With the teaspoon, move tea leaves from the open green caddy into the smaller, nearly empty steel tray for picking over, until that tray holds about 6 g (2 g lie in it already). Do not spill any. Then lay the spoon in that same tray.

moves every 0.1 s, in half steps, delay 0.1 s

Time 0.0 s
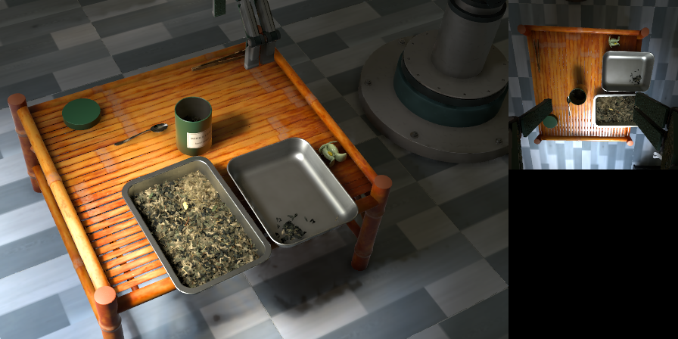C549 R500724534500600500547500412164e578535598

hold
R500506500
R500520500e499520498
R500536500e501536502
R500542500e500542500
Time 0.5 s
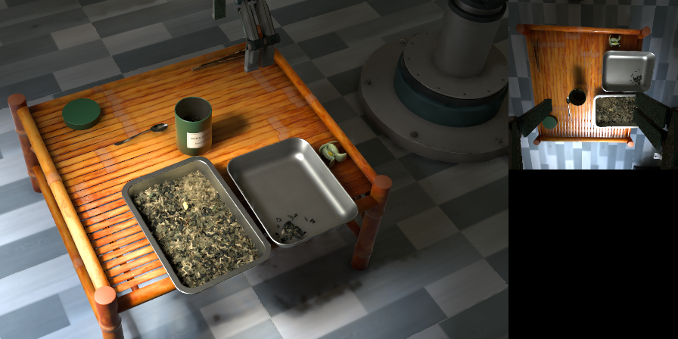C549 R500728534500600500547500412164e578537597

R500536500e503538501
R500524500e503526501
hold
hold
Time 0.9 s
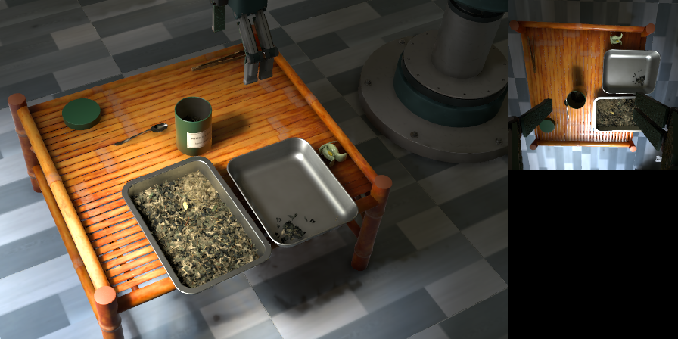C549 R500734534500600500547500412164e578545598

hold
hold
hold
R497504499500504500500
R492508501500512500491
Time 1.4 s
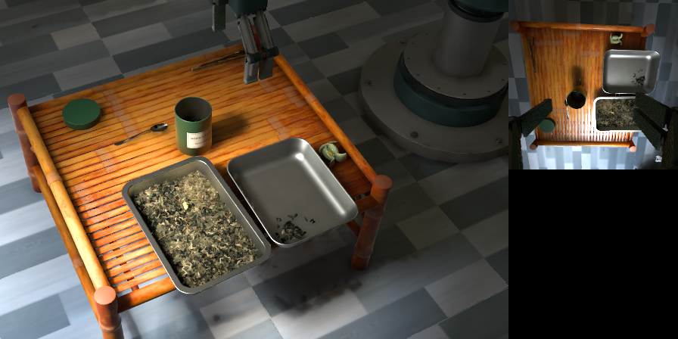C549 R500734534500600500547500412164e578545598

R479518501500526500500
R469526503500540500480
R459536505500552500500
R451540506500560500484
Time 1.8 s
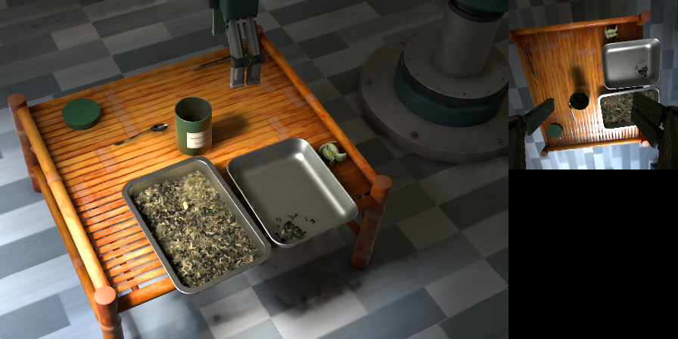C549 R495738534500600500530500405148e575549597

R448542505500564500500
R450540504500564500489
R451540506501564502500
R449542506499564503490
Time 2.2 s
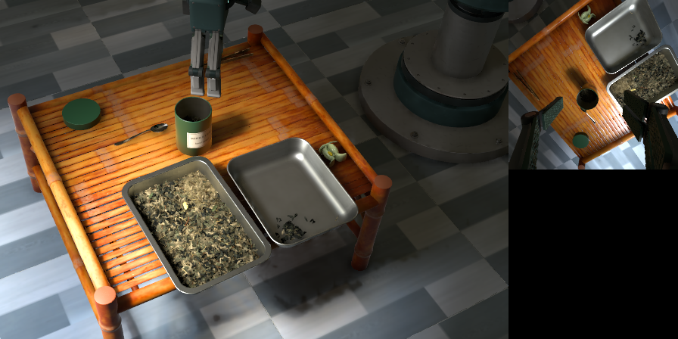C549 R485747535501600500482500402122e566558595

R450542504499564503500
R450540504501564502489
R450540504501564502500
R449542506499562503489
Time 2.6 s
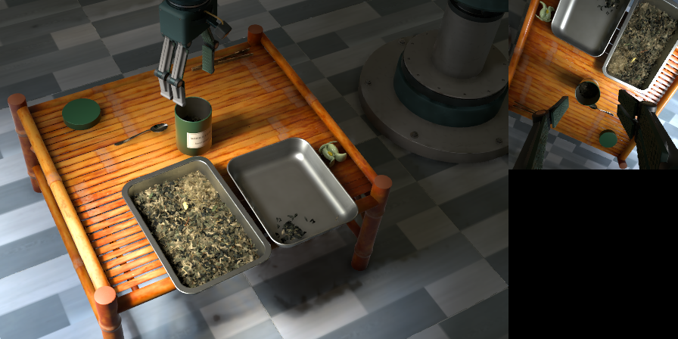C549 R474756537501600500437501422100e558569595

R451542506499562503500
R450540504501564502489
R450540504501564502500
R449542506499564503490
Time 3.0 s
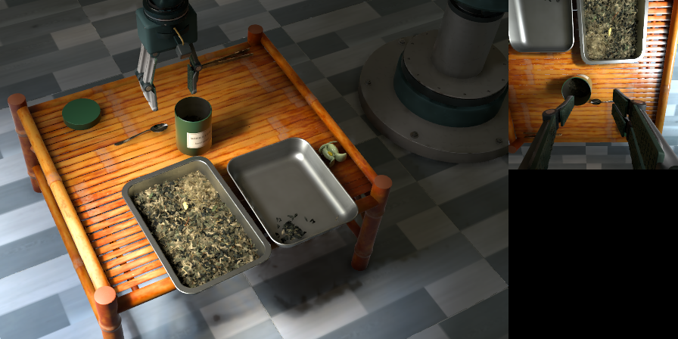C549 R462765538501600500408501461078e551580595

R451542506499564503500
R450540504499564503489
R450540504499564503500
R451542506501564502489
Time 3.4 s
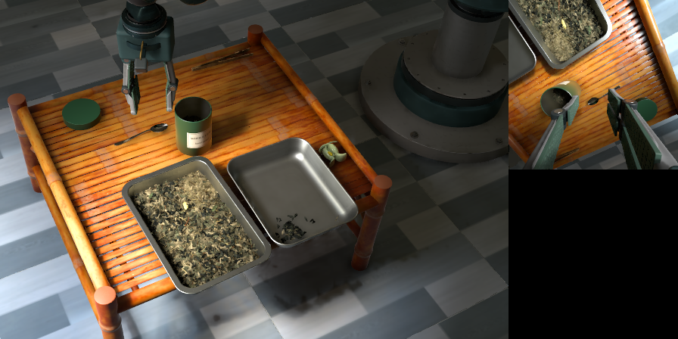C549 R451775539501600500401501510057e545592595

R451542506501564502500
R451542506499562503491
R453544505499558503500
R458550503499552503500
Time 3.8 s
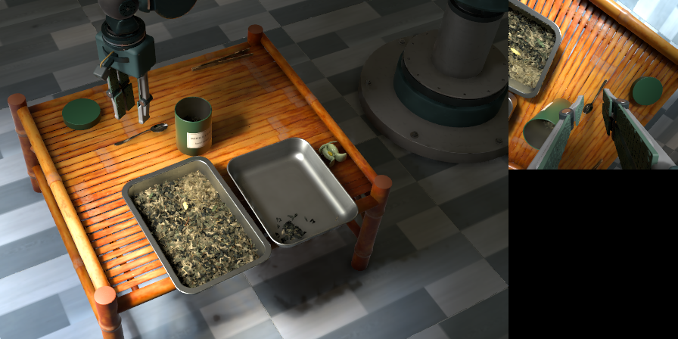C549 R440784540501600500417501556036e539605597

R471556502500538504497
R482556503500524504500
R492540501
R498522501500502500500
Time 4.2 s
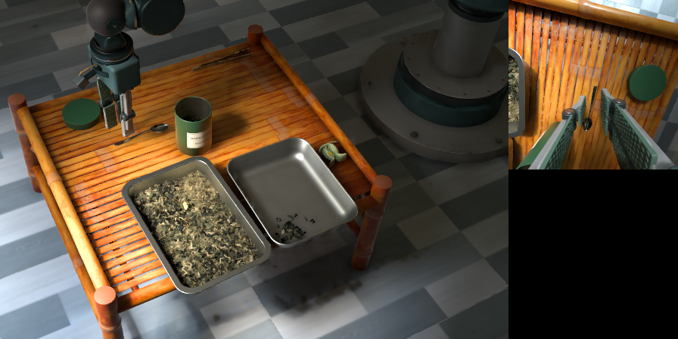C549 R434796541500600500438500578034e535618597

R502508499500500500500
hold
hold
hold
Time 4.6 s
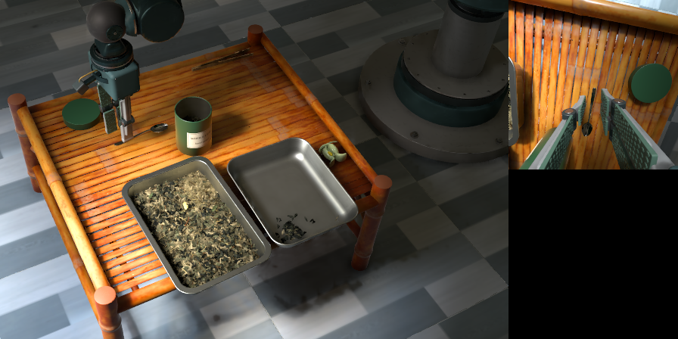C549 R433799541500600500439500579034e535621597

R501502497500500500524
R502504495
R505508492
R507512491500498500500
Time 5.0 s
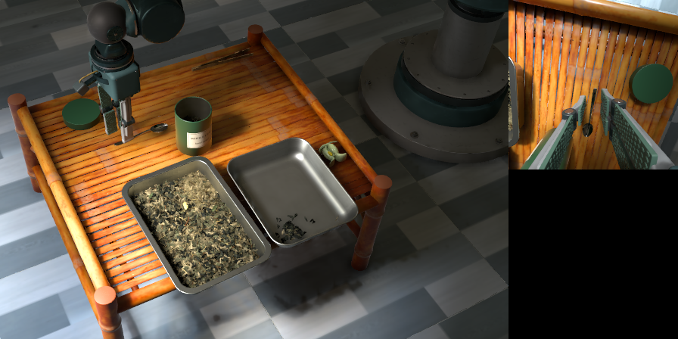C549 R433799541500600500439500579034e535621596

R508516488
R508516488
R505518492
R503518497
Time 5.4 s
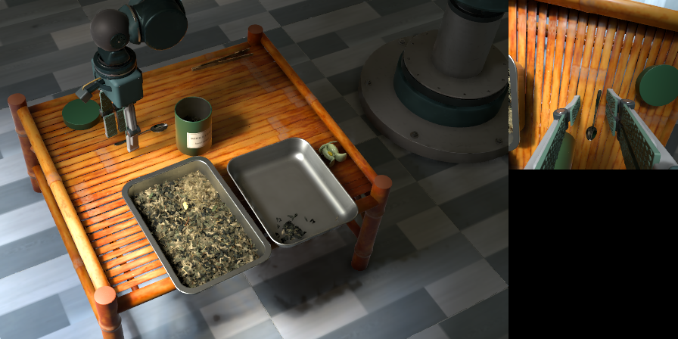C549 R435802538500600500438500579058e536624595

R501516497
R500510500
R500508500
R500506500
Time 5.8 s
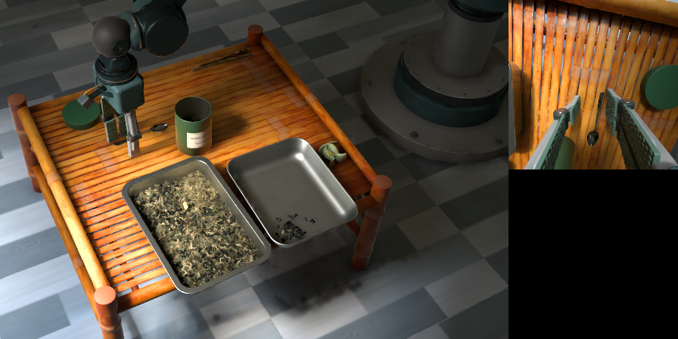C549 R436806537500600500438500579058e536627594

R500506500
hold
hold
R500504500500500500482
R500502500500500500462
hold
R500504500
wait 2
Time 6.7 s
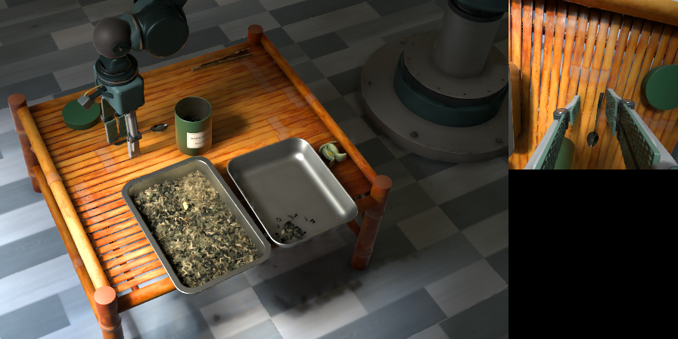C549 R436806537500600500438500579058e535627594

hold
hold
hold
hold
hold
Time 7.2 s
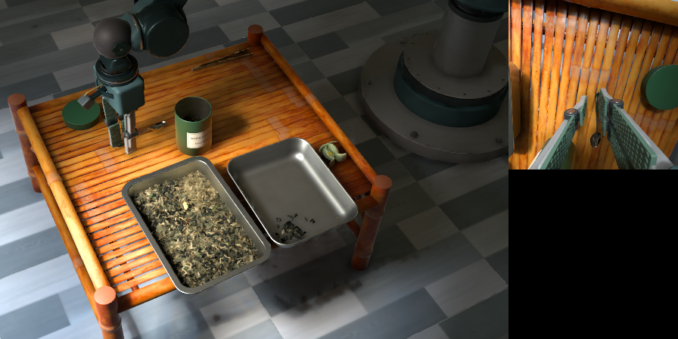C549 R436806537500600500438500579020e536627594

hold
R500502500500500500480
hold
hold
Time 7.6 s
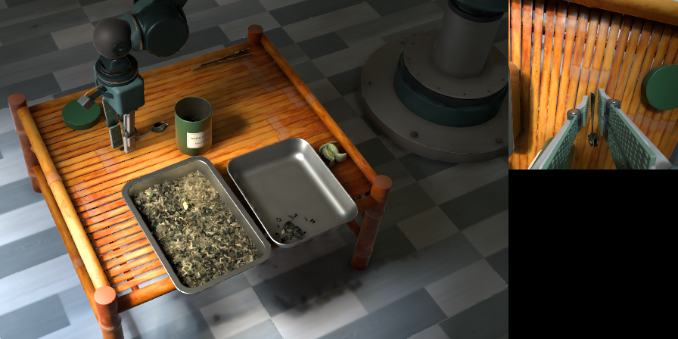C549 R436806537500600500438500579020e535627594

hold
hold
hold
hold
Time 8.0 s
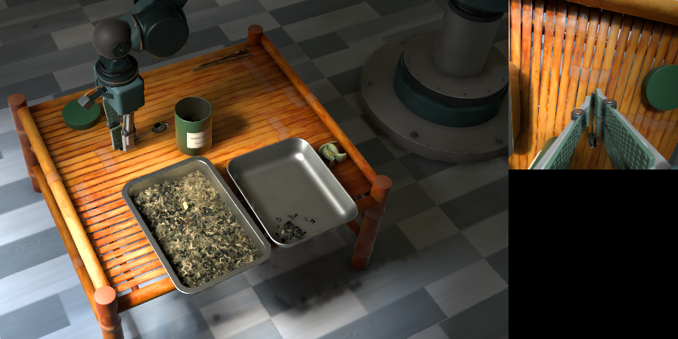C549 R436806537500600500438500579007e535627594

hold
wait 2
R500506500500500500506
R500504500500500500518
hold
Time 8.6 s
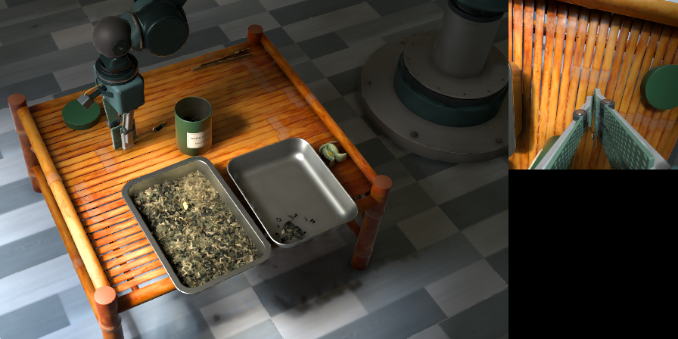C549 R436805537500600500438500579002e536627594

hold
hold
hold
hold
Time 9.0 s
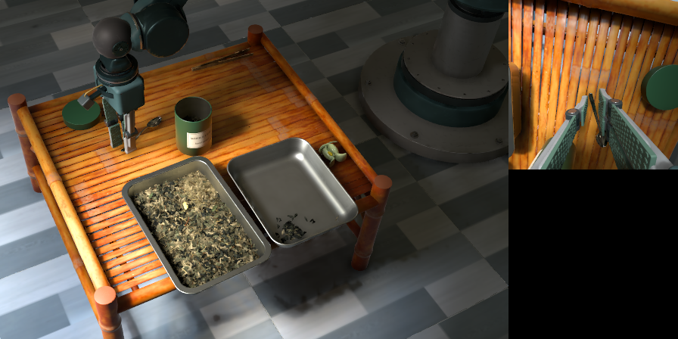C549 R436806537500600500438500579024e536627594

hold
hold
hold
hold
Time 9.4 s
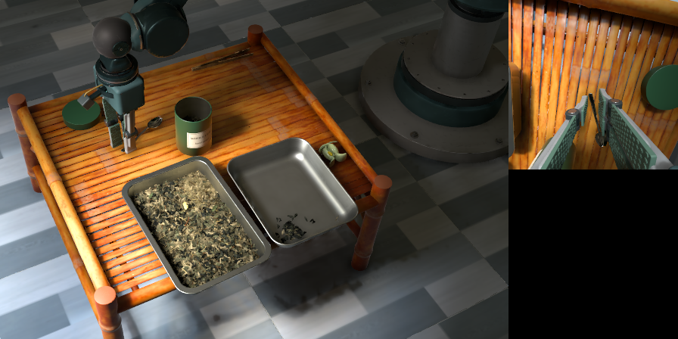C549 R436806537500600500438500579024e536627594

hold
hold
R501498502500496500500
R501496502500492500500
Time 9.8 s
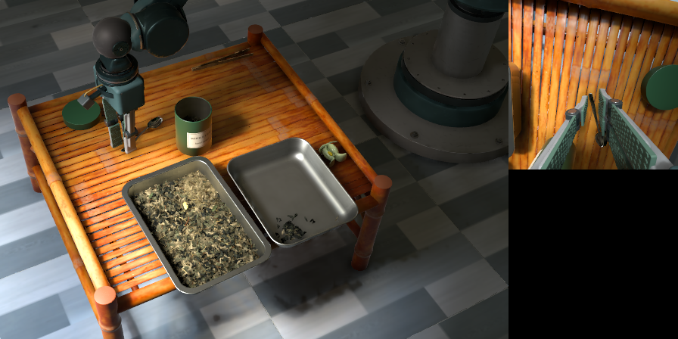C549 R436806537500600500438500579024e536627594

R502498499500484500500
R504502499500478500500
R504502499500476500500
R502498499500476500500
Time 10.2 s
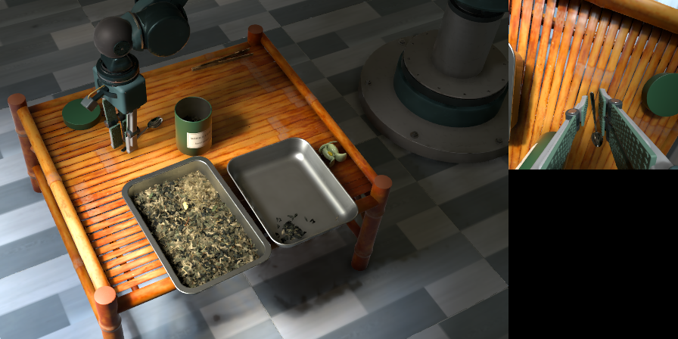C549 R436806537500600500428500570024e536626594

R502498499500482500500
R502500499500490500500
R500500500
R500498500500498500500
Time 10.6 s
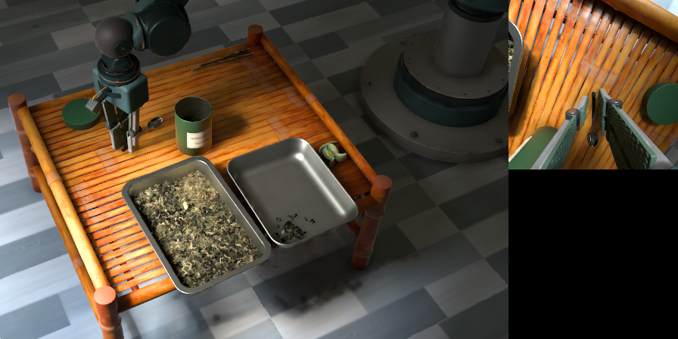C549 R436806537500600500421500561024e536626594

hold
R500500500
R500502500500500500494
R501502502
R501504504500498500500
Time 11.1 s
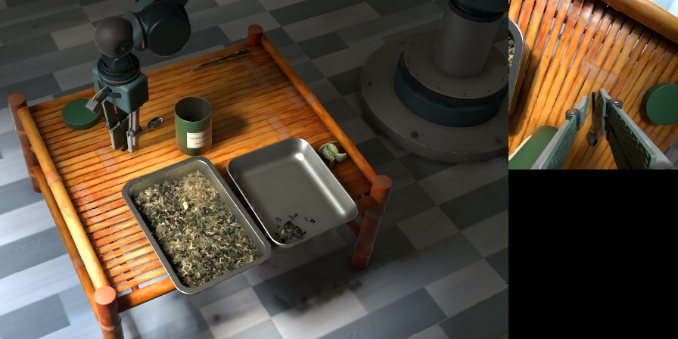C549 R436805537500600500420500560024e536626594

R501504504
R500504500
R500504500
hold
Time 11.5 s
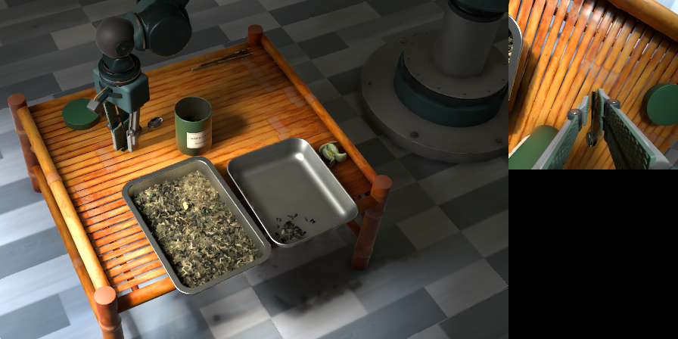C549 R437806538500600500420500559018e536626594

R500504500500500500482
hold
hold
hold
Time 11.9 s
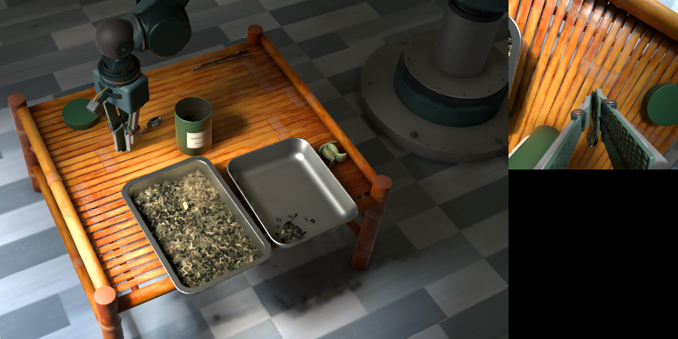C549 R437806538500600500420500559008e536627594

hold
hold
R502496499
R503486497498498501500
R507462495497496503500
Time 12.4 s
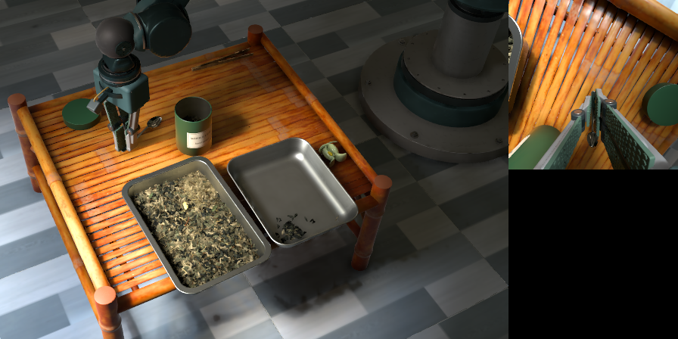C549 R437806538500600500420500559006e536626594

R512444491493494505500
R514426491491492505500
R509450495494494502500
hold
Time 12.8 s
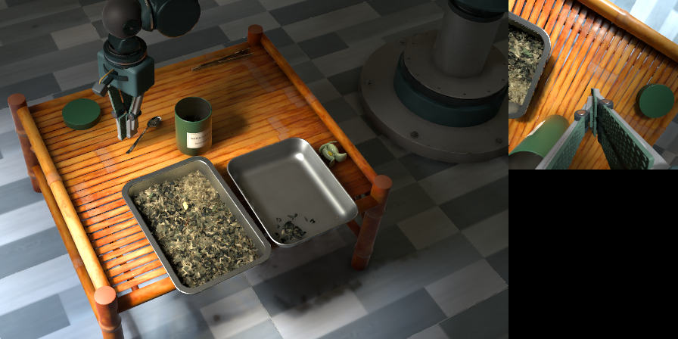C549 R439793536496600495417500555000e538612595

R500502500
hold
R500500500500500500510
R500502500500500500507
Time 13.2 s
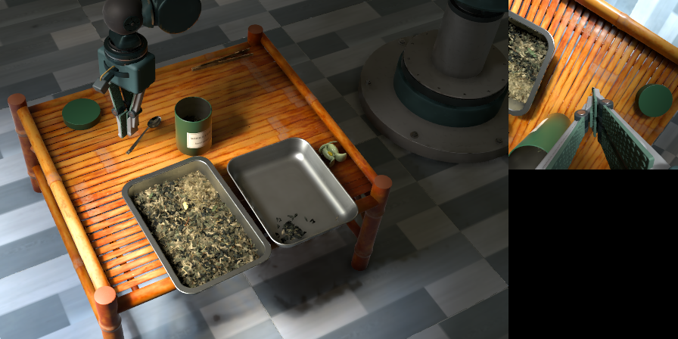C549 R439792536497600495417500555000e538610595

R500504500502498499513
R498510501
R497514499504496499521
R497518499503494497500
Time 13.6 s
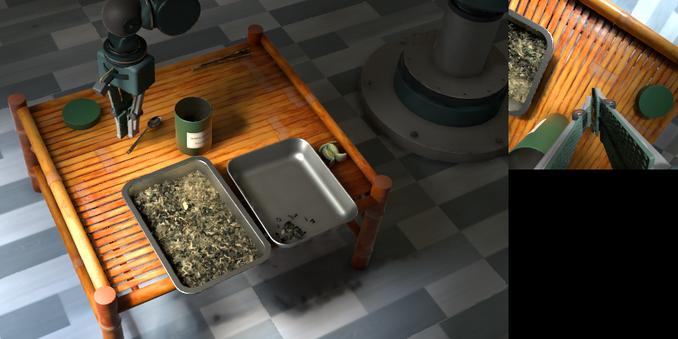C549 R439794536497600496416500554013e538612595

R500520500503494497510
R498520501506494498500
R497518499506496498500
R498514501504496499500
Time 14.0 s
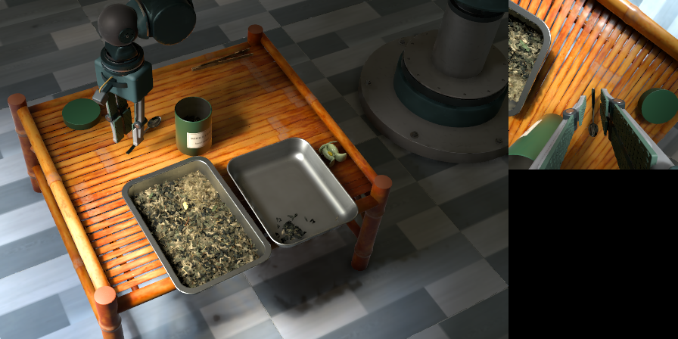C549 R439798536500600499413500550032e537617594

R500508500
hold
R500500500500500500503
hold
hold
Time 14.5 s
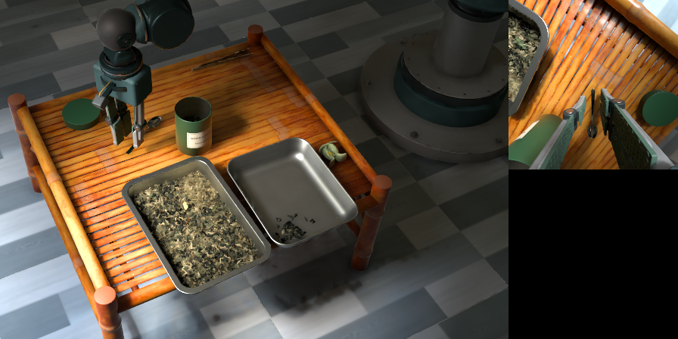C549 R439799536500600500413500549032e537620593

hold
hold
hold
R500504500500500500494
R500510500500500500484
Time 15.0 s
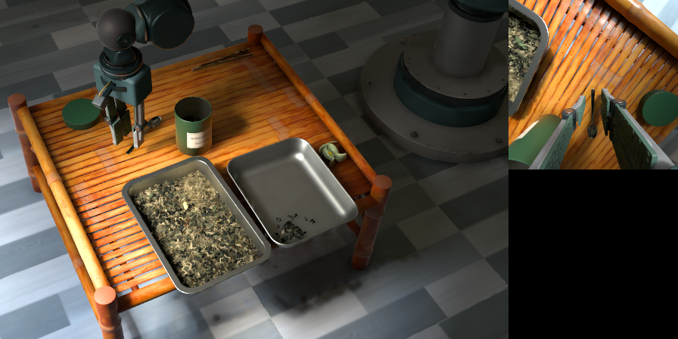C549 R439799536500600500413500549035e537620593

R503520501500498500500
R503524501
R502524499500498500500
R500520500
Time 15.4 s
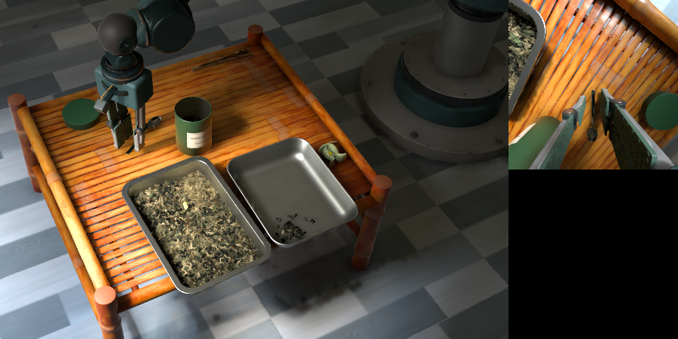C549 R439803536500600500412500548026e537623593

R500514500
R500506500
R500504500
hold
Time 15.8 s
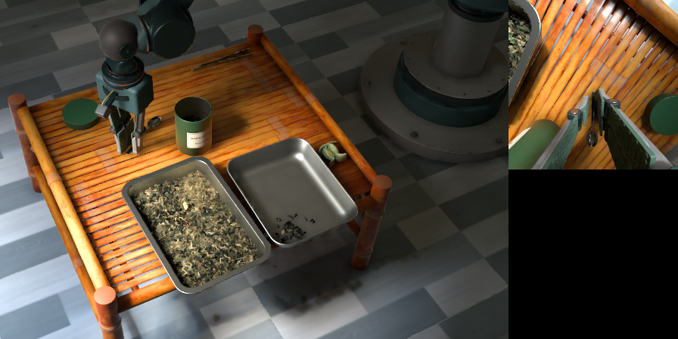C549 R439806536500600500412500547019e537625593

R500504500500500500481
hold
hold
hold
hold
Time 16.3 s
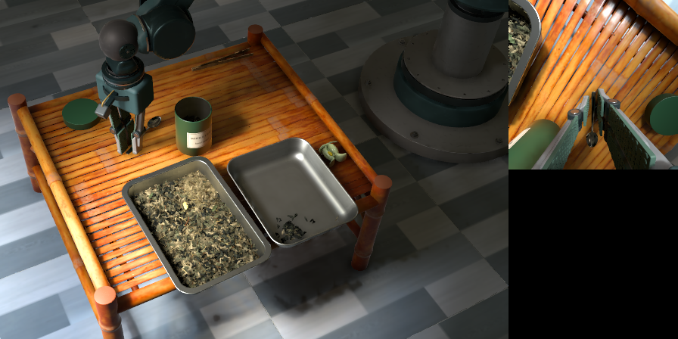C549 R439806536500600500412500547012e536626593

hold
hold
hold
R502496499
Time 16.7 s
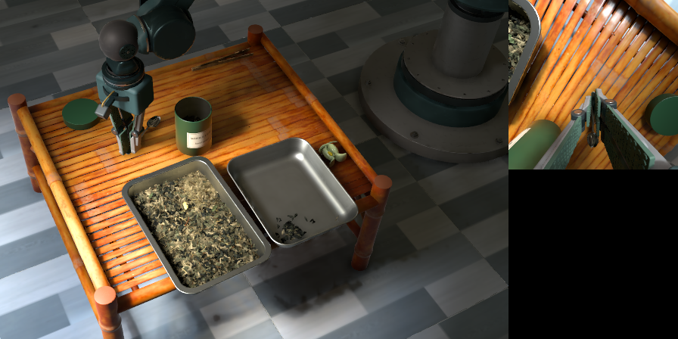C549 R439806536500600500412500547008e536626593

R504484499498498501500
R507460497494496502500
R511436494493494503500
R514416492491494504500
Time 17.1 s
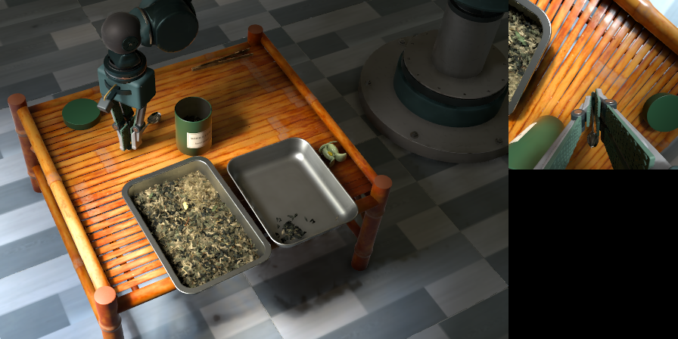C549 R440800535499600497411500546008e537621593

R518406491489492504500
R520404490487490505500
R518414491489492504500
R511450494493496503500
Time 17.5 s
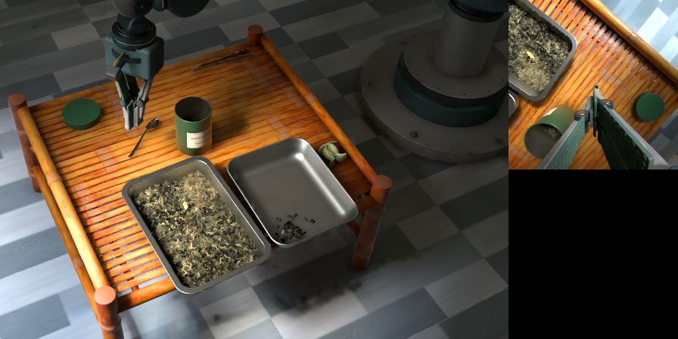C549 R444780533495599489408500540000e541599596

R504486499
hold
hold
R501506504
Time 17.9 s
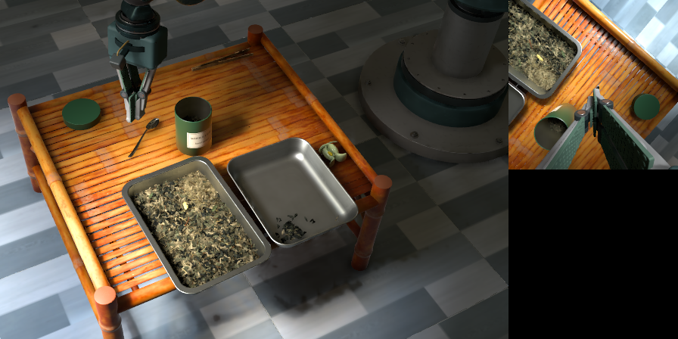C549 R445776533494599487408500539000e543592597

R502514512502500499510
R504530526505500496508
R506544538506500493510
R507552547508500493500
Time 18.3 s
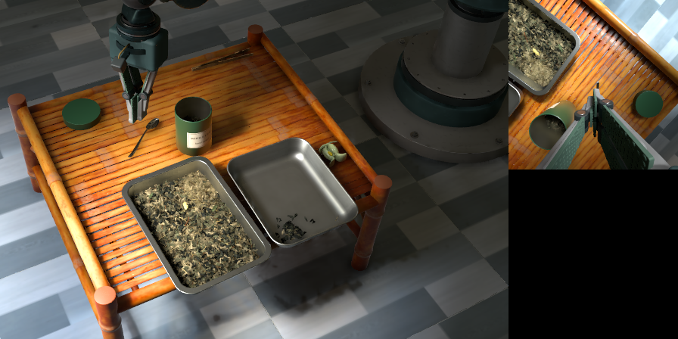C549 R446781537496599489408500539000e542595598

R508554550508498493513
R509556552508498493500
R508556548508500493507
R507552542510500492500
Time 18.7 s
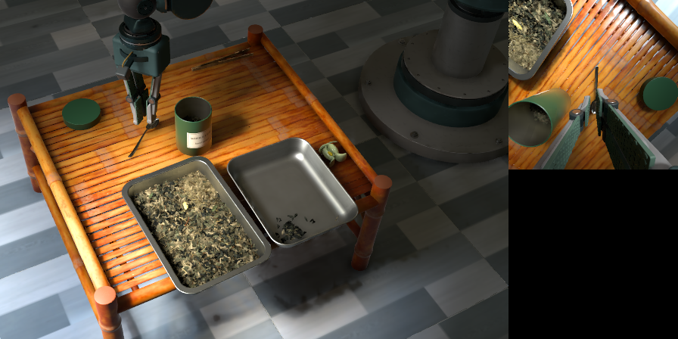C549 R448793548500600494408503538015e538603600

R505544537508500493500
R502532523
R502520510
R501514502
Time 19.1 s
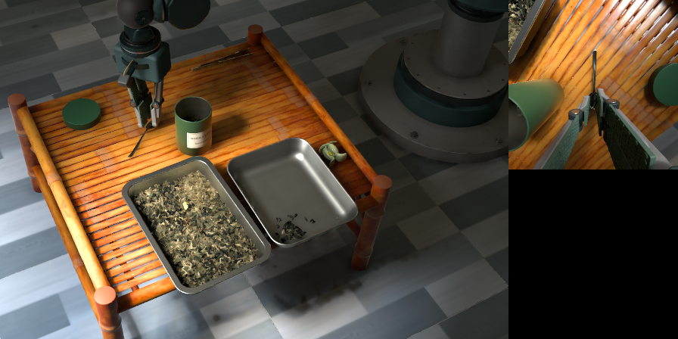C549 R449802555504600497408505539016e535611602

R500510500502500499500
R500508500
hold
R500496500
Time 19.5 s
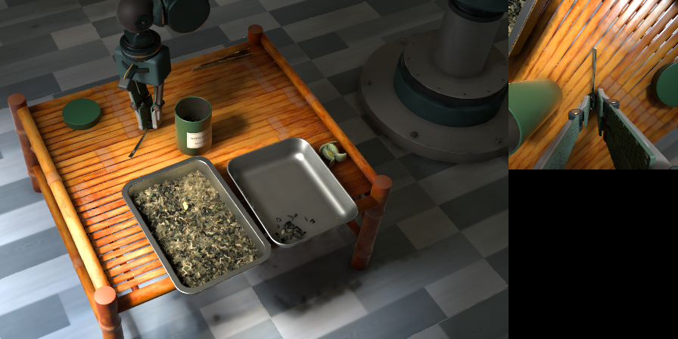C549 R449804555505600498408505539015e534613601

R499490498501500502503
R497482486502500506500
R492478473503500507510
R482484451502500506500
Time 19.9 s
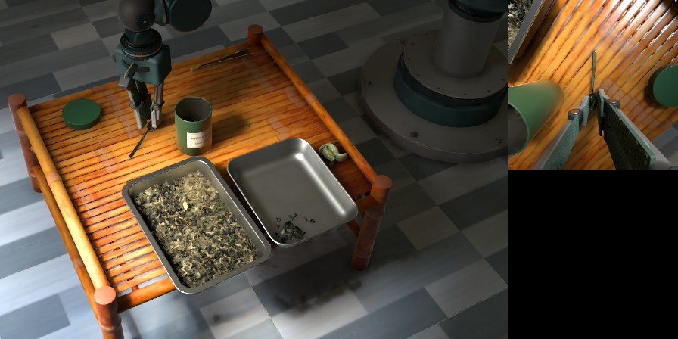C549 R448801553502600499408503539024e535611601

R473496433501500504507
R470502426
R472500431
R481502449
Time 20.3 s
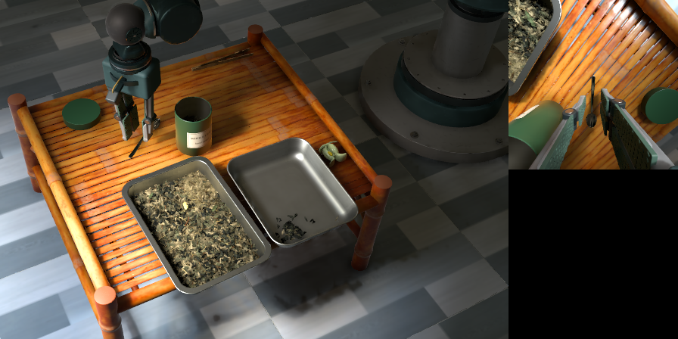C549 R442799539501600501408501539033e537616595

R489502472
R494502489
hold
hold
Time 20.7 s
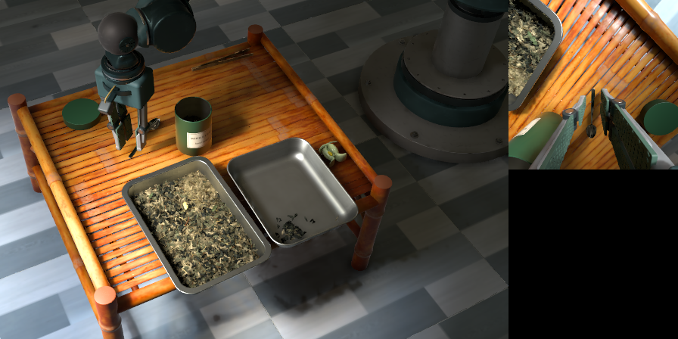C549 R440800533501600501408500539033e538620592

R500500500
R500500500500500500497
R501504502
R503508503501502502500
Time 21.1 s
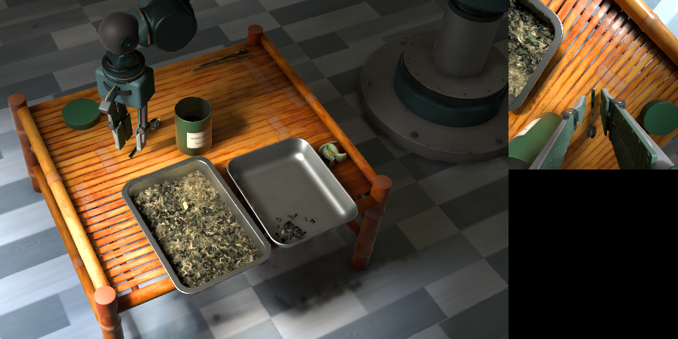C549 R440800533500600500408500539033e538620592

R503516503501502504486
R506522504
R503524503501500502500
R501520502
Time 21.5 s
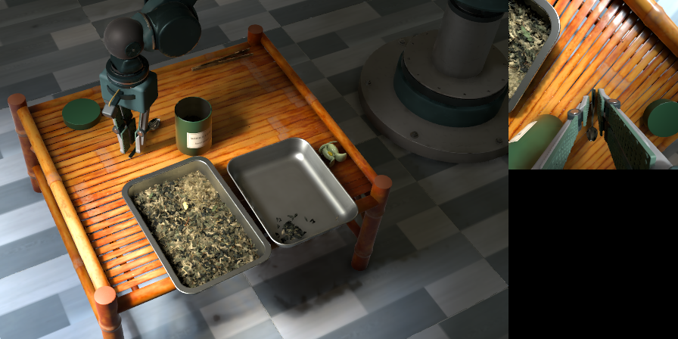C549 R441804534498600500408498540019e538621591

R500514500
R500508500
R500504500
R500504500500500500488
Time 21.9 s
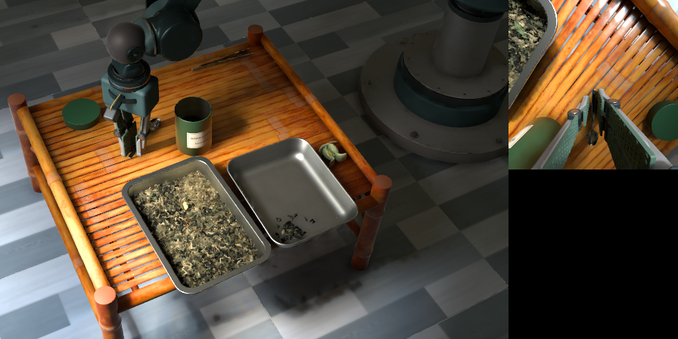C549 R441806534498600501408498540019e538624591

hold
hold
hold
hold
hold
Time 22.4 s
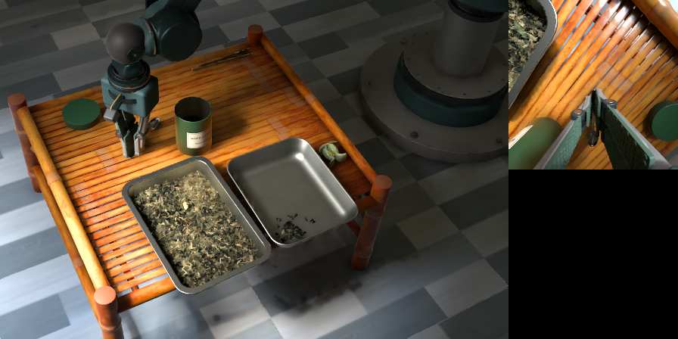C549 R441806534498600500408498540008e538624591

hold
hold
R500500500
R500496500
R500488500
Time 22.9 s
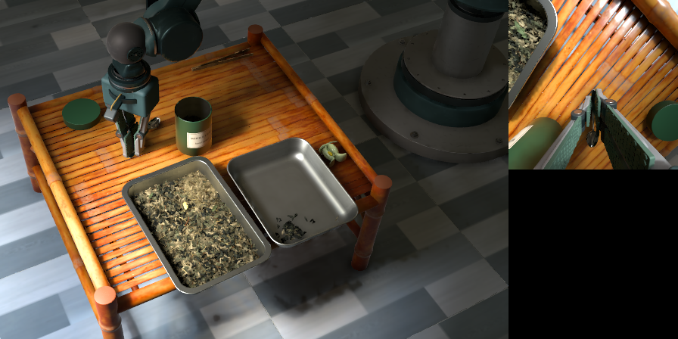C549 R441806534498600500408498540008e538624591

R500480500501500497500
R500476500500500496500
R500478500
R500484500
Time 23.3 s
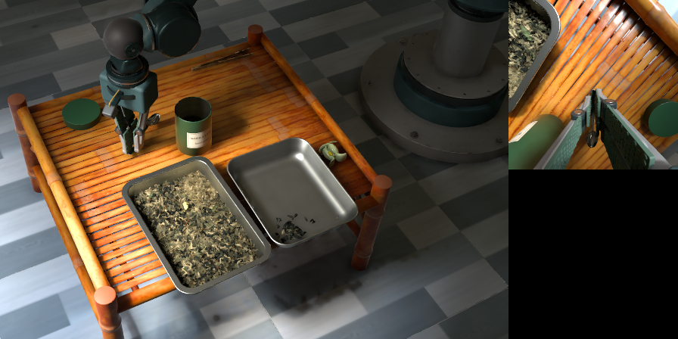C549 R441802534499600501408499540008e538621591

R500492500
R500498500499500498500
hold
hold
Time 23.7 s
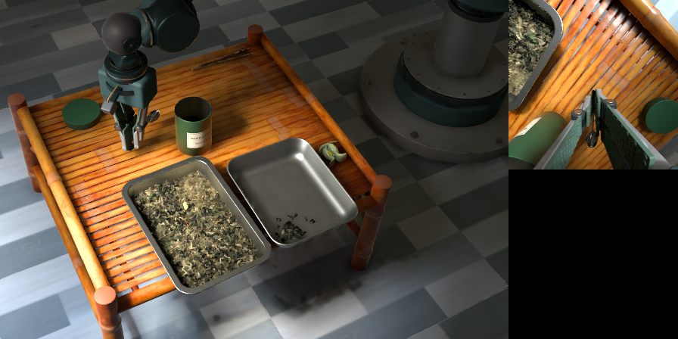C549 R441800534500600500408500540008e538620592

R502492499498500501500
R504482499496500501500
R507460497494496502500
R512440493491494504500
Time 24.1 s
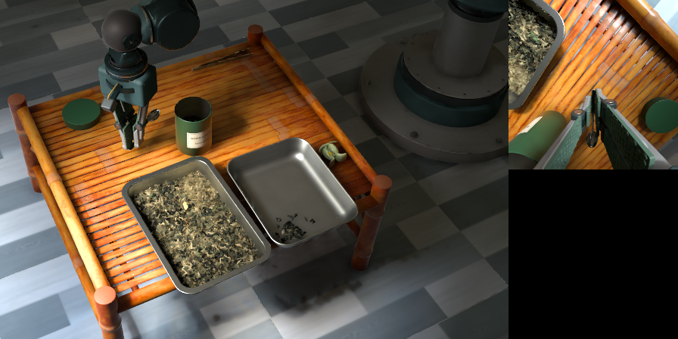C549 R442798534500600499408500539008e538617592

R518418491487492505500
R521410492485492506500
R522412492483490506500
R526426490481488505500
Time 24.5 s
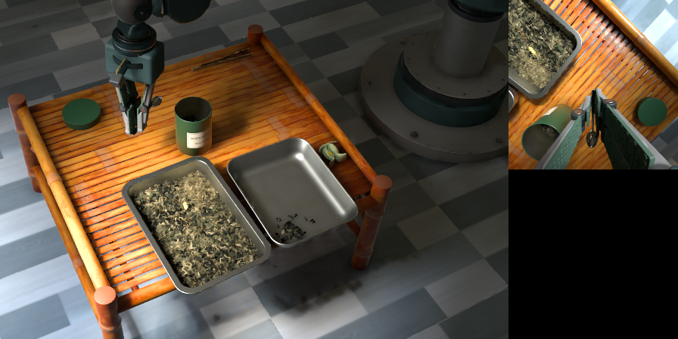C549 R445782532496599490406500534008e542599595

R532444488476486505500
R536460488474484505500
R539470490472482504500
R538474492469482503500
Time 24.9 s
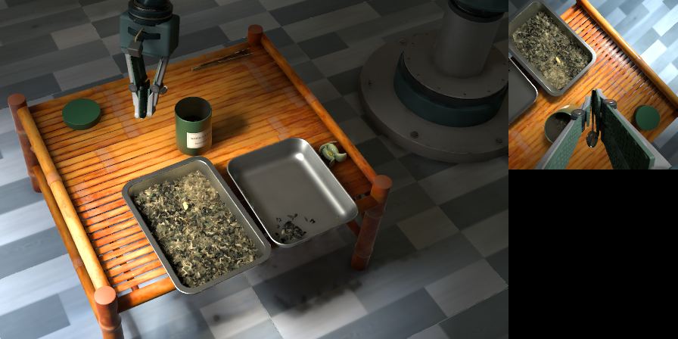C549 R451770530493597476403499526008e546583600

R537476495469482503500
R537476497468482501500
R537478497470482499500
R534480500470482499500
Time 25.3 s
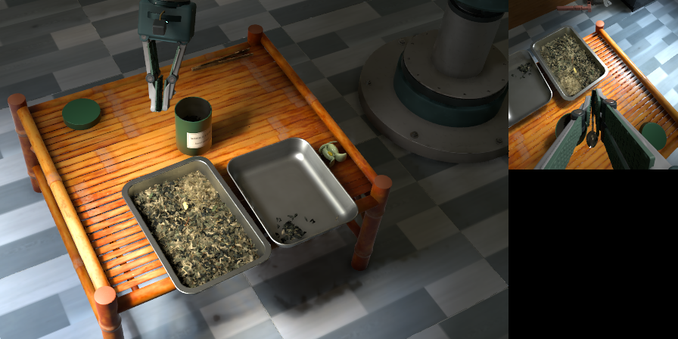C549 R460763529493587452401499512008e546577606

R535480502470482499500
R534480504469482497500
R532482505468482495500
R532484505468480495500
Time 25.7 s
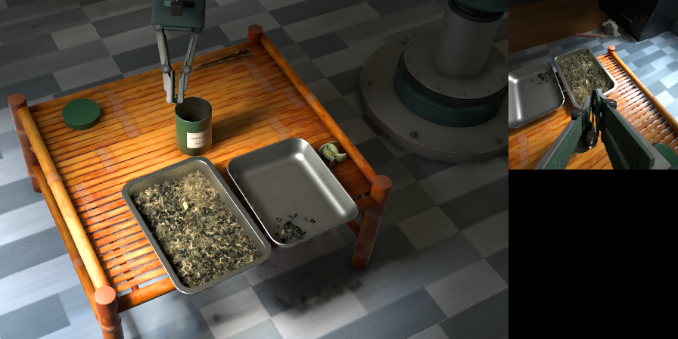C549 R467758529499577436400499501008e543577613

R528486507468480495500
R526488507470480494500
R522488509472482493500
R518492508476484494500
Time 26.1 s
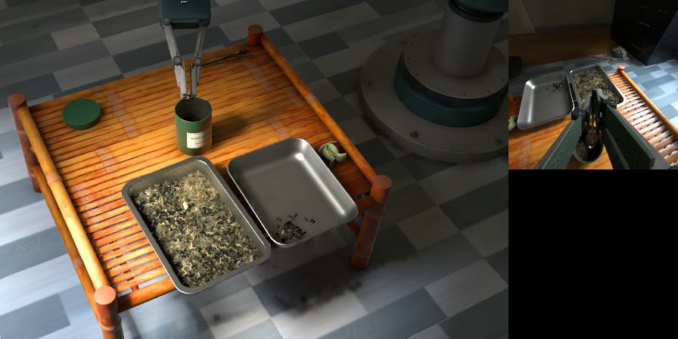C549 R475754530511558419401499486008e537583618

R511498507485490495500
R505500502492494496500
R503500501495496498500
hold
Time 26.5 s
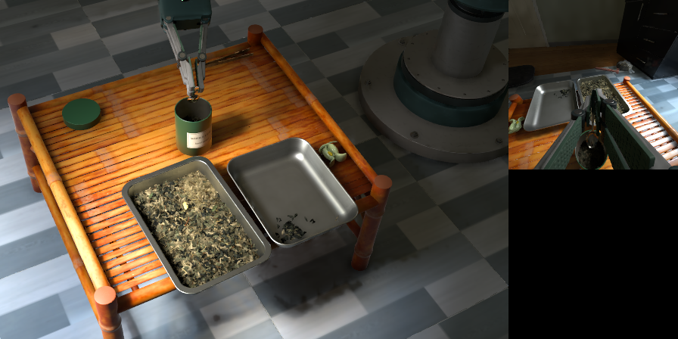C549 R478753532518548414402500479008e534589621

hold
hold
R500506500499500498500
R499516503495500498500
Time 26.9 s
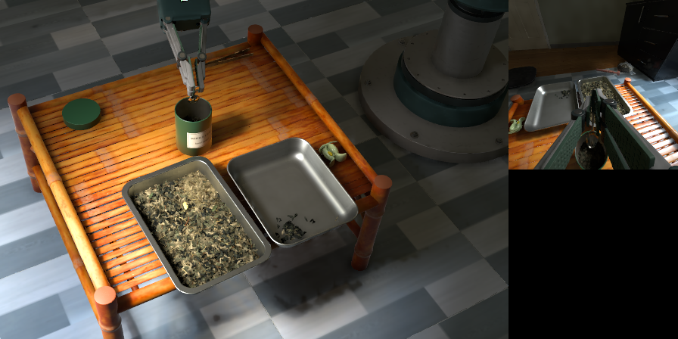C549 R477753532519547414402500479008e533590621

R499532509489500498500
R499548513484500497500
R497556516481500494500
R498558518481498494500
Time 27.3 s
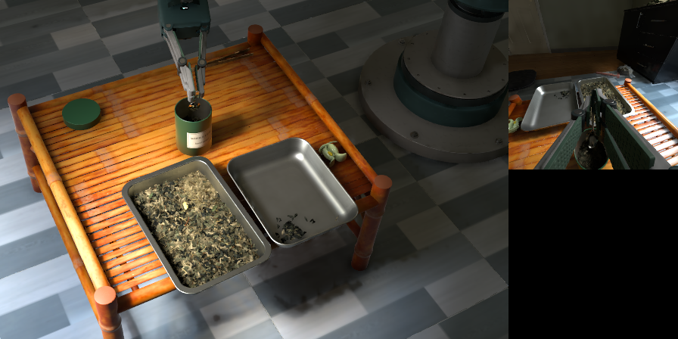C549 R477758533519541411402500479008e529600623

R497548514486498497500
R499538509491500499500
R500530506496500500500
R498528505497500499500
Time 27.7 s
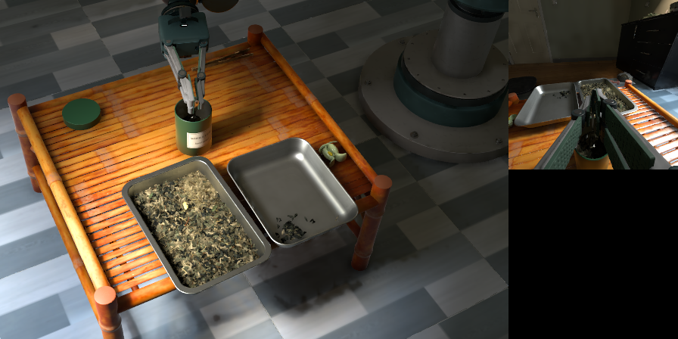C549 R477770536520528406402500479008e524618625

R497526503
R499524503
R500520504509498501500
R500516504517500504500
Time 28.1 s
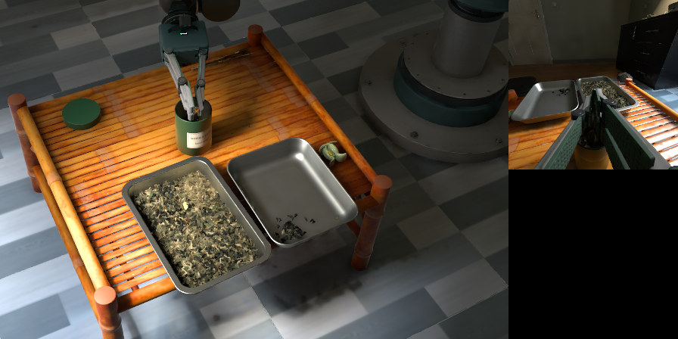C549 R477776537520527406402500479008e522624626

R499512503524500506500
R499510503528500507500
R501502502528500507500
R501494497528502507500
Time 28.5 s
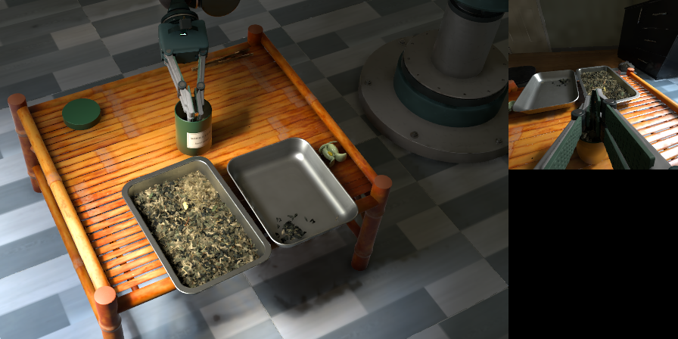C549 R476779538520541411402500478008e524617624

R503486490526504507500
R503482486525504510500
R504480483525504510500
R505482479525504510500
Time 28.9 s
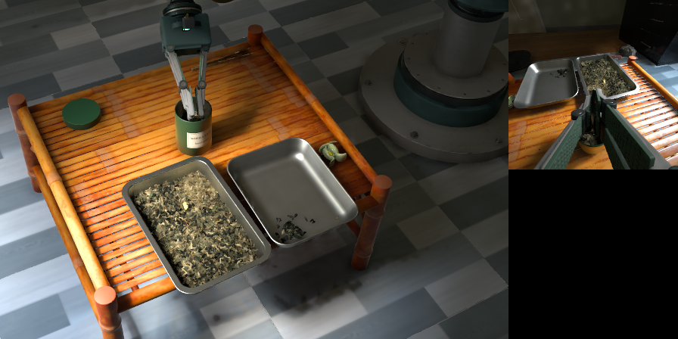C549 R477777536516558420402499480008e529603619

R505486479528506511500
R504490477528506513500
R505494479530504512500
R504502477532502511500
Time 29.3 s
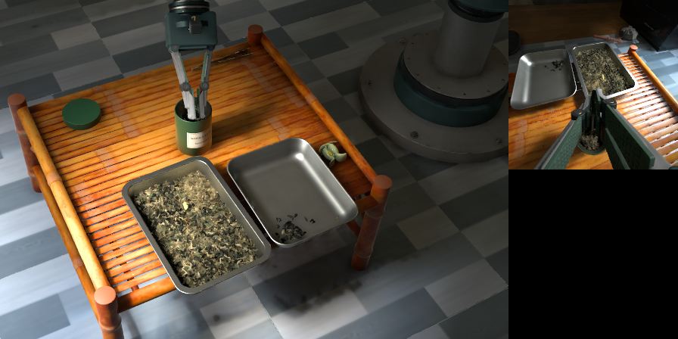C549 R478773532509574433402496482008e537589611

R506504476534502511500
R507506478534502511500
R504506477534502511500
R503508475533502509500
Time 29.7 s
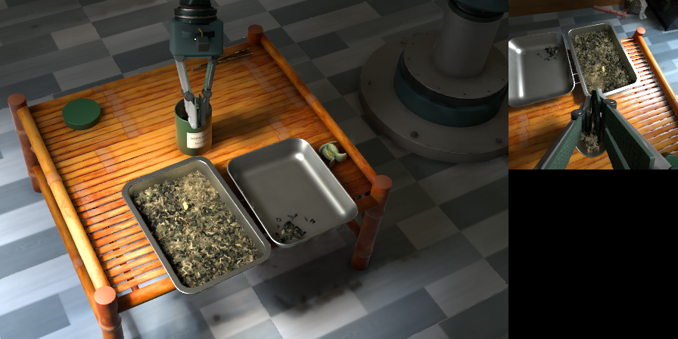C549 R479774527503588453402493482008e546582601

R504506477533500509500
R504504482531500510500
R501500487529500508500
R503498490528500507500
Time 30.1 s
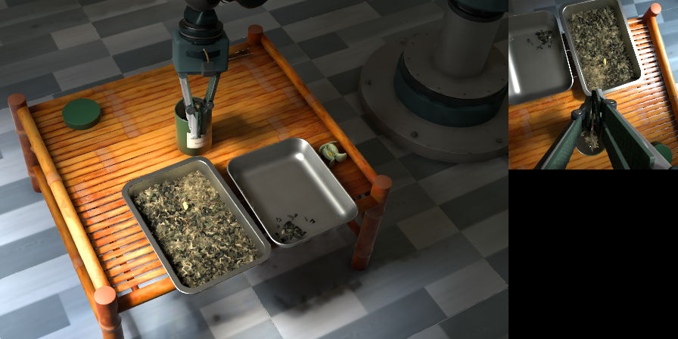C549 R479775522497597476402492480008e554580590

R502498493519502506500
R501500497510502505500
R500500500505500502500
hold
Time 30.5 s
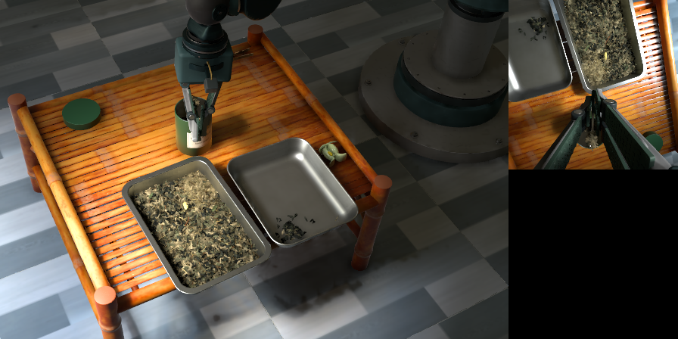C549 R480775521493599491402492480008e558581585

hold
hold
hold
hold
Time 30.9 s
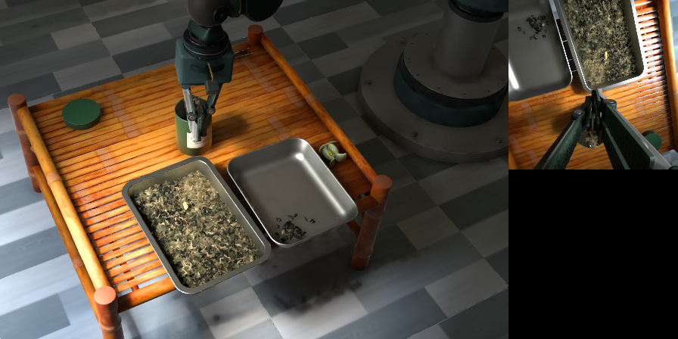C549 R480775521493599492403492479008e558581584

hold
R502502499
R506502493
R515500484
R525498471503498501500
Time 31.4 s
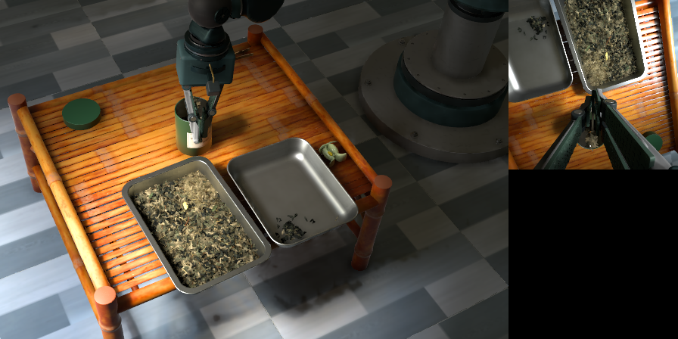C549 R480775520493599492403492479008e558581584

R536500461
R546500451503498501500
R549502448503496501500
R550504445502496499500
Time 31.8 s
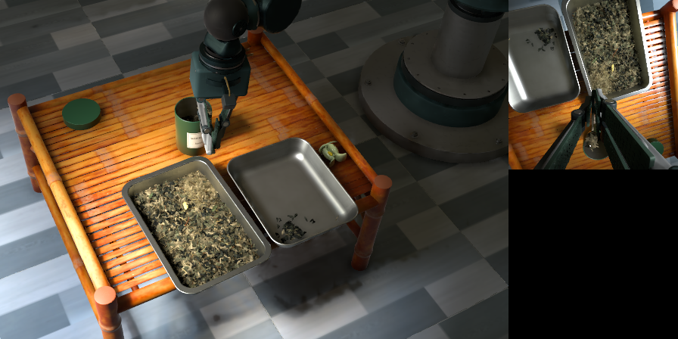C549 R489775511492599493403491477008e563581578

R551510449502496499500
R552514451
R553520452500496500500
R554524456497496499500
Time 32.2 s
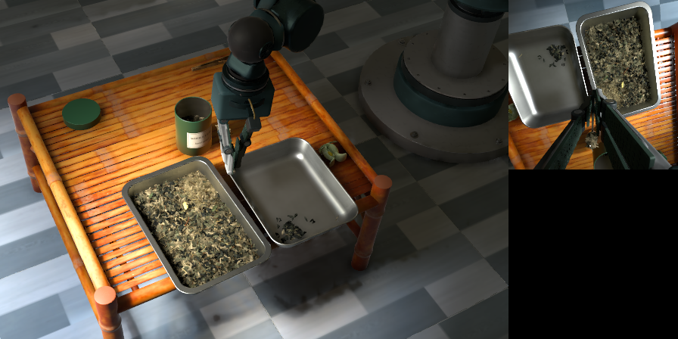C549 R500778499492600495404491475008e569583570

R557524457495494498500
R557520459492492495500
R560516460485490493500
R559510463478488491500
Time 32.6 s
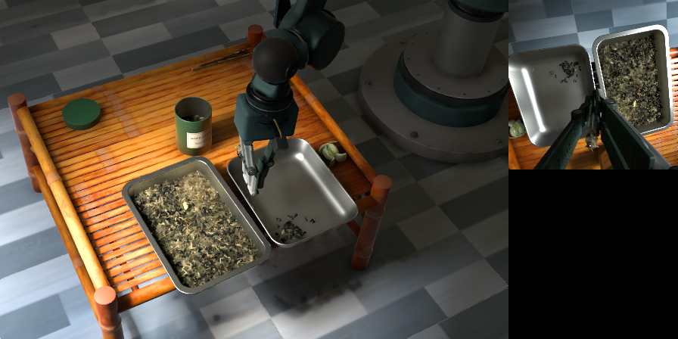C549 R513783490494599490405491470008e574586564

R560504467475486490500
R561502469474484486500
R554502473473484485500
R544504479472486483500
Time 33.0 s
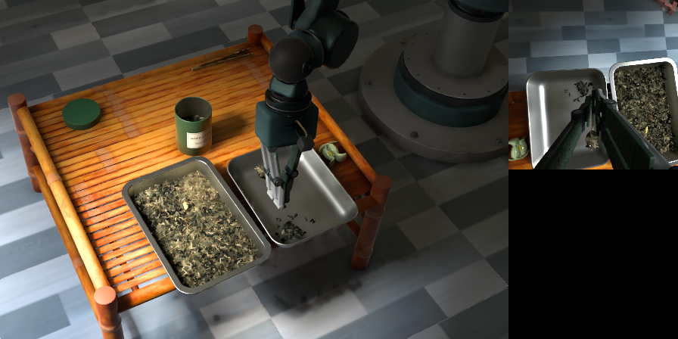C549 R526784482502596472408491462008e576585563

R531502491471490481500
R513500501471494481500
R500500511471496479500
R493502515470496477500
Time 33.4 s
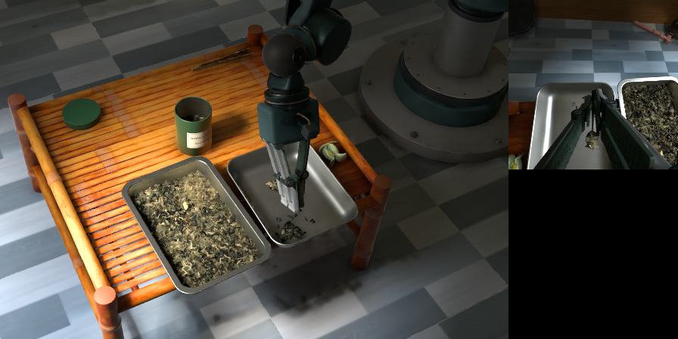C549 R532785480515588454410493458008e570588566

R488500519468496478500
R486500520469496480500
R488496519471496479500
R490492514471496479500
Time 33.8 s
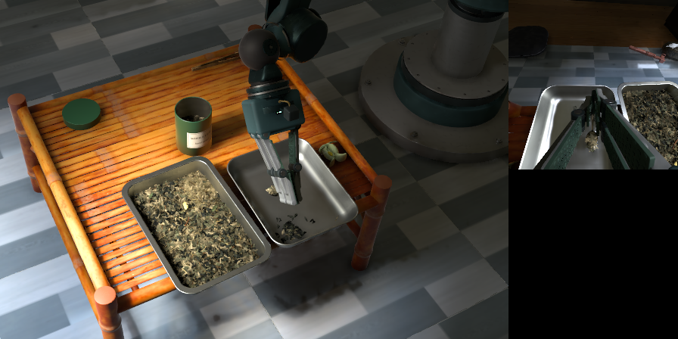C549 R530785484528572437410496457008e559597573

R492486512470496482500
R493484509470498482500
R494484507469498480500
R495486508470496482500
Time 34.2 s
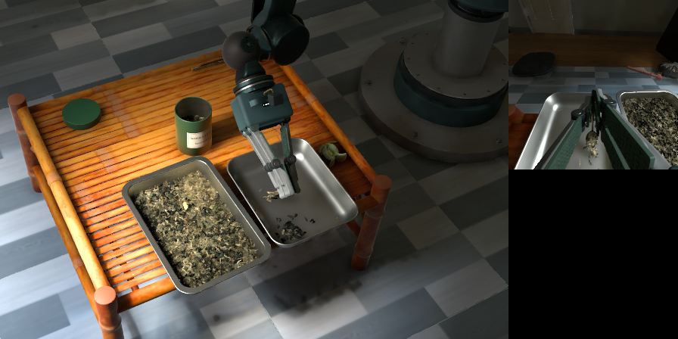C549 R529782486536555425410498456008e549608580

R495488508472496483500
R493488509475498484500
R496494506481498488500
R498498505486498492500
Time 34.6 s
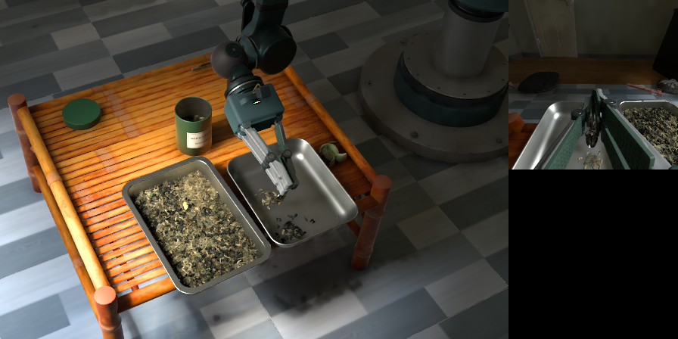C549 R528779488543532416411500454008e543620584

hold
R498500501497500499500
hold
hold
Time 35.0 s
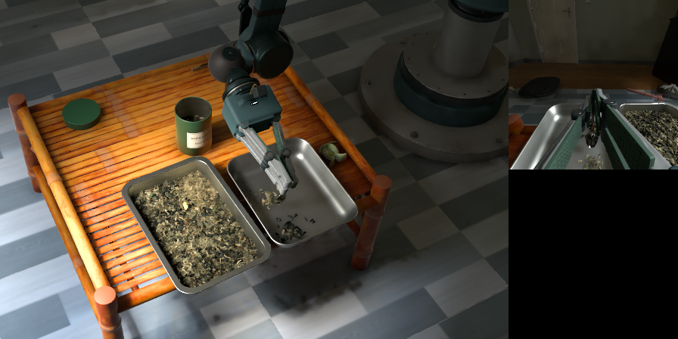C549 R527779488544528415411500454008e542625585

hold
hold
hold
R501498497
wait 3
R497494503
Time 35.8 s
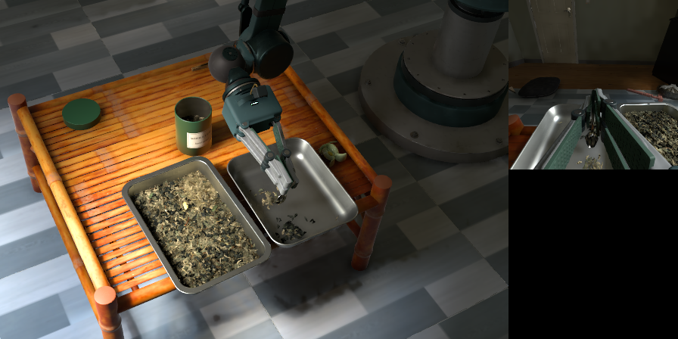C549 R528779488544528415411500454008e542625585

R493486505
R487466511503502501500
R479448519503504501500
R471434526503504501500
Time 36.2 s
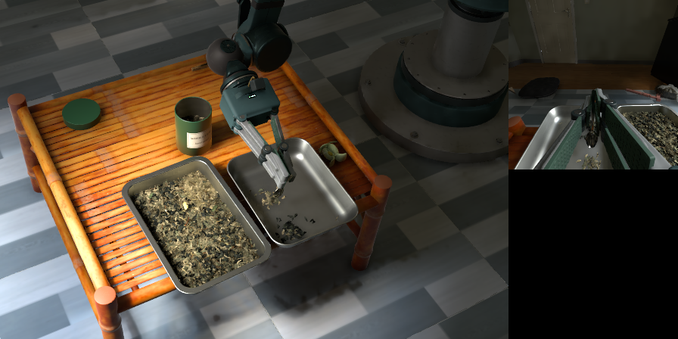C549 R525773490543529415411500455008e541621586

R464434530503506501500
R455446538505508502500
R447462546505508502500
R438474551505508502500
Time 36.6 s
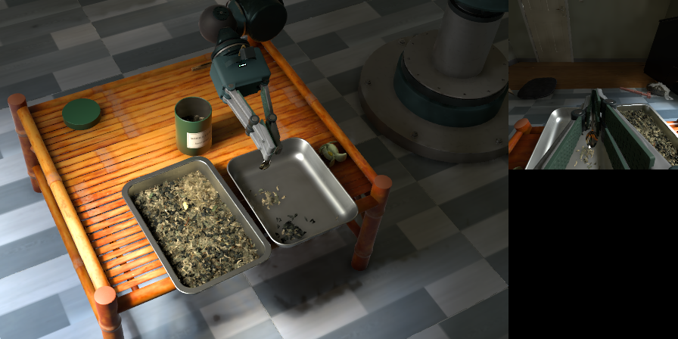C549 R517760498539533414409500459008e541605593

R435484554505510502500
R434488557506512504500
R432490558508512504500
R431488556508510504500
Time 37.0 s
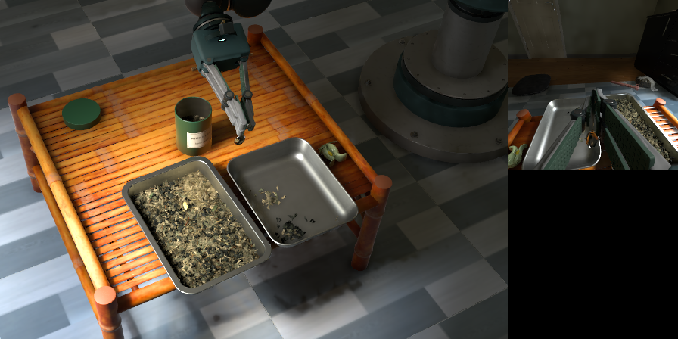C549 R502757510531537413406500466008e538598604

R431490556508510504500
R432490558508512504500
R431490556510512503500
R439490549507510502500
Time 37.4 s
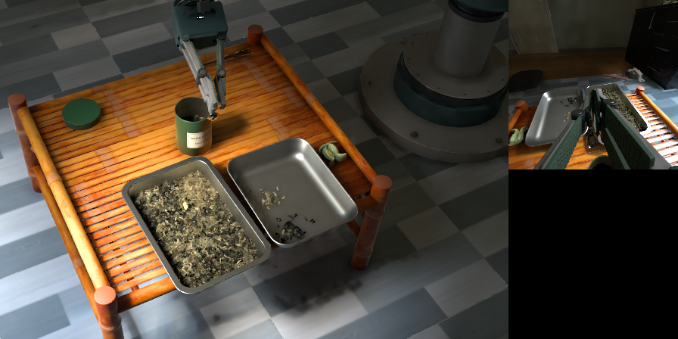C549 R487754523524543413404500473008e535593614

R449494541507508502500
R465496526504506500500
R482498515503504501500
hold
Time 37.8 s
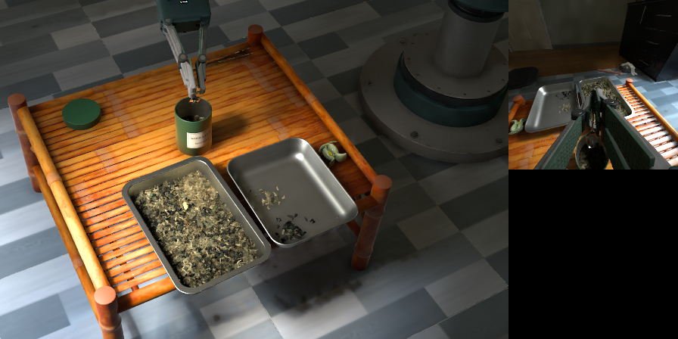C549 R478753530521546414403501477008e533590621

R500500500
hold
hold
R501506502498502501500
R500514504496500500500
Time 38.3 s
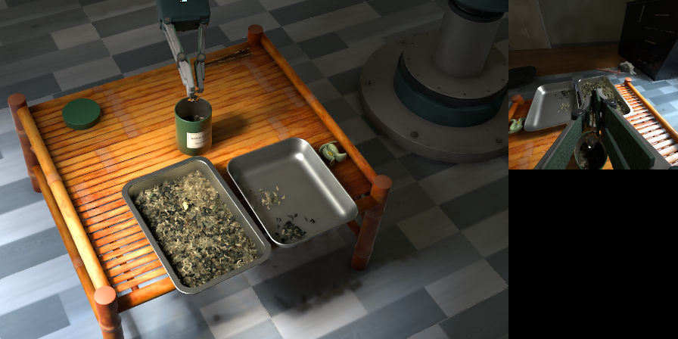C549 R477753531519547414402500478008e533590621

R497532510488500496500
R497548516483500496500
R498556518479500495500
R498556518479498495500
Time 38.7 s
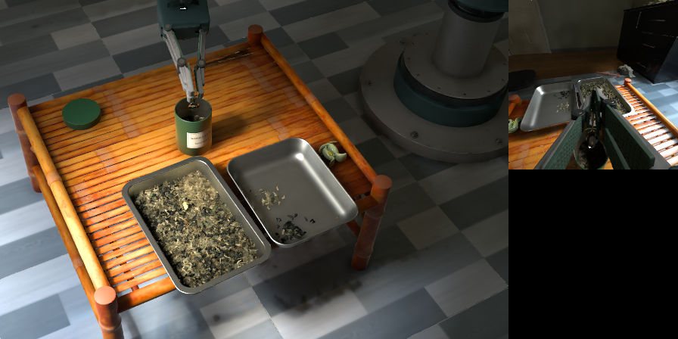C549 R477759533519540410402500479008e529600623

R497550514486498497500
R500540511492500496500
R500532506495500498500
R498526505
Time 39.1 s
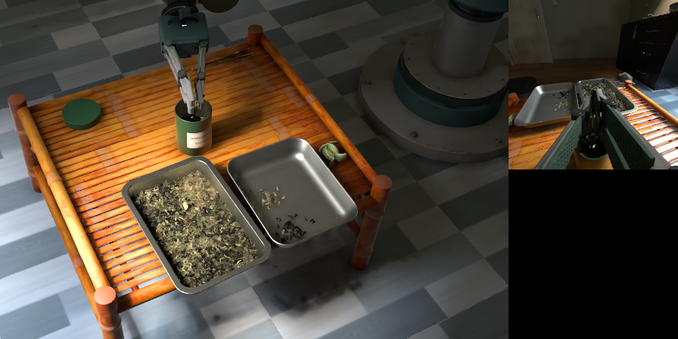C549 R477770536520528406402500479008e524618626

R498524505
R500524504
R499522503507500502500
R499518503517500504500
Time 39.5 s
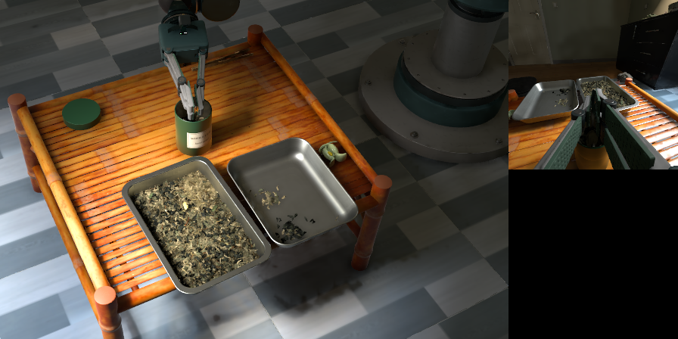C549 R477776537521527406402500479008e522625626

R501512502524500506500
R499508503528500507500
R499502503528500507500
R501494497528502507500
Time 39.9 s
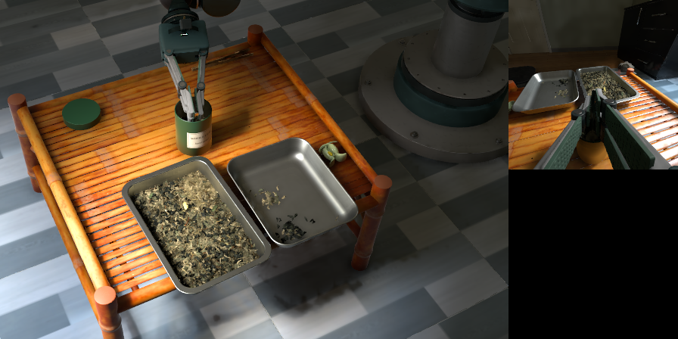C549 R476779538520541411402500479008e524617624

R503486490526502507500
R503482486524504508500
R503482484523504511500
R506480481525504510500
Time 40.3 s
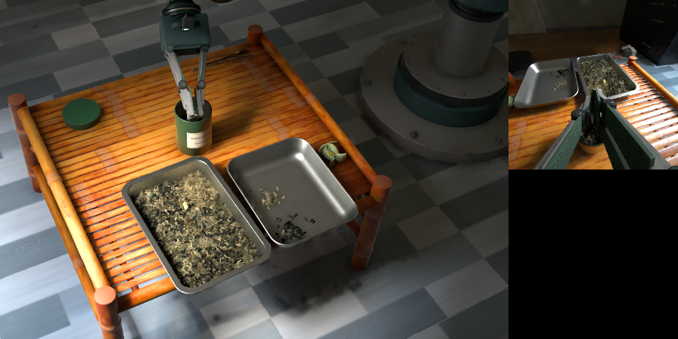C549 R477777536516558420402500480008e529603620

R505484479528506511500
R506490476530506512500
R506496476530504512500
R504500477532504511500
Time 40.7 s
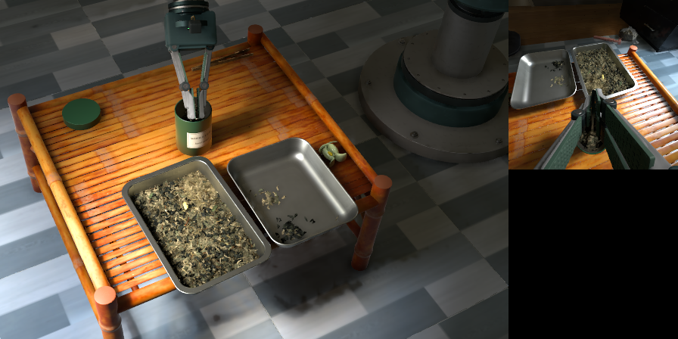C549 R478774532509574433402496482008e537590612

R505504479534502511500
R507506478534502511500
R504508477534502511500
R503508475534500511500
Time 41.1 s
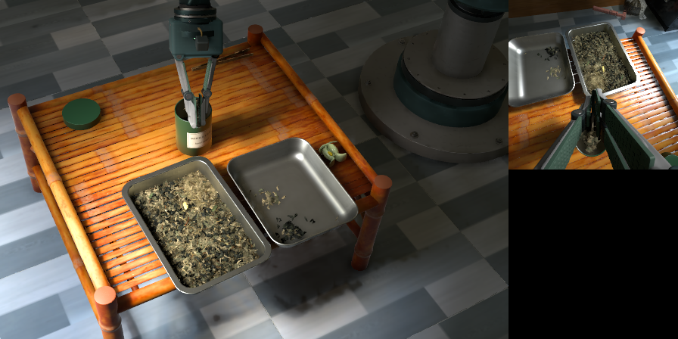C549 R479774527503588453402494482008e546582601

R504504477533500509500
R504502482533500509500
R501502485531500510500
R502500489527502509500
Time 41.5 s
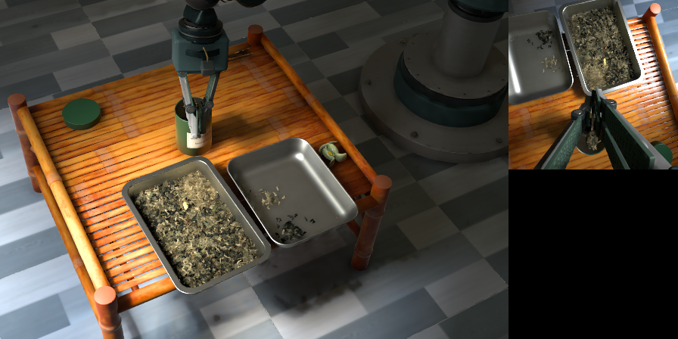C549 R479775523497597476402492480008e554580591

R502498493519502506500
R502500499511500502500
hold
R502500499501500502500
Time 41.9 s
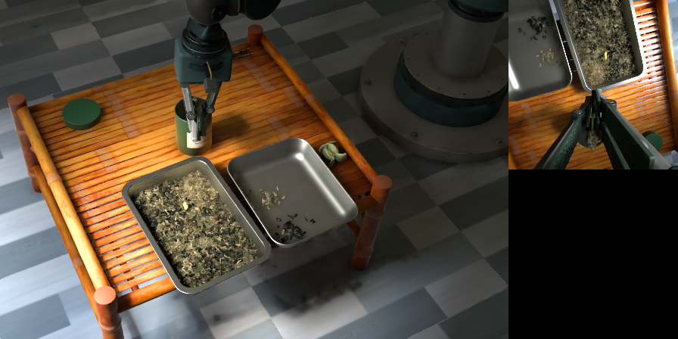C549 R480775521494599491403492479008e558581585

hold
hold
R498500501
hold
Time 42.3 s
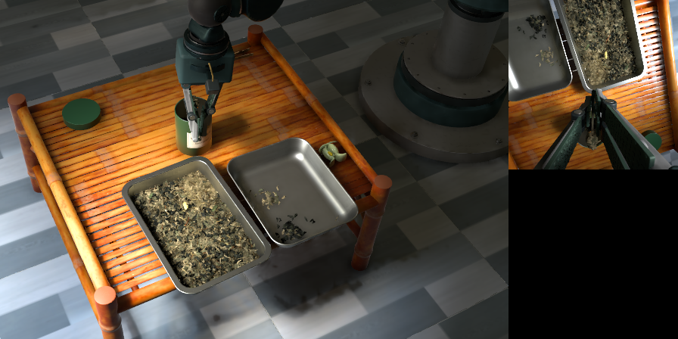C549 R480775521493599492403491479008e558581584

hold
R498500501
hold
hold
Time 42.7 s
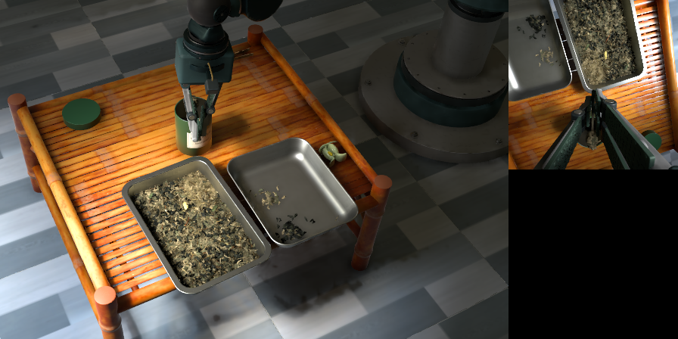C549 R479775521493599491403491479008e558581584

hold
R503500497
R508500493
R517500483500498500500
R527500470502498499500
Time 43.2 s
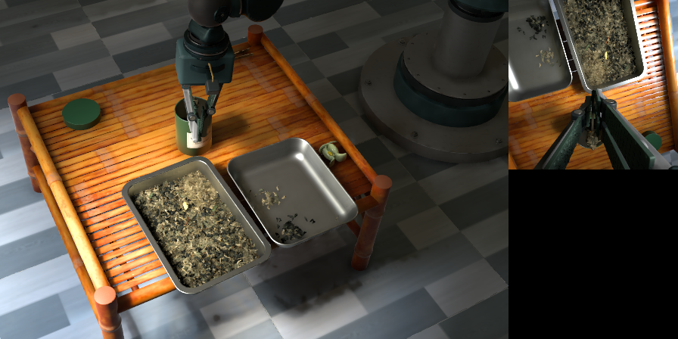C549 R480775520493599491403491479008e558581584

R540500457503498501500
R549502449503496501500
R553502448503496501500
R557506447502496499500
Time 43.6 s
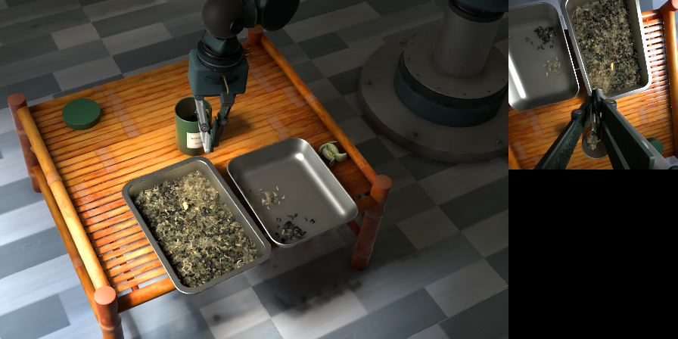C549 R488775512492599493403491477008e563581578

R558510448502496499500
R556518451502496499500
R560522454499496498500
R560526456497496499500
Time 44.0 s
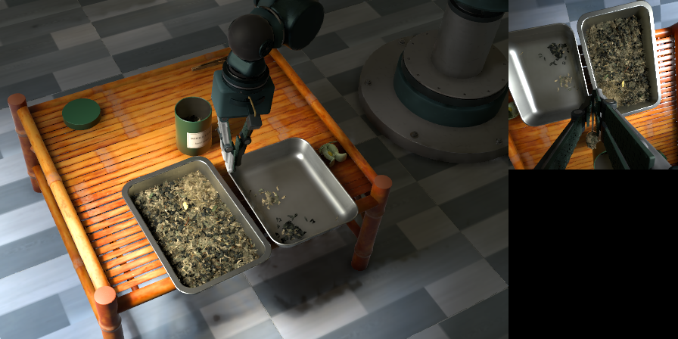C549 R501778500492600495404491474008e570582570

R561522458495494498500
R563518457494490496500
R566512460489488493500
R571508461485486493500
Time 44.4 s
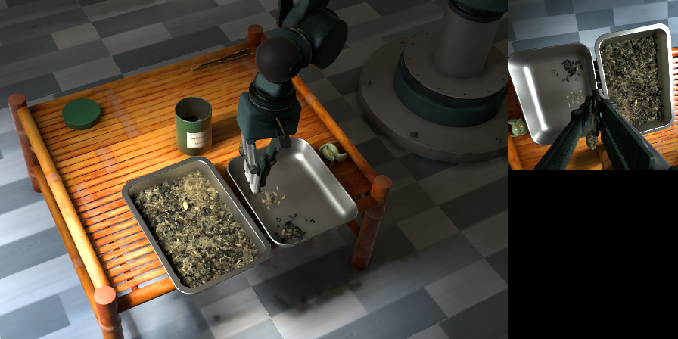C549 R514782491493599492405491470008e576585563

R569502463482484492500
R569502463481482490500
R570502465481482488500
R568502466481482488500
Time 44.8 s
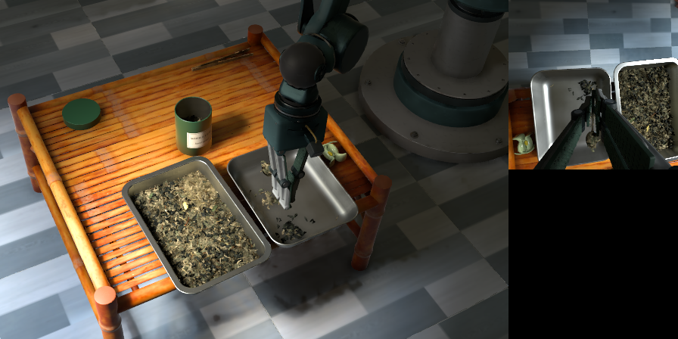C549 R529784482499598480409491460008e580584560

R565502467482484487500
R558502472482484486500
R544500481478486482500
R527500492478490481500
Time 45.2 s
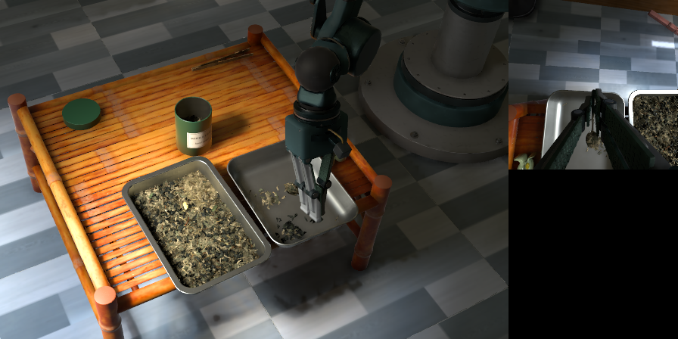C549 R544785475509594468414491450008e581586558

R510500503474494478500
R496502512473496474500
R487502518471496475500
R485500516471496475500
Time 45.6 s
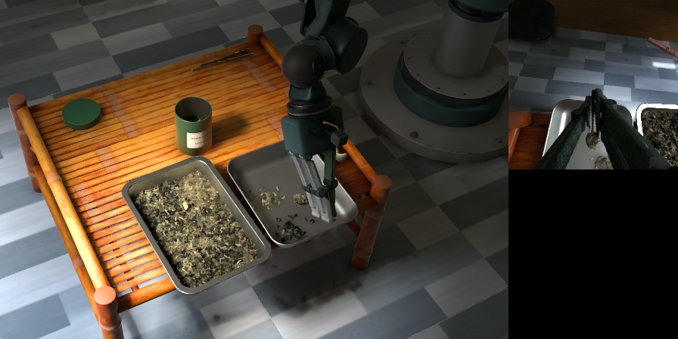C549 R547785475524584452415494447008e573591562

R485496516471496475500
R487492516471496475500
R490488512471496475500
R493486509471496475500
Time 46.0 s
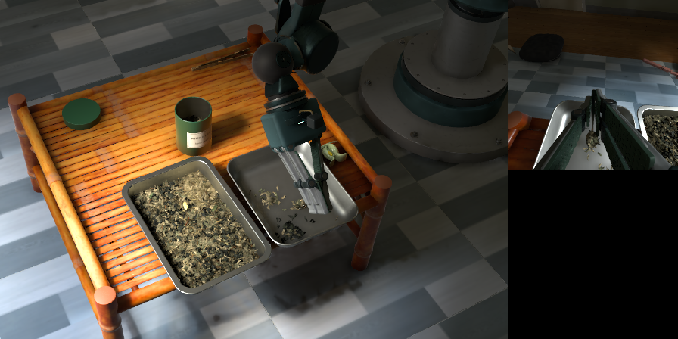C549 R545784478539567437416497446008e561602569

R492484507470498477500
R492484507470498477500
R492486507473496478500
R493490509476496481500
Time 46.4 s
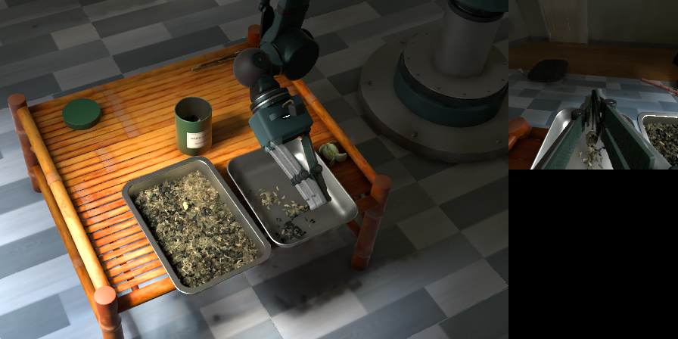C549 R544781479548548426416499445008e552614574

R492492507480498486500
R495496504488500490500
R497498503493500494500
hold
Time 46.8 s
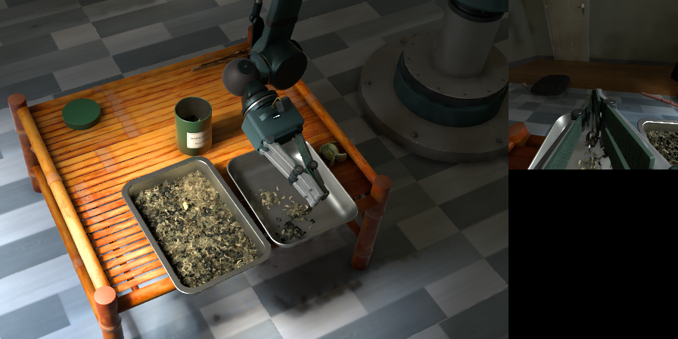C549 R543779481554529421417500444008e548624576

R500500500
hold
hold
hold
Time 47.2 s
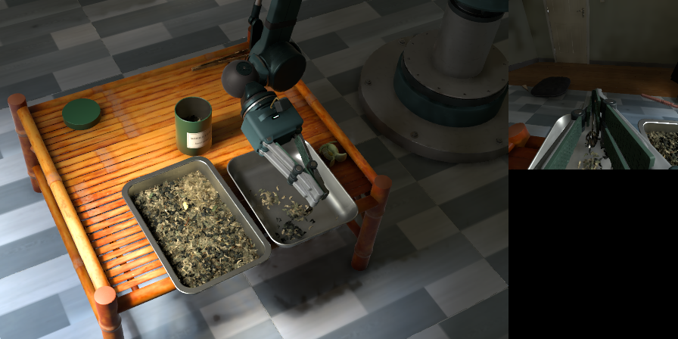C549 R543779481554528421417500444008e548625577

hold
R497494503
R490488508
R478474517501504502500
R467460525503506501500
R457450533505508502500
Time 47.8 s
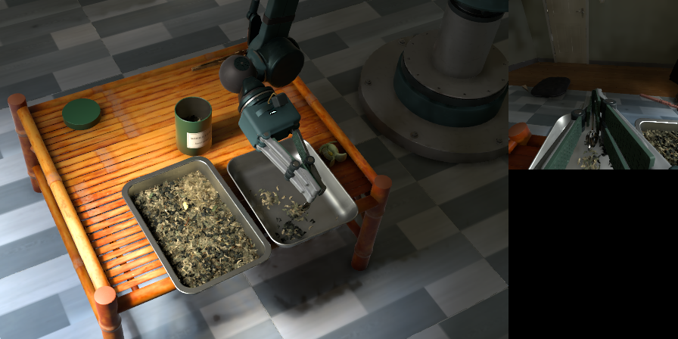C549 R541777482554528420417500444008e547622579

R447452541505508502500
R438460547503510503500
R433472549503512503500
R430478552505512502500
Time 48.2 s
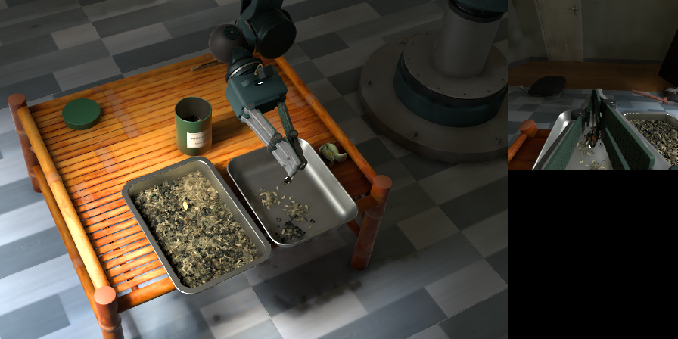C549 R529766492547532418413500450008e543609587

R429482555505512502500
R429482555505512502500
R428484553506512504500
R428484553508514504500
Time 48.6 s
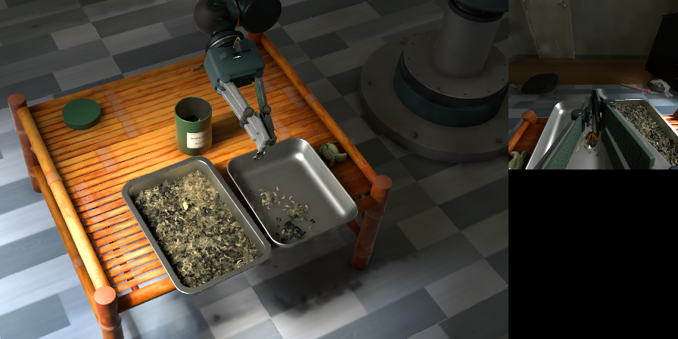C549 R513761504539536415409500458008e539603598

R428484553507514502500
R428484553505512502500
R428484553506512504500
R428484553508514504500
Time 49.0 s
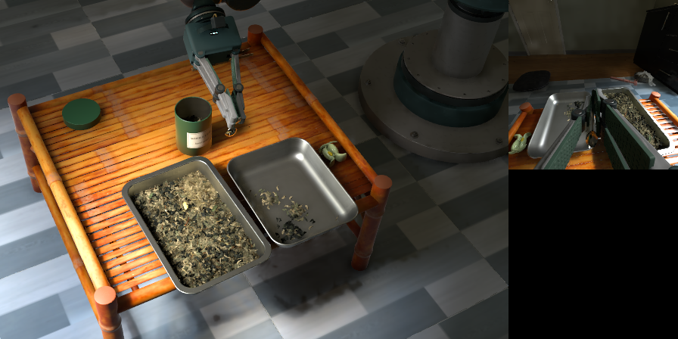C549 R497758516531541414406501466008e536597609

R428484553507514502500
R434486546505512502500
R445488540505510502500
R464492524503508503500
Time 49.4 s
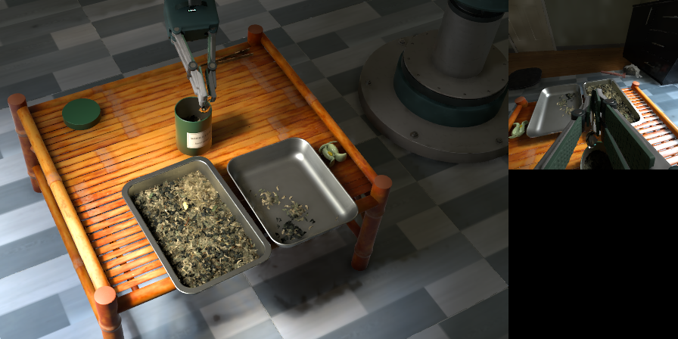C549 R482754528523545414403501475008e533592618

R482496513
R494500502
hold
hold
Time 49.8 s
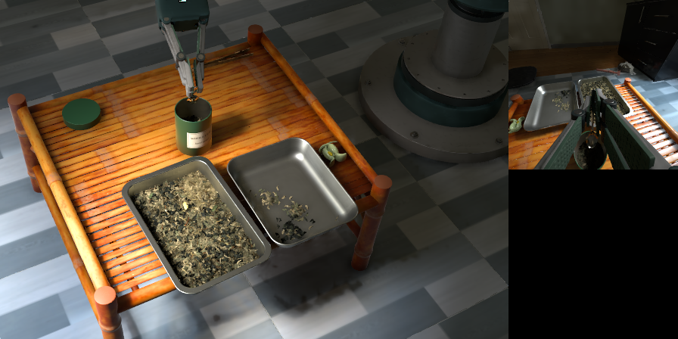C549 R477753531519547414402500478008e533590621

R500500500
hold
hold
R502500499
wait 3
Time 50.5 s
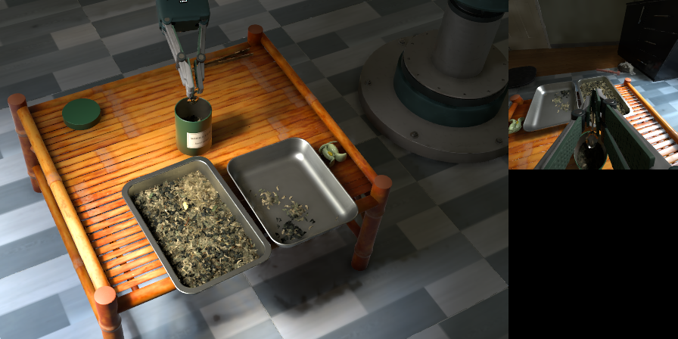C549 R477753531519547414402500478008e533590621

R501506502499500498500
R500516504495500498500
R500532511489500498500
R501548515482500496500
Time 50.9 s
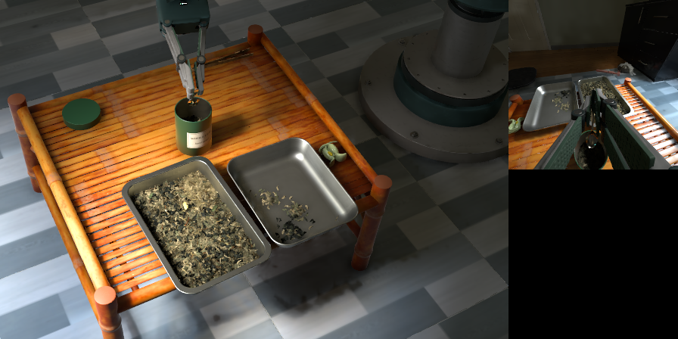C549 R477755532519544412402500478008e532593622

R500556517479500495500
R499558520481500494500
R499548515486498497500
R499540509490498497500
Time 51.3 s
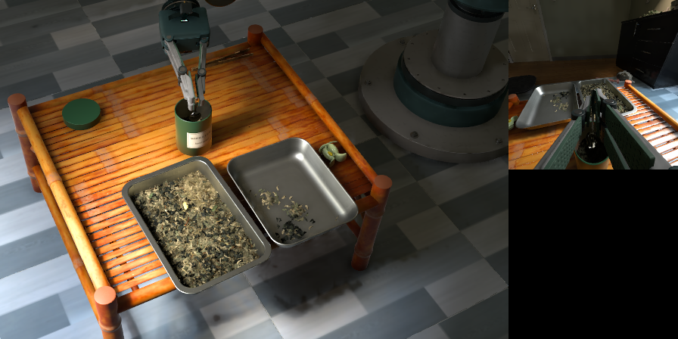C549 R477768536520530407402500479008e525611625

R500530504
R500526504497500499500
R500524504
R498526505
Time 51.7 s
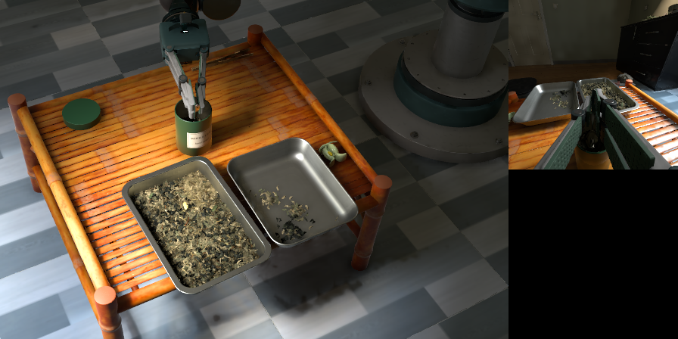C549 R477774537521526406402500479008e523622626

R499522503509500501500
R499518503517500504500
R501512504524500506500
R500508504526500507500
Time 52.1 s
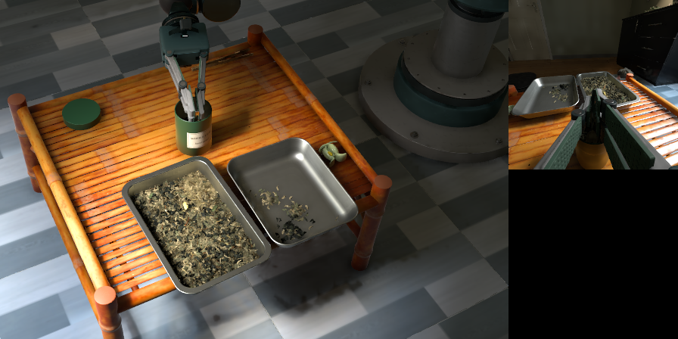C549 R477779538520533408402500479008e523624626

R499500503528500507500
R499494498528502507500
R503488490526502507500
R503482486524504508500
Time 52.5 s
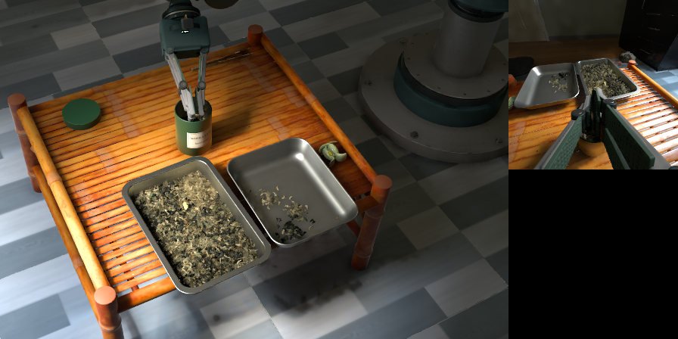C549 R477779538519549415402500479008e526611623

R504480483524504508500
R505480479525504510500
R502484478528506511500
R505488479528506513500
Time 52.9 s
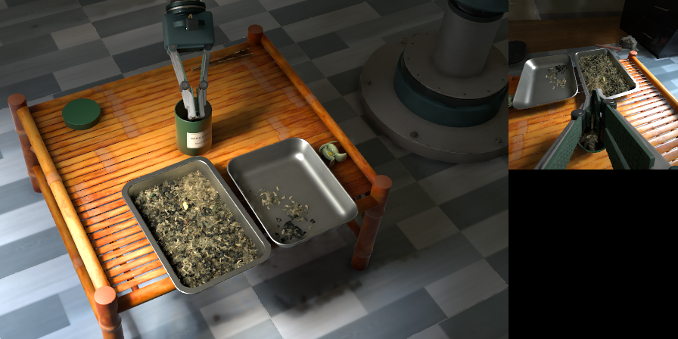C549 R478774534513567427402498481008e533597616

R507494478530504512500
R506500476532504511500
R504504477534502511500
R504508477534502511500
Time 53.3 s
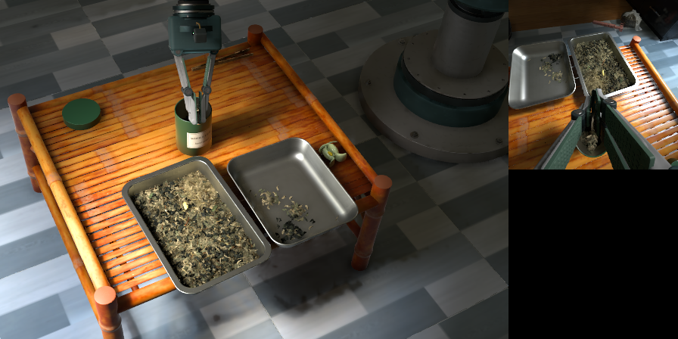C549 R479774529505583444402494482008e541585607

R503508475534502511500
R503508475534500511500
R502506478534500511500
R504504482533500509500
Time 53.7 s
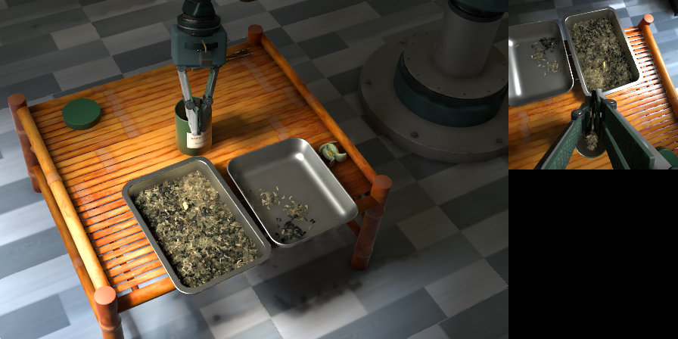C549 R479775524499594466402492481008e550581596

R503500486531502510500
R503500490529502508500
R502498493521500505500
R501500497512500504500
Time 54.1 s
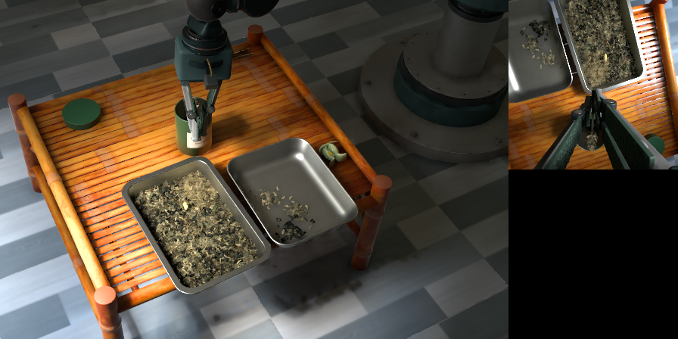C549 R480775521494599486402492480008e557581586

hold
hold
hold
hold
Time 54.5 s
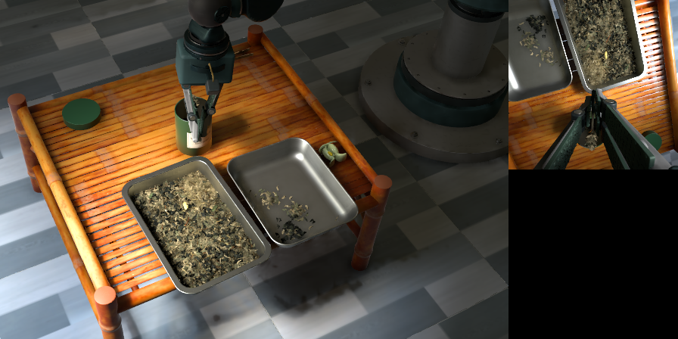C549 R480775521493599492403491479008e558581584

hold
R503500497
R508500493
R518500485502498499500
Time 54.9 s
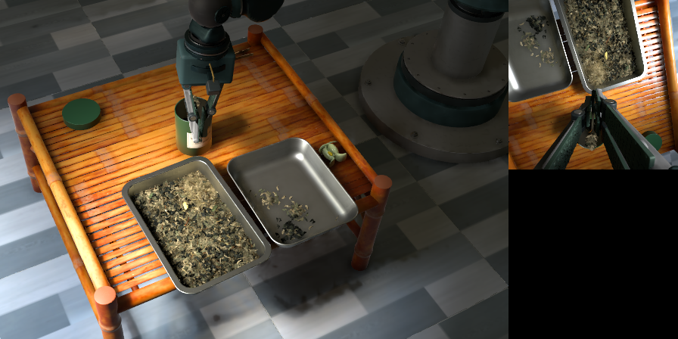C549 R480775520493599491403491479008e558581584

R529500476
R543500462503496501500
R553500454503496501500
R557502453503496501500
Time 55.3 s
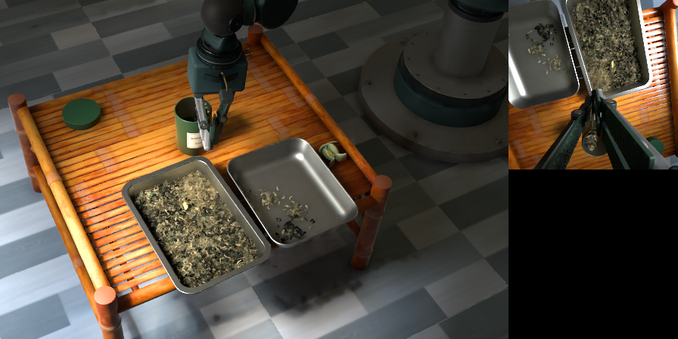C549 R488775514492599493403491477008e562580580

R560504454502494499500
R562510455502494499500
R564516459502494499500
R564520461
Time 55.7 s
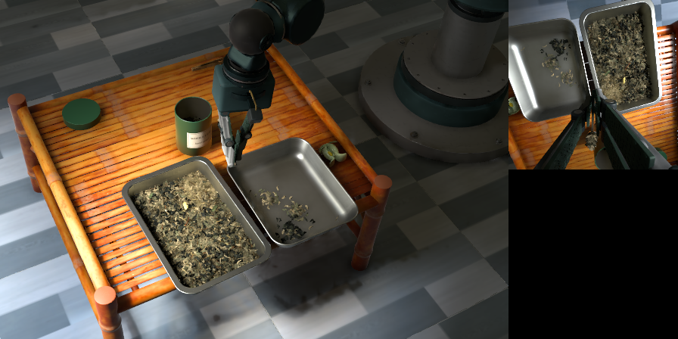C549 R501777504492600494404491473008e569580572

R563522463499494498500
R562522466497492497500
R560520471492490495500
R555514477486488492500
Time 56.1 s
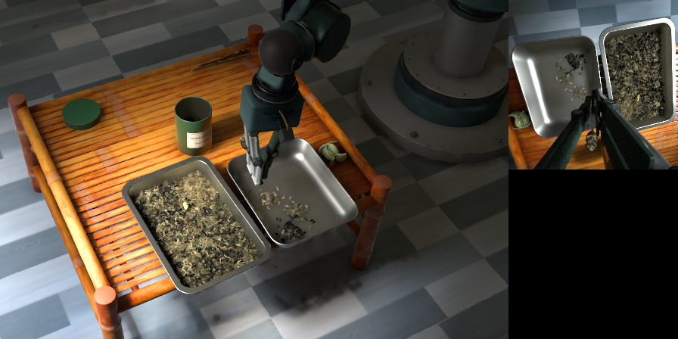C549 R515782496493599493406491468008e575583565

R553510482481484490500
R551508487476480488500
R547506493475480486500
R539502496475482484500
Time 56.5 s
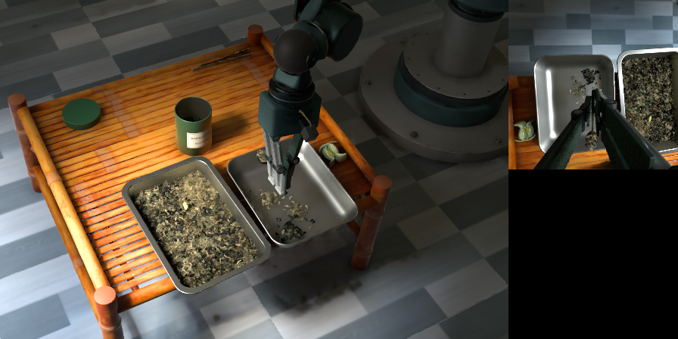C549 R525784492499598480409491459008e576583565

R533502498474482482500
R523502504473486480500
R512500508473490478500
R497500514474492476500
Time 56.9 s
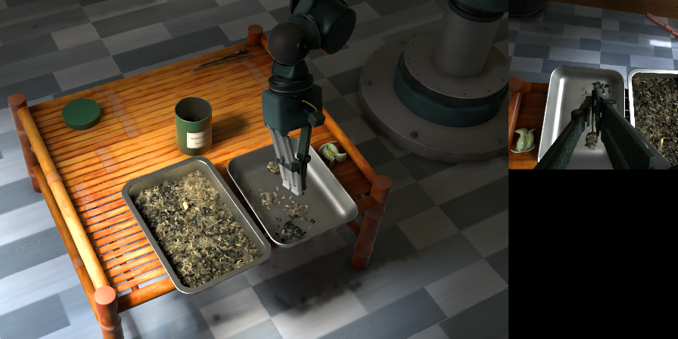C549 R533785492514591461414492450008e570585568

R489500517473494474500
R486500518471496475500
R486496518471496475500
R487494516471496475500
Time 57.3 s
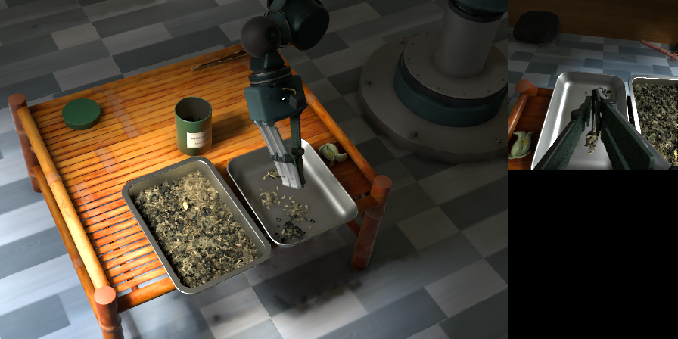C549 R532785496530578444415495448008e558593576

R488488513472498476500
R489484511472498476500
R493480509470498477500
R493478509470496477500
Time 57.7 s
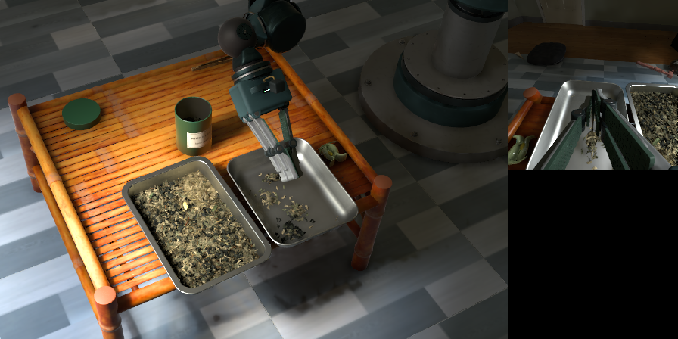C549 R530782498542558431415499447008e548604584

R494478507471496479500
R492482507473498480500
R495486508476498481500
R494492507482498486500
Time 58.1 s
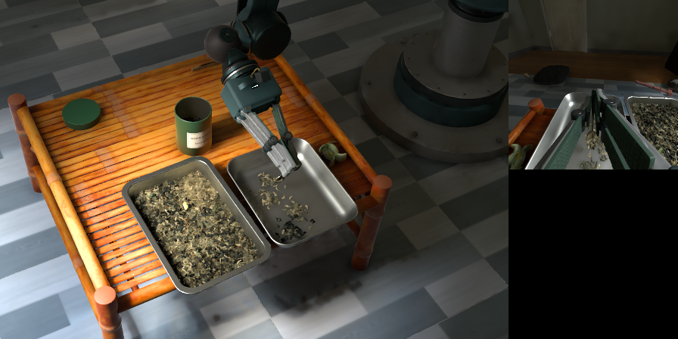C549 R529777500550537422416500446008e541615589

R495496504488498490500
R499498503
R500498500497500499500
hold
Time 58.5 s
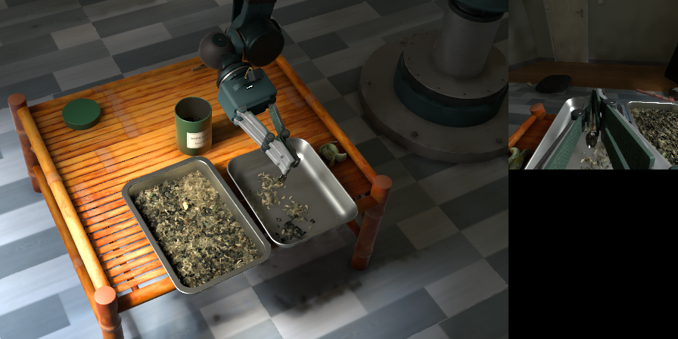C549 R529776500553528420417500445007e538622591

hold
hold
hold
hold
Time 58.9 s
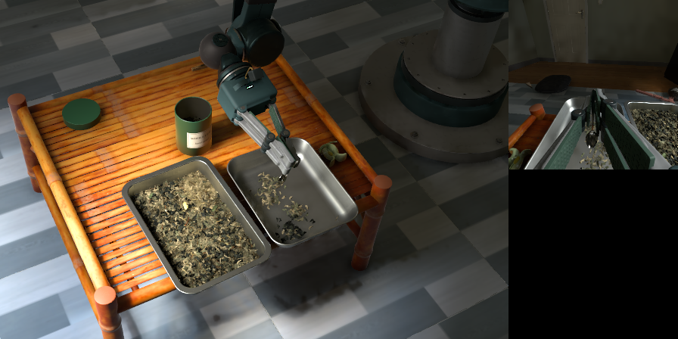C549 R529776500553528420417500445007e538622591

R500500500501500502500
R504502499506500504500
R511504496514500508500
R517506494520500514500
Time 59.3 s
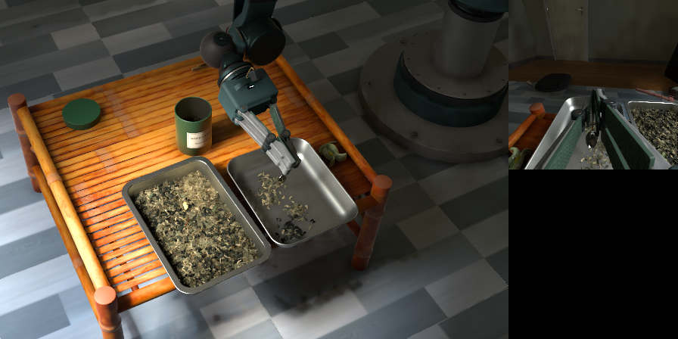C549 R529777500552531421417500445007e539621591

R519508493526502518500
R521510492531502520500
R519512493532500522500
R519514493532500522500
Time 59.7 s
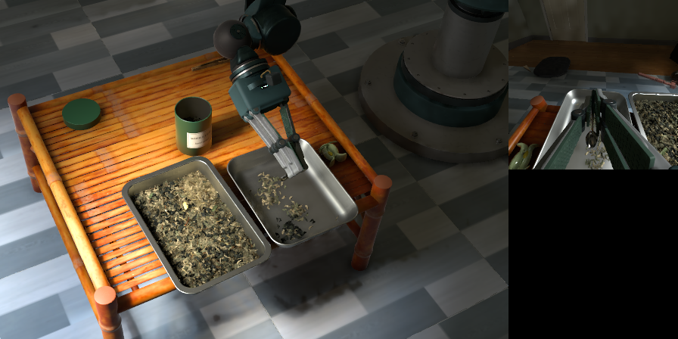C549 R533779498547553429416500445007e545608586

R518516496531502520500
R518518497532502522500
R516522498532502522500
R517524500531502520500
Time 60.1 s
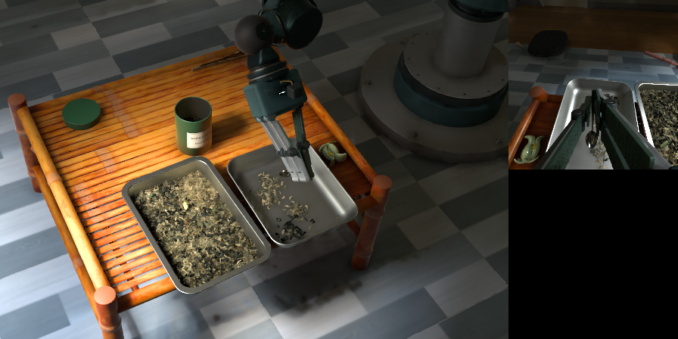C549 R537783497537574443416500446007e554596579

R515526505531502520500
R515528511532502522500
R514532514532502522500
R515534516533502520500
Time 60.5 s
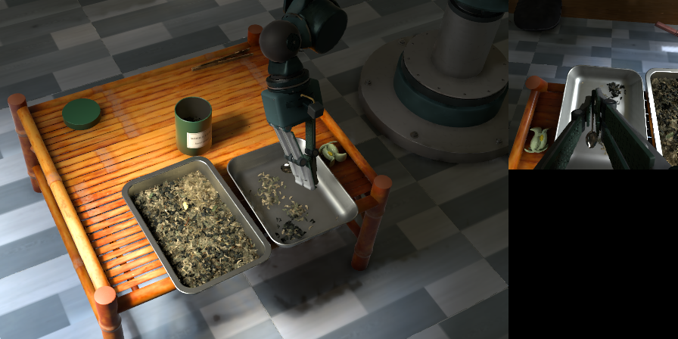C549 R540789499524589462415500447007e564590571

R512536515533500520500
R509538514530500518500
R505540509525500516500
R503538503520500514500
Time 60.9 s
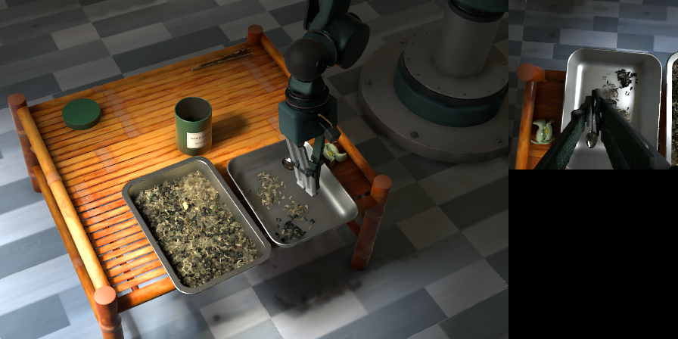C549 R543797502511598482415500448007e573590563

R504530499514500510500
R502520499508500505500
R502512499
R500510500
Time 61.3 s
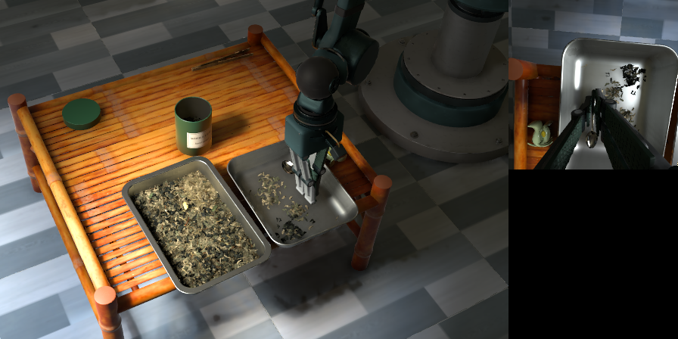C549 R543803502505599491415500448007e577595557

R500508500
R500506500
R500504500
hold
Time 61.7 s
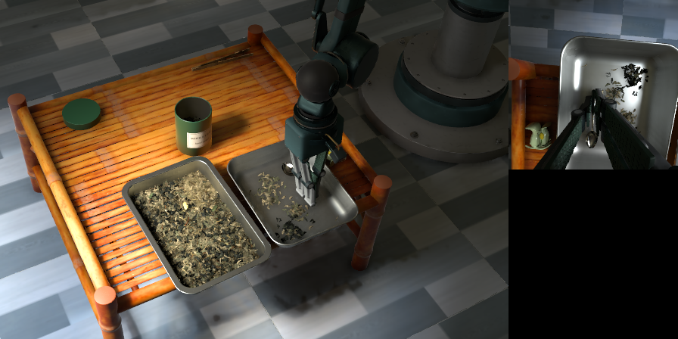C549 R543805502505599491415500448007e577597557

hold
hold
R502500499500500500514
hold
R500500500
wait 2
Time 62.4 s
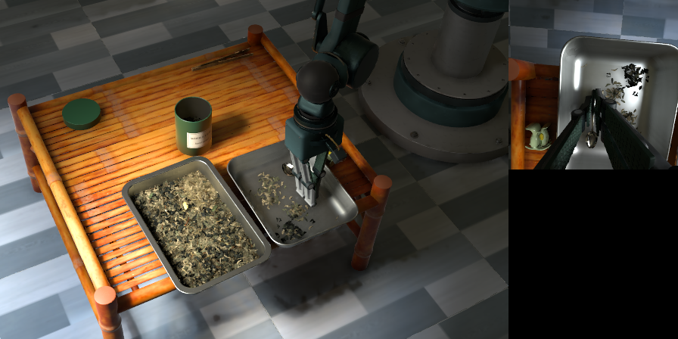C549 R543805502505599491415500448007e577597556

hold
R500498500
R500494500
R500482500
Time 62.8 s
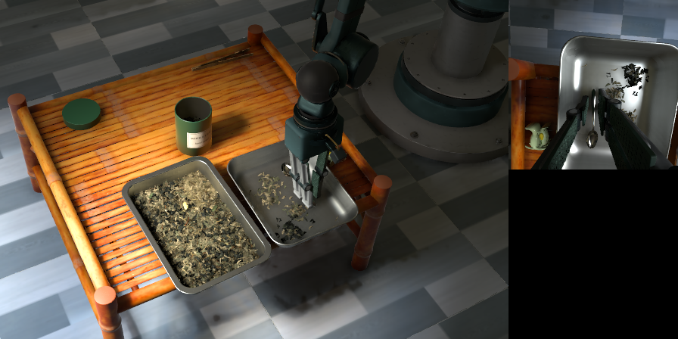C549 R543805502505599491415500448022e576597557

R500468500
R500454500
R501444502
R505436507500500500514
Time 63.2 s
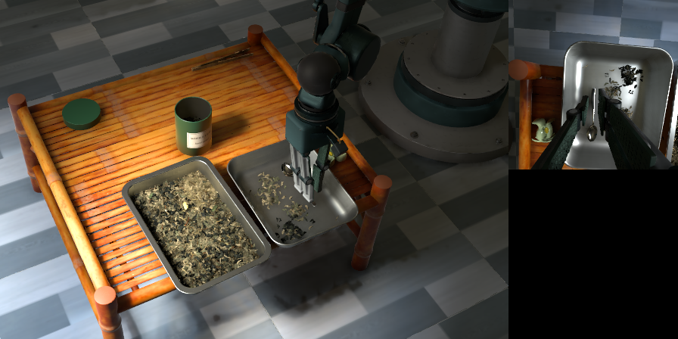C549 R543798502505599491415500448022e578591558

R509430514
R513426518500500500532
R517424523
R521428526500500500540
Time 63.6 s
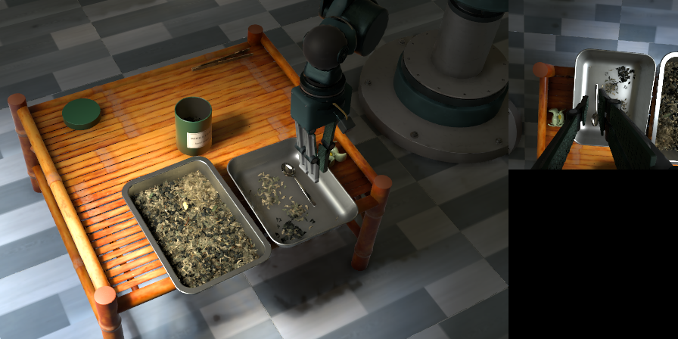C549 R545783505505599491415500448022e582577563

R518436525500500500537
R513454518500500500520
R508474510
R503488503
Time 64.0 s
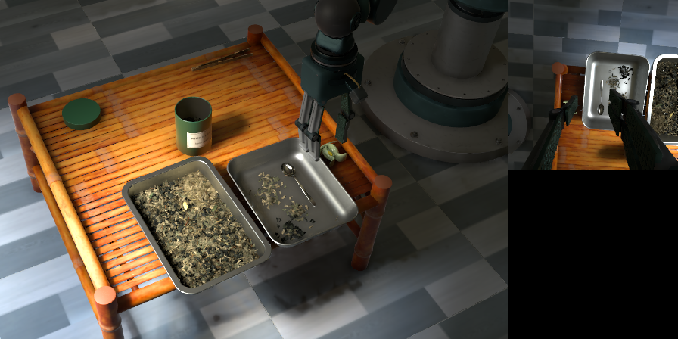C549 R549769510505599491415500448070e587563569

hold
hold
hold
hold
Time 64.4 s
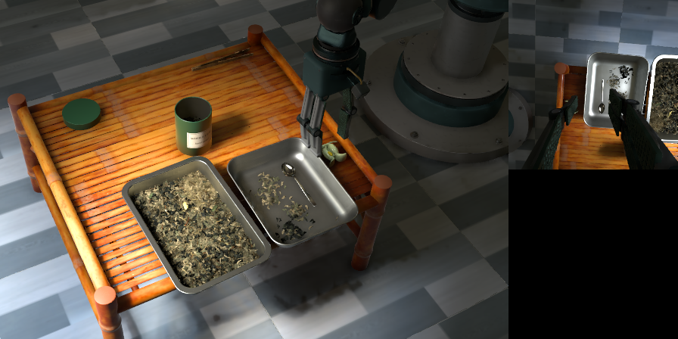C549 R549767510505599491415500448070e587562570

hold
hold
hold
hold
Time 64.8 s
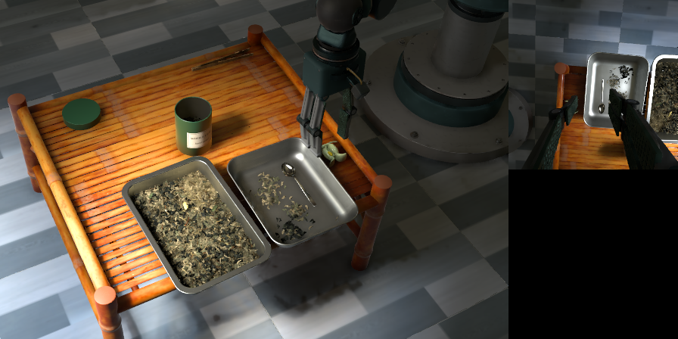C549 R549767510505599491415500448070e587562570

hold
hold
hold
hold
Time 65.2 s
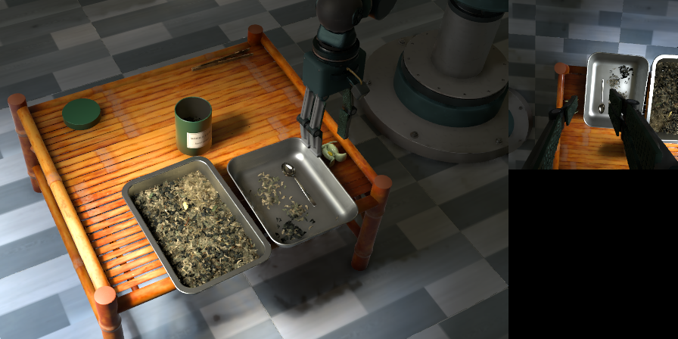C549 R549767510505599491415500448070e587562570

done
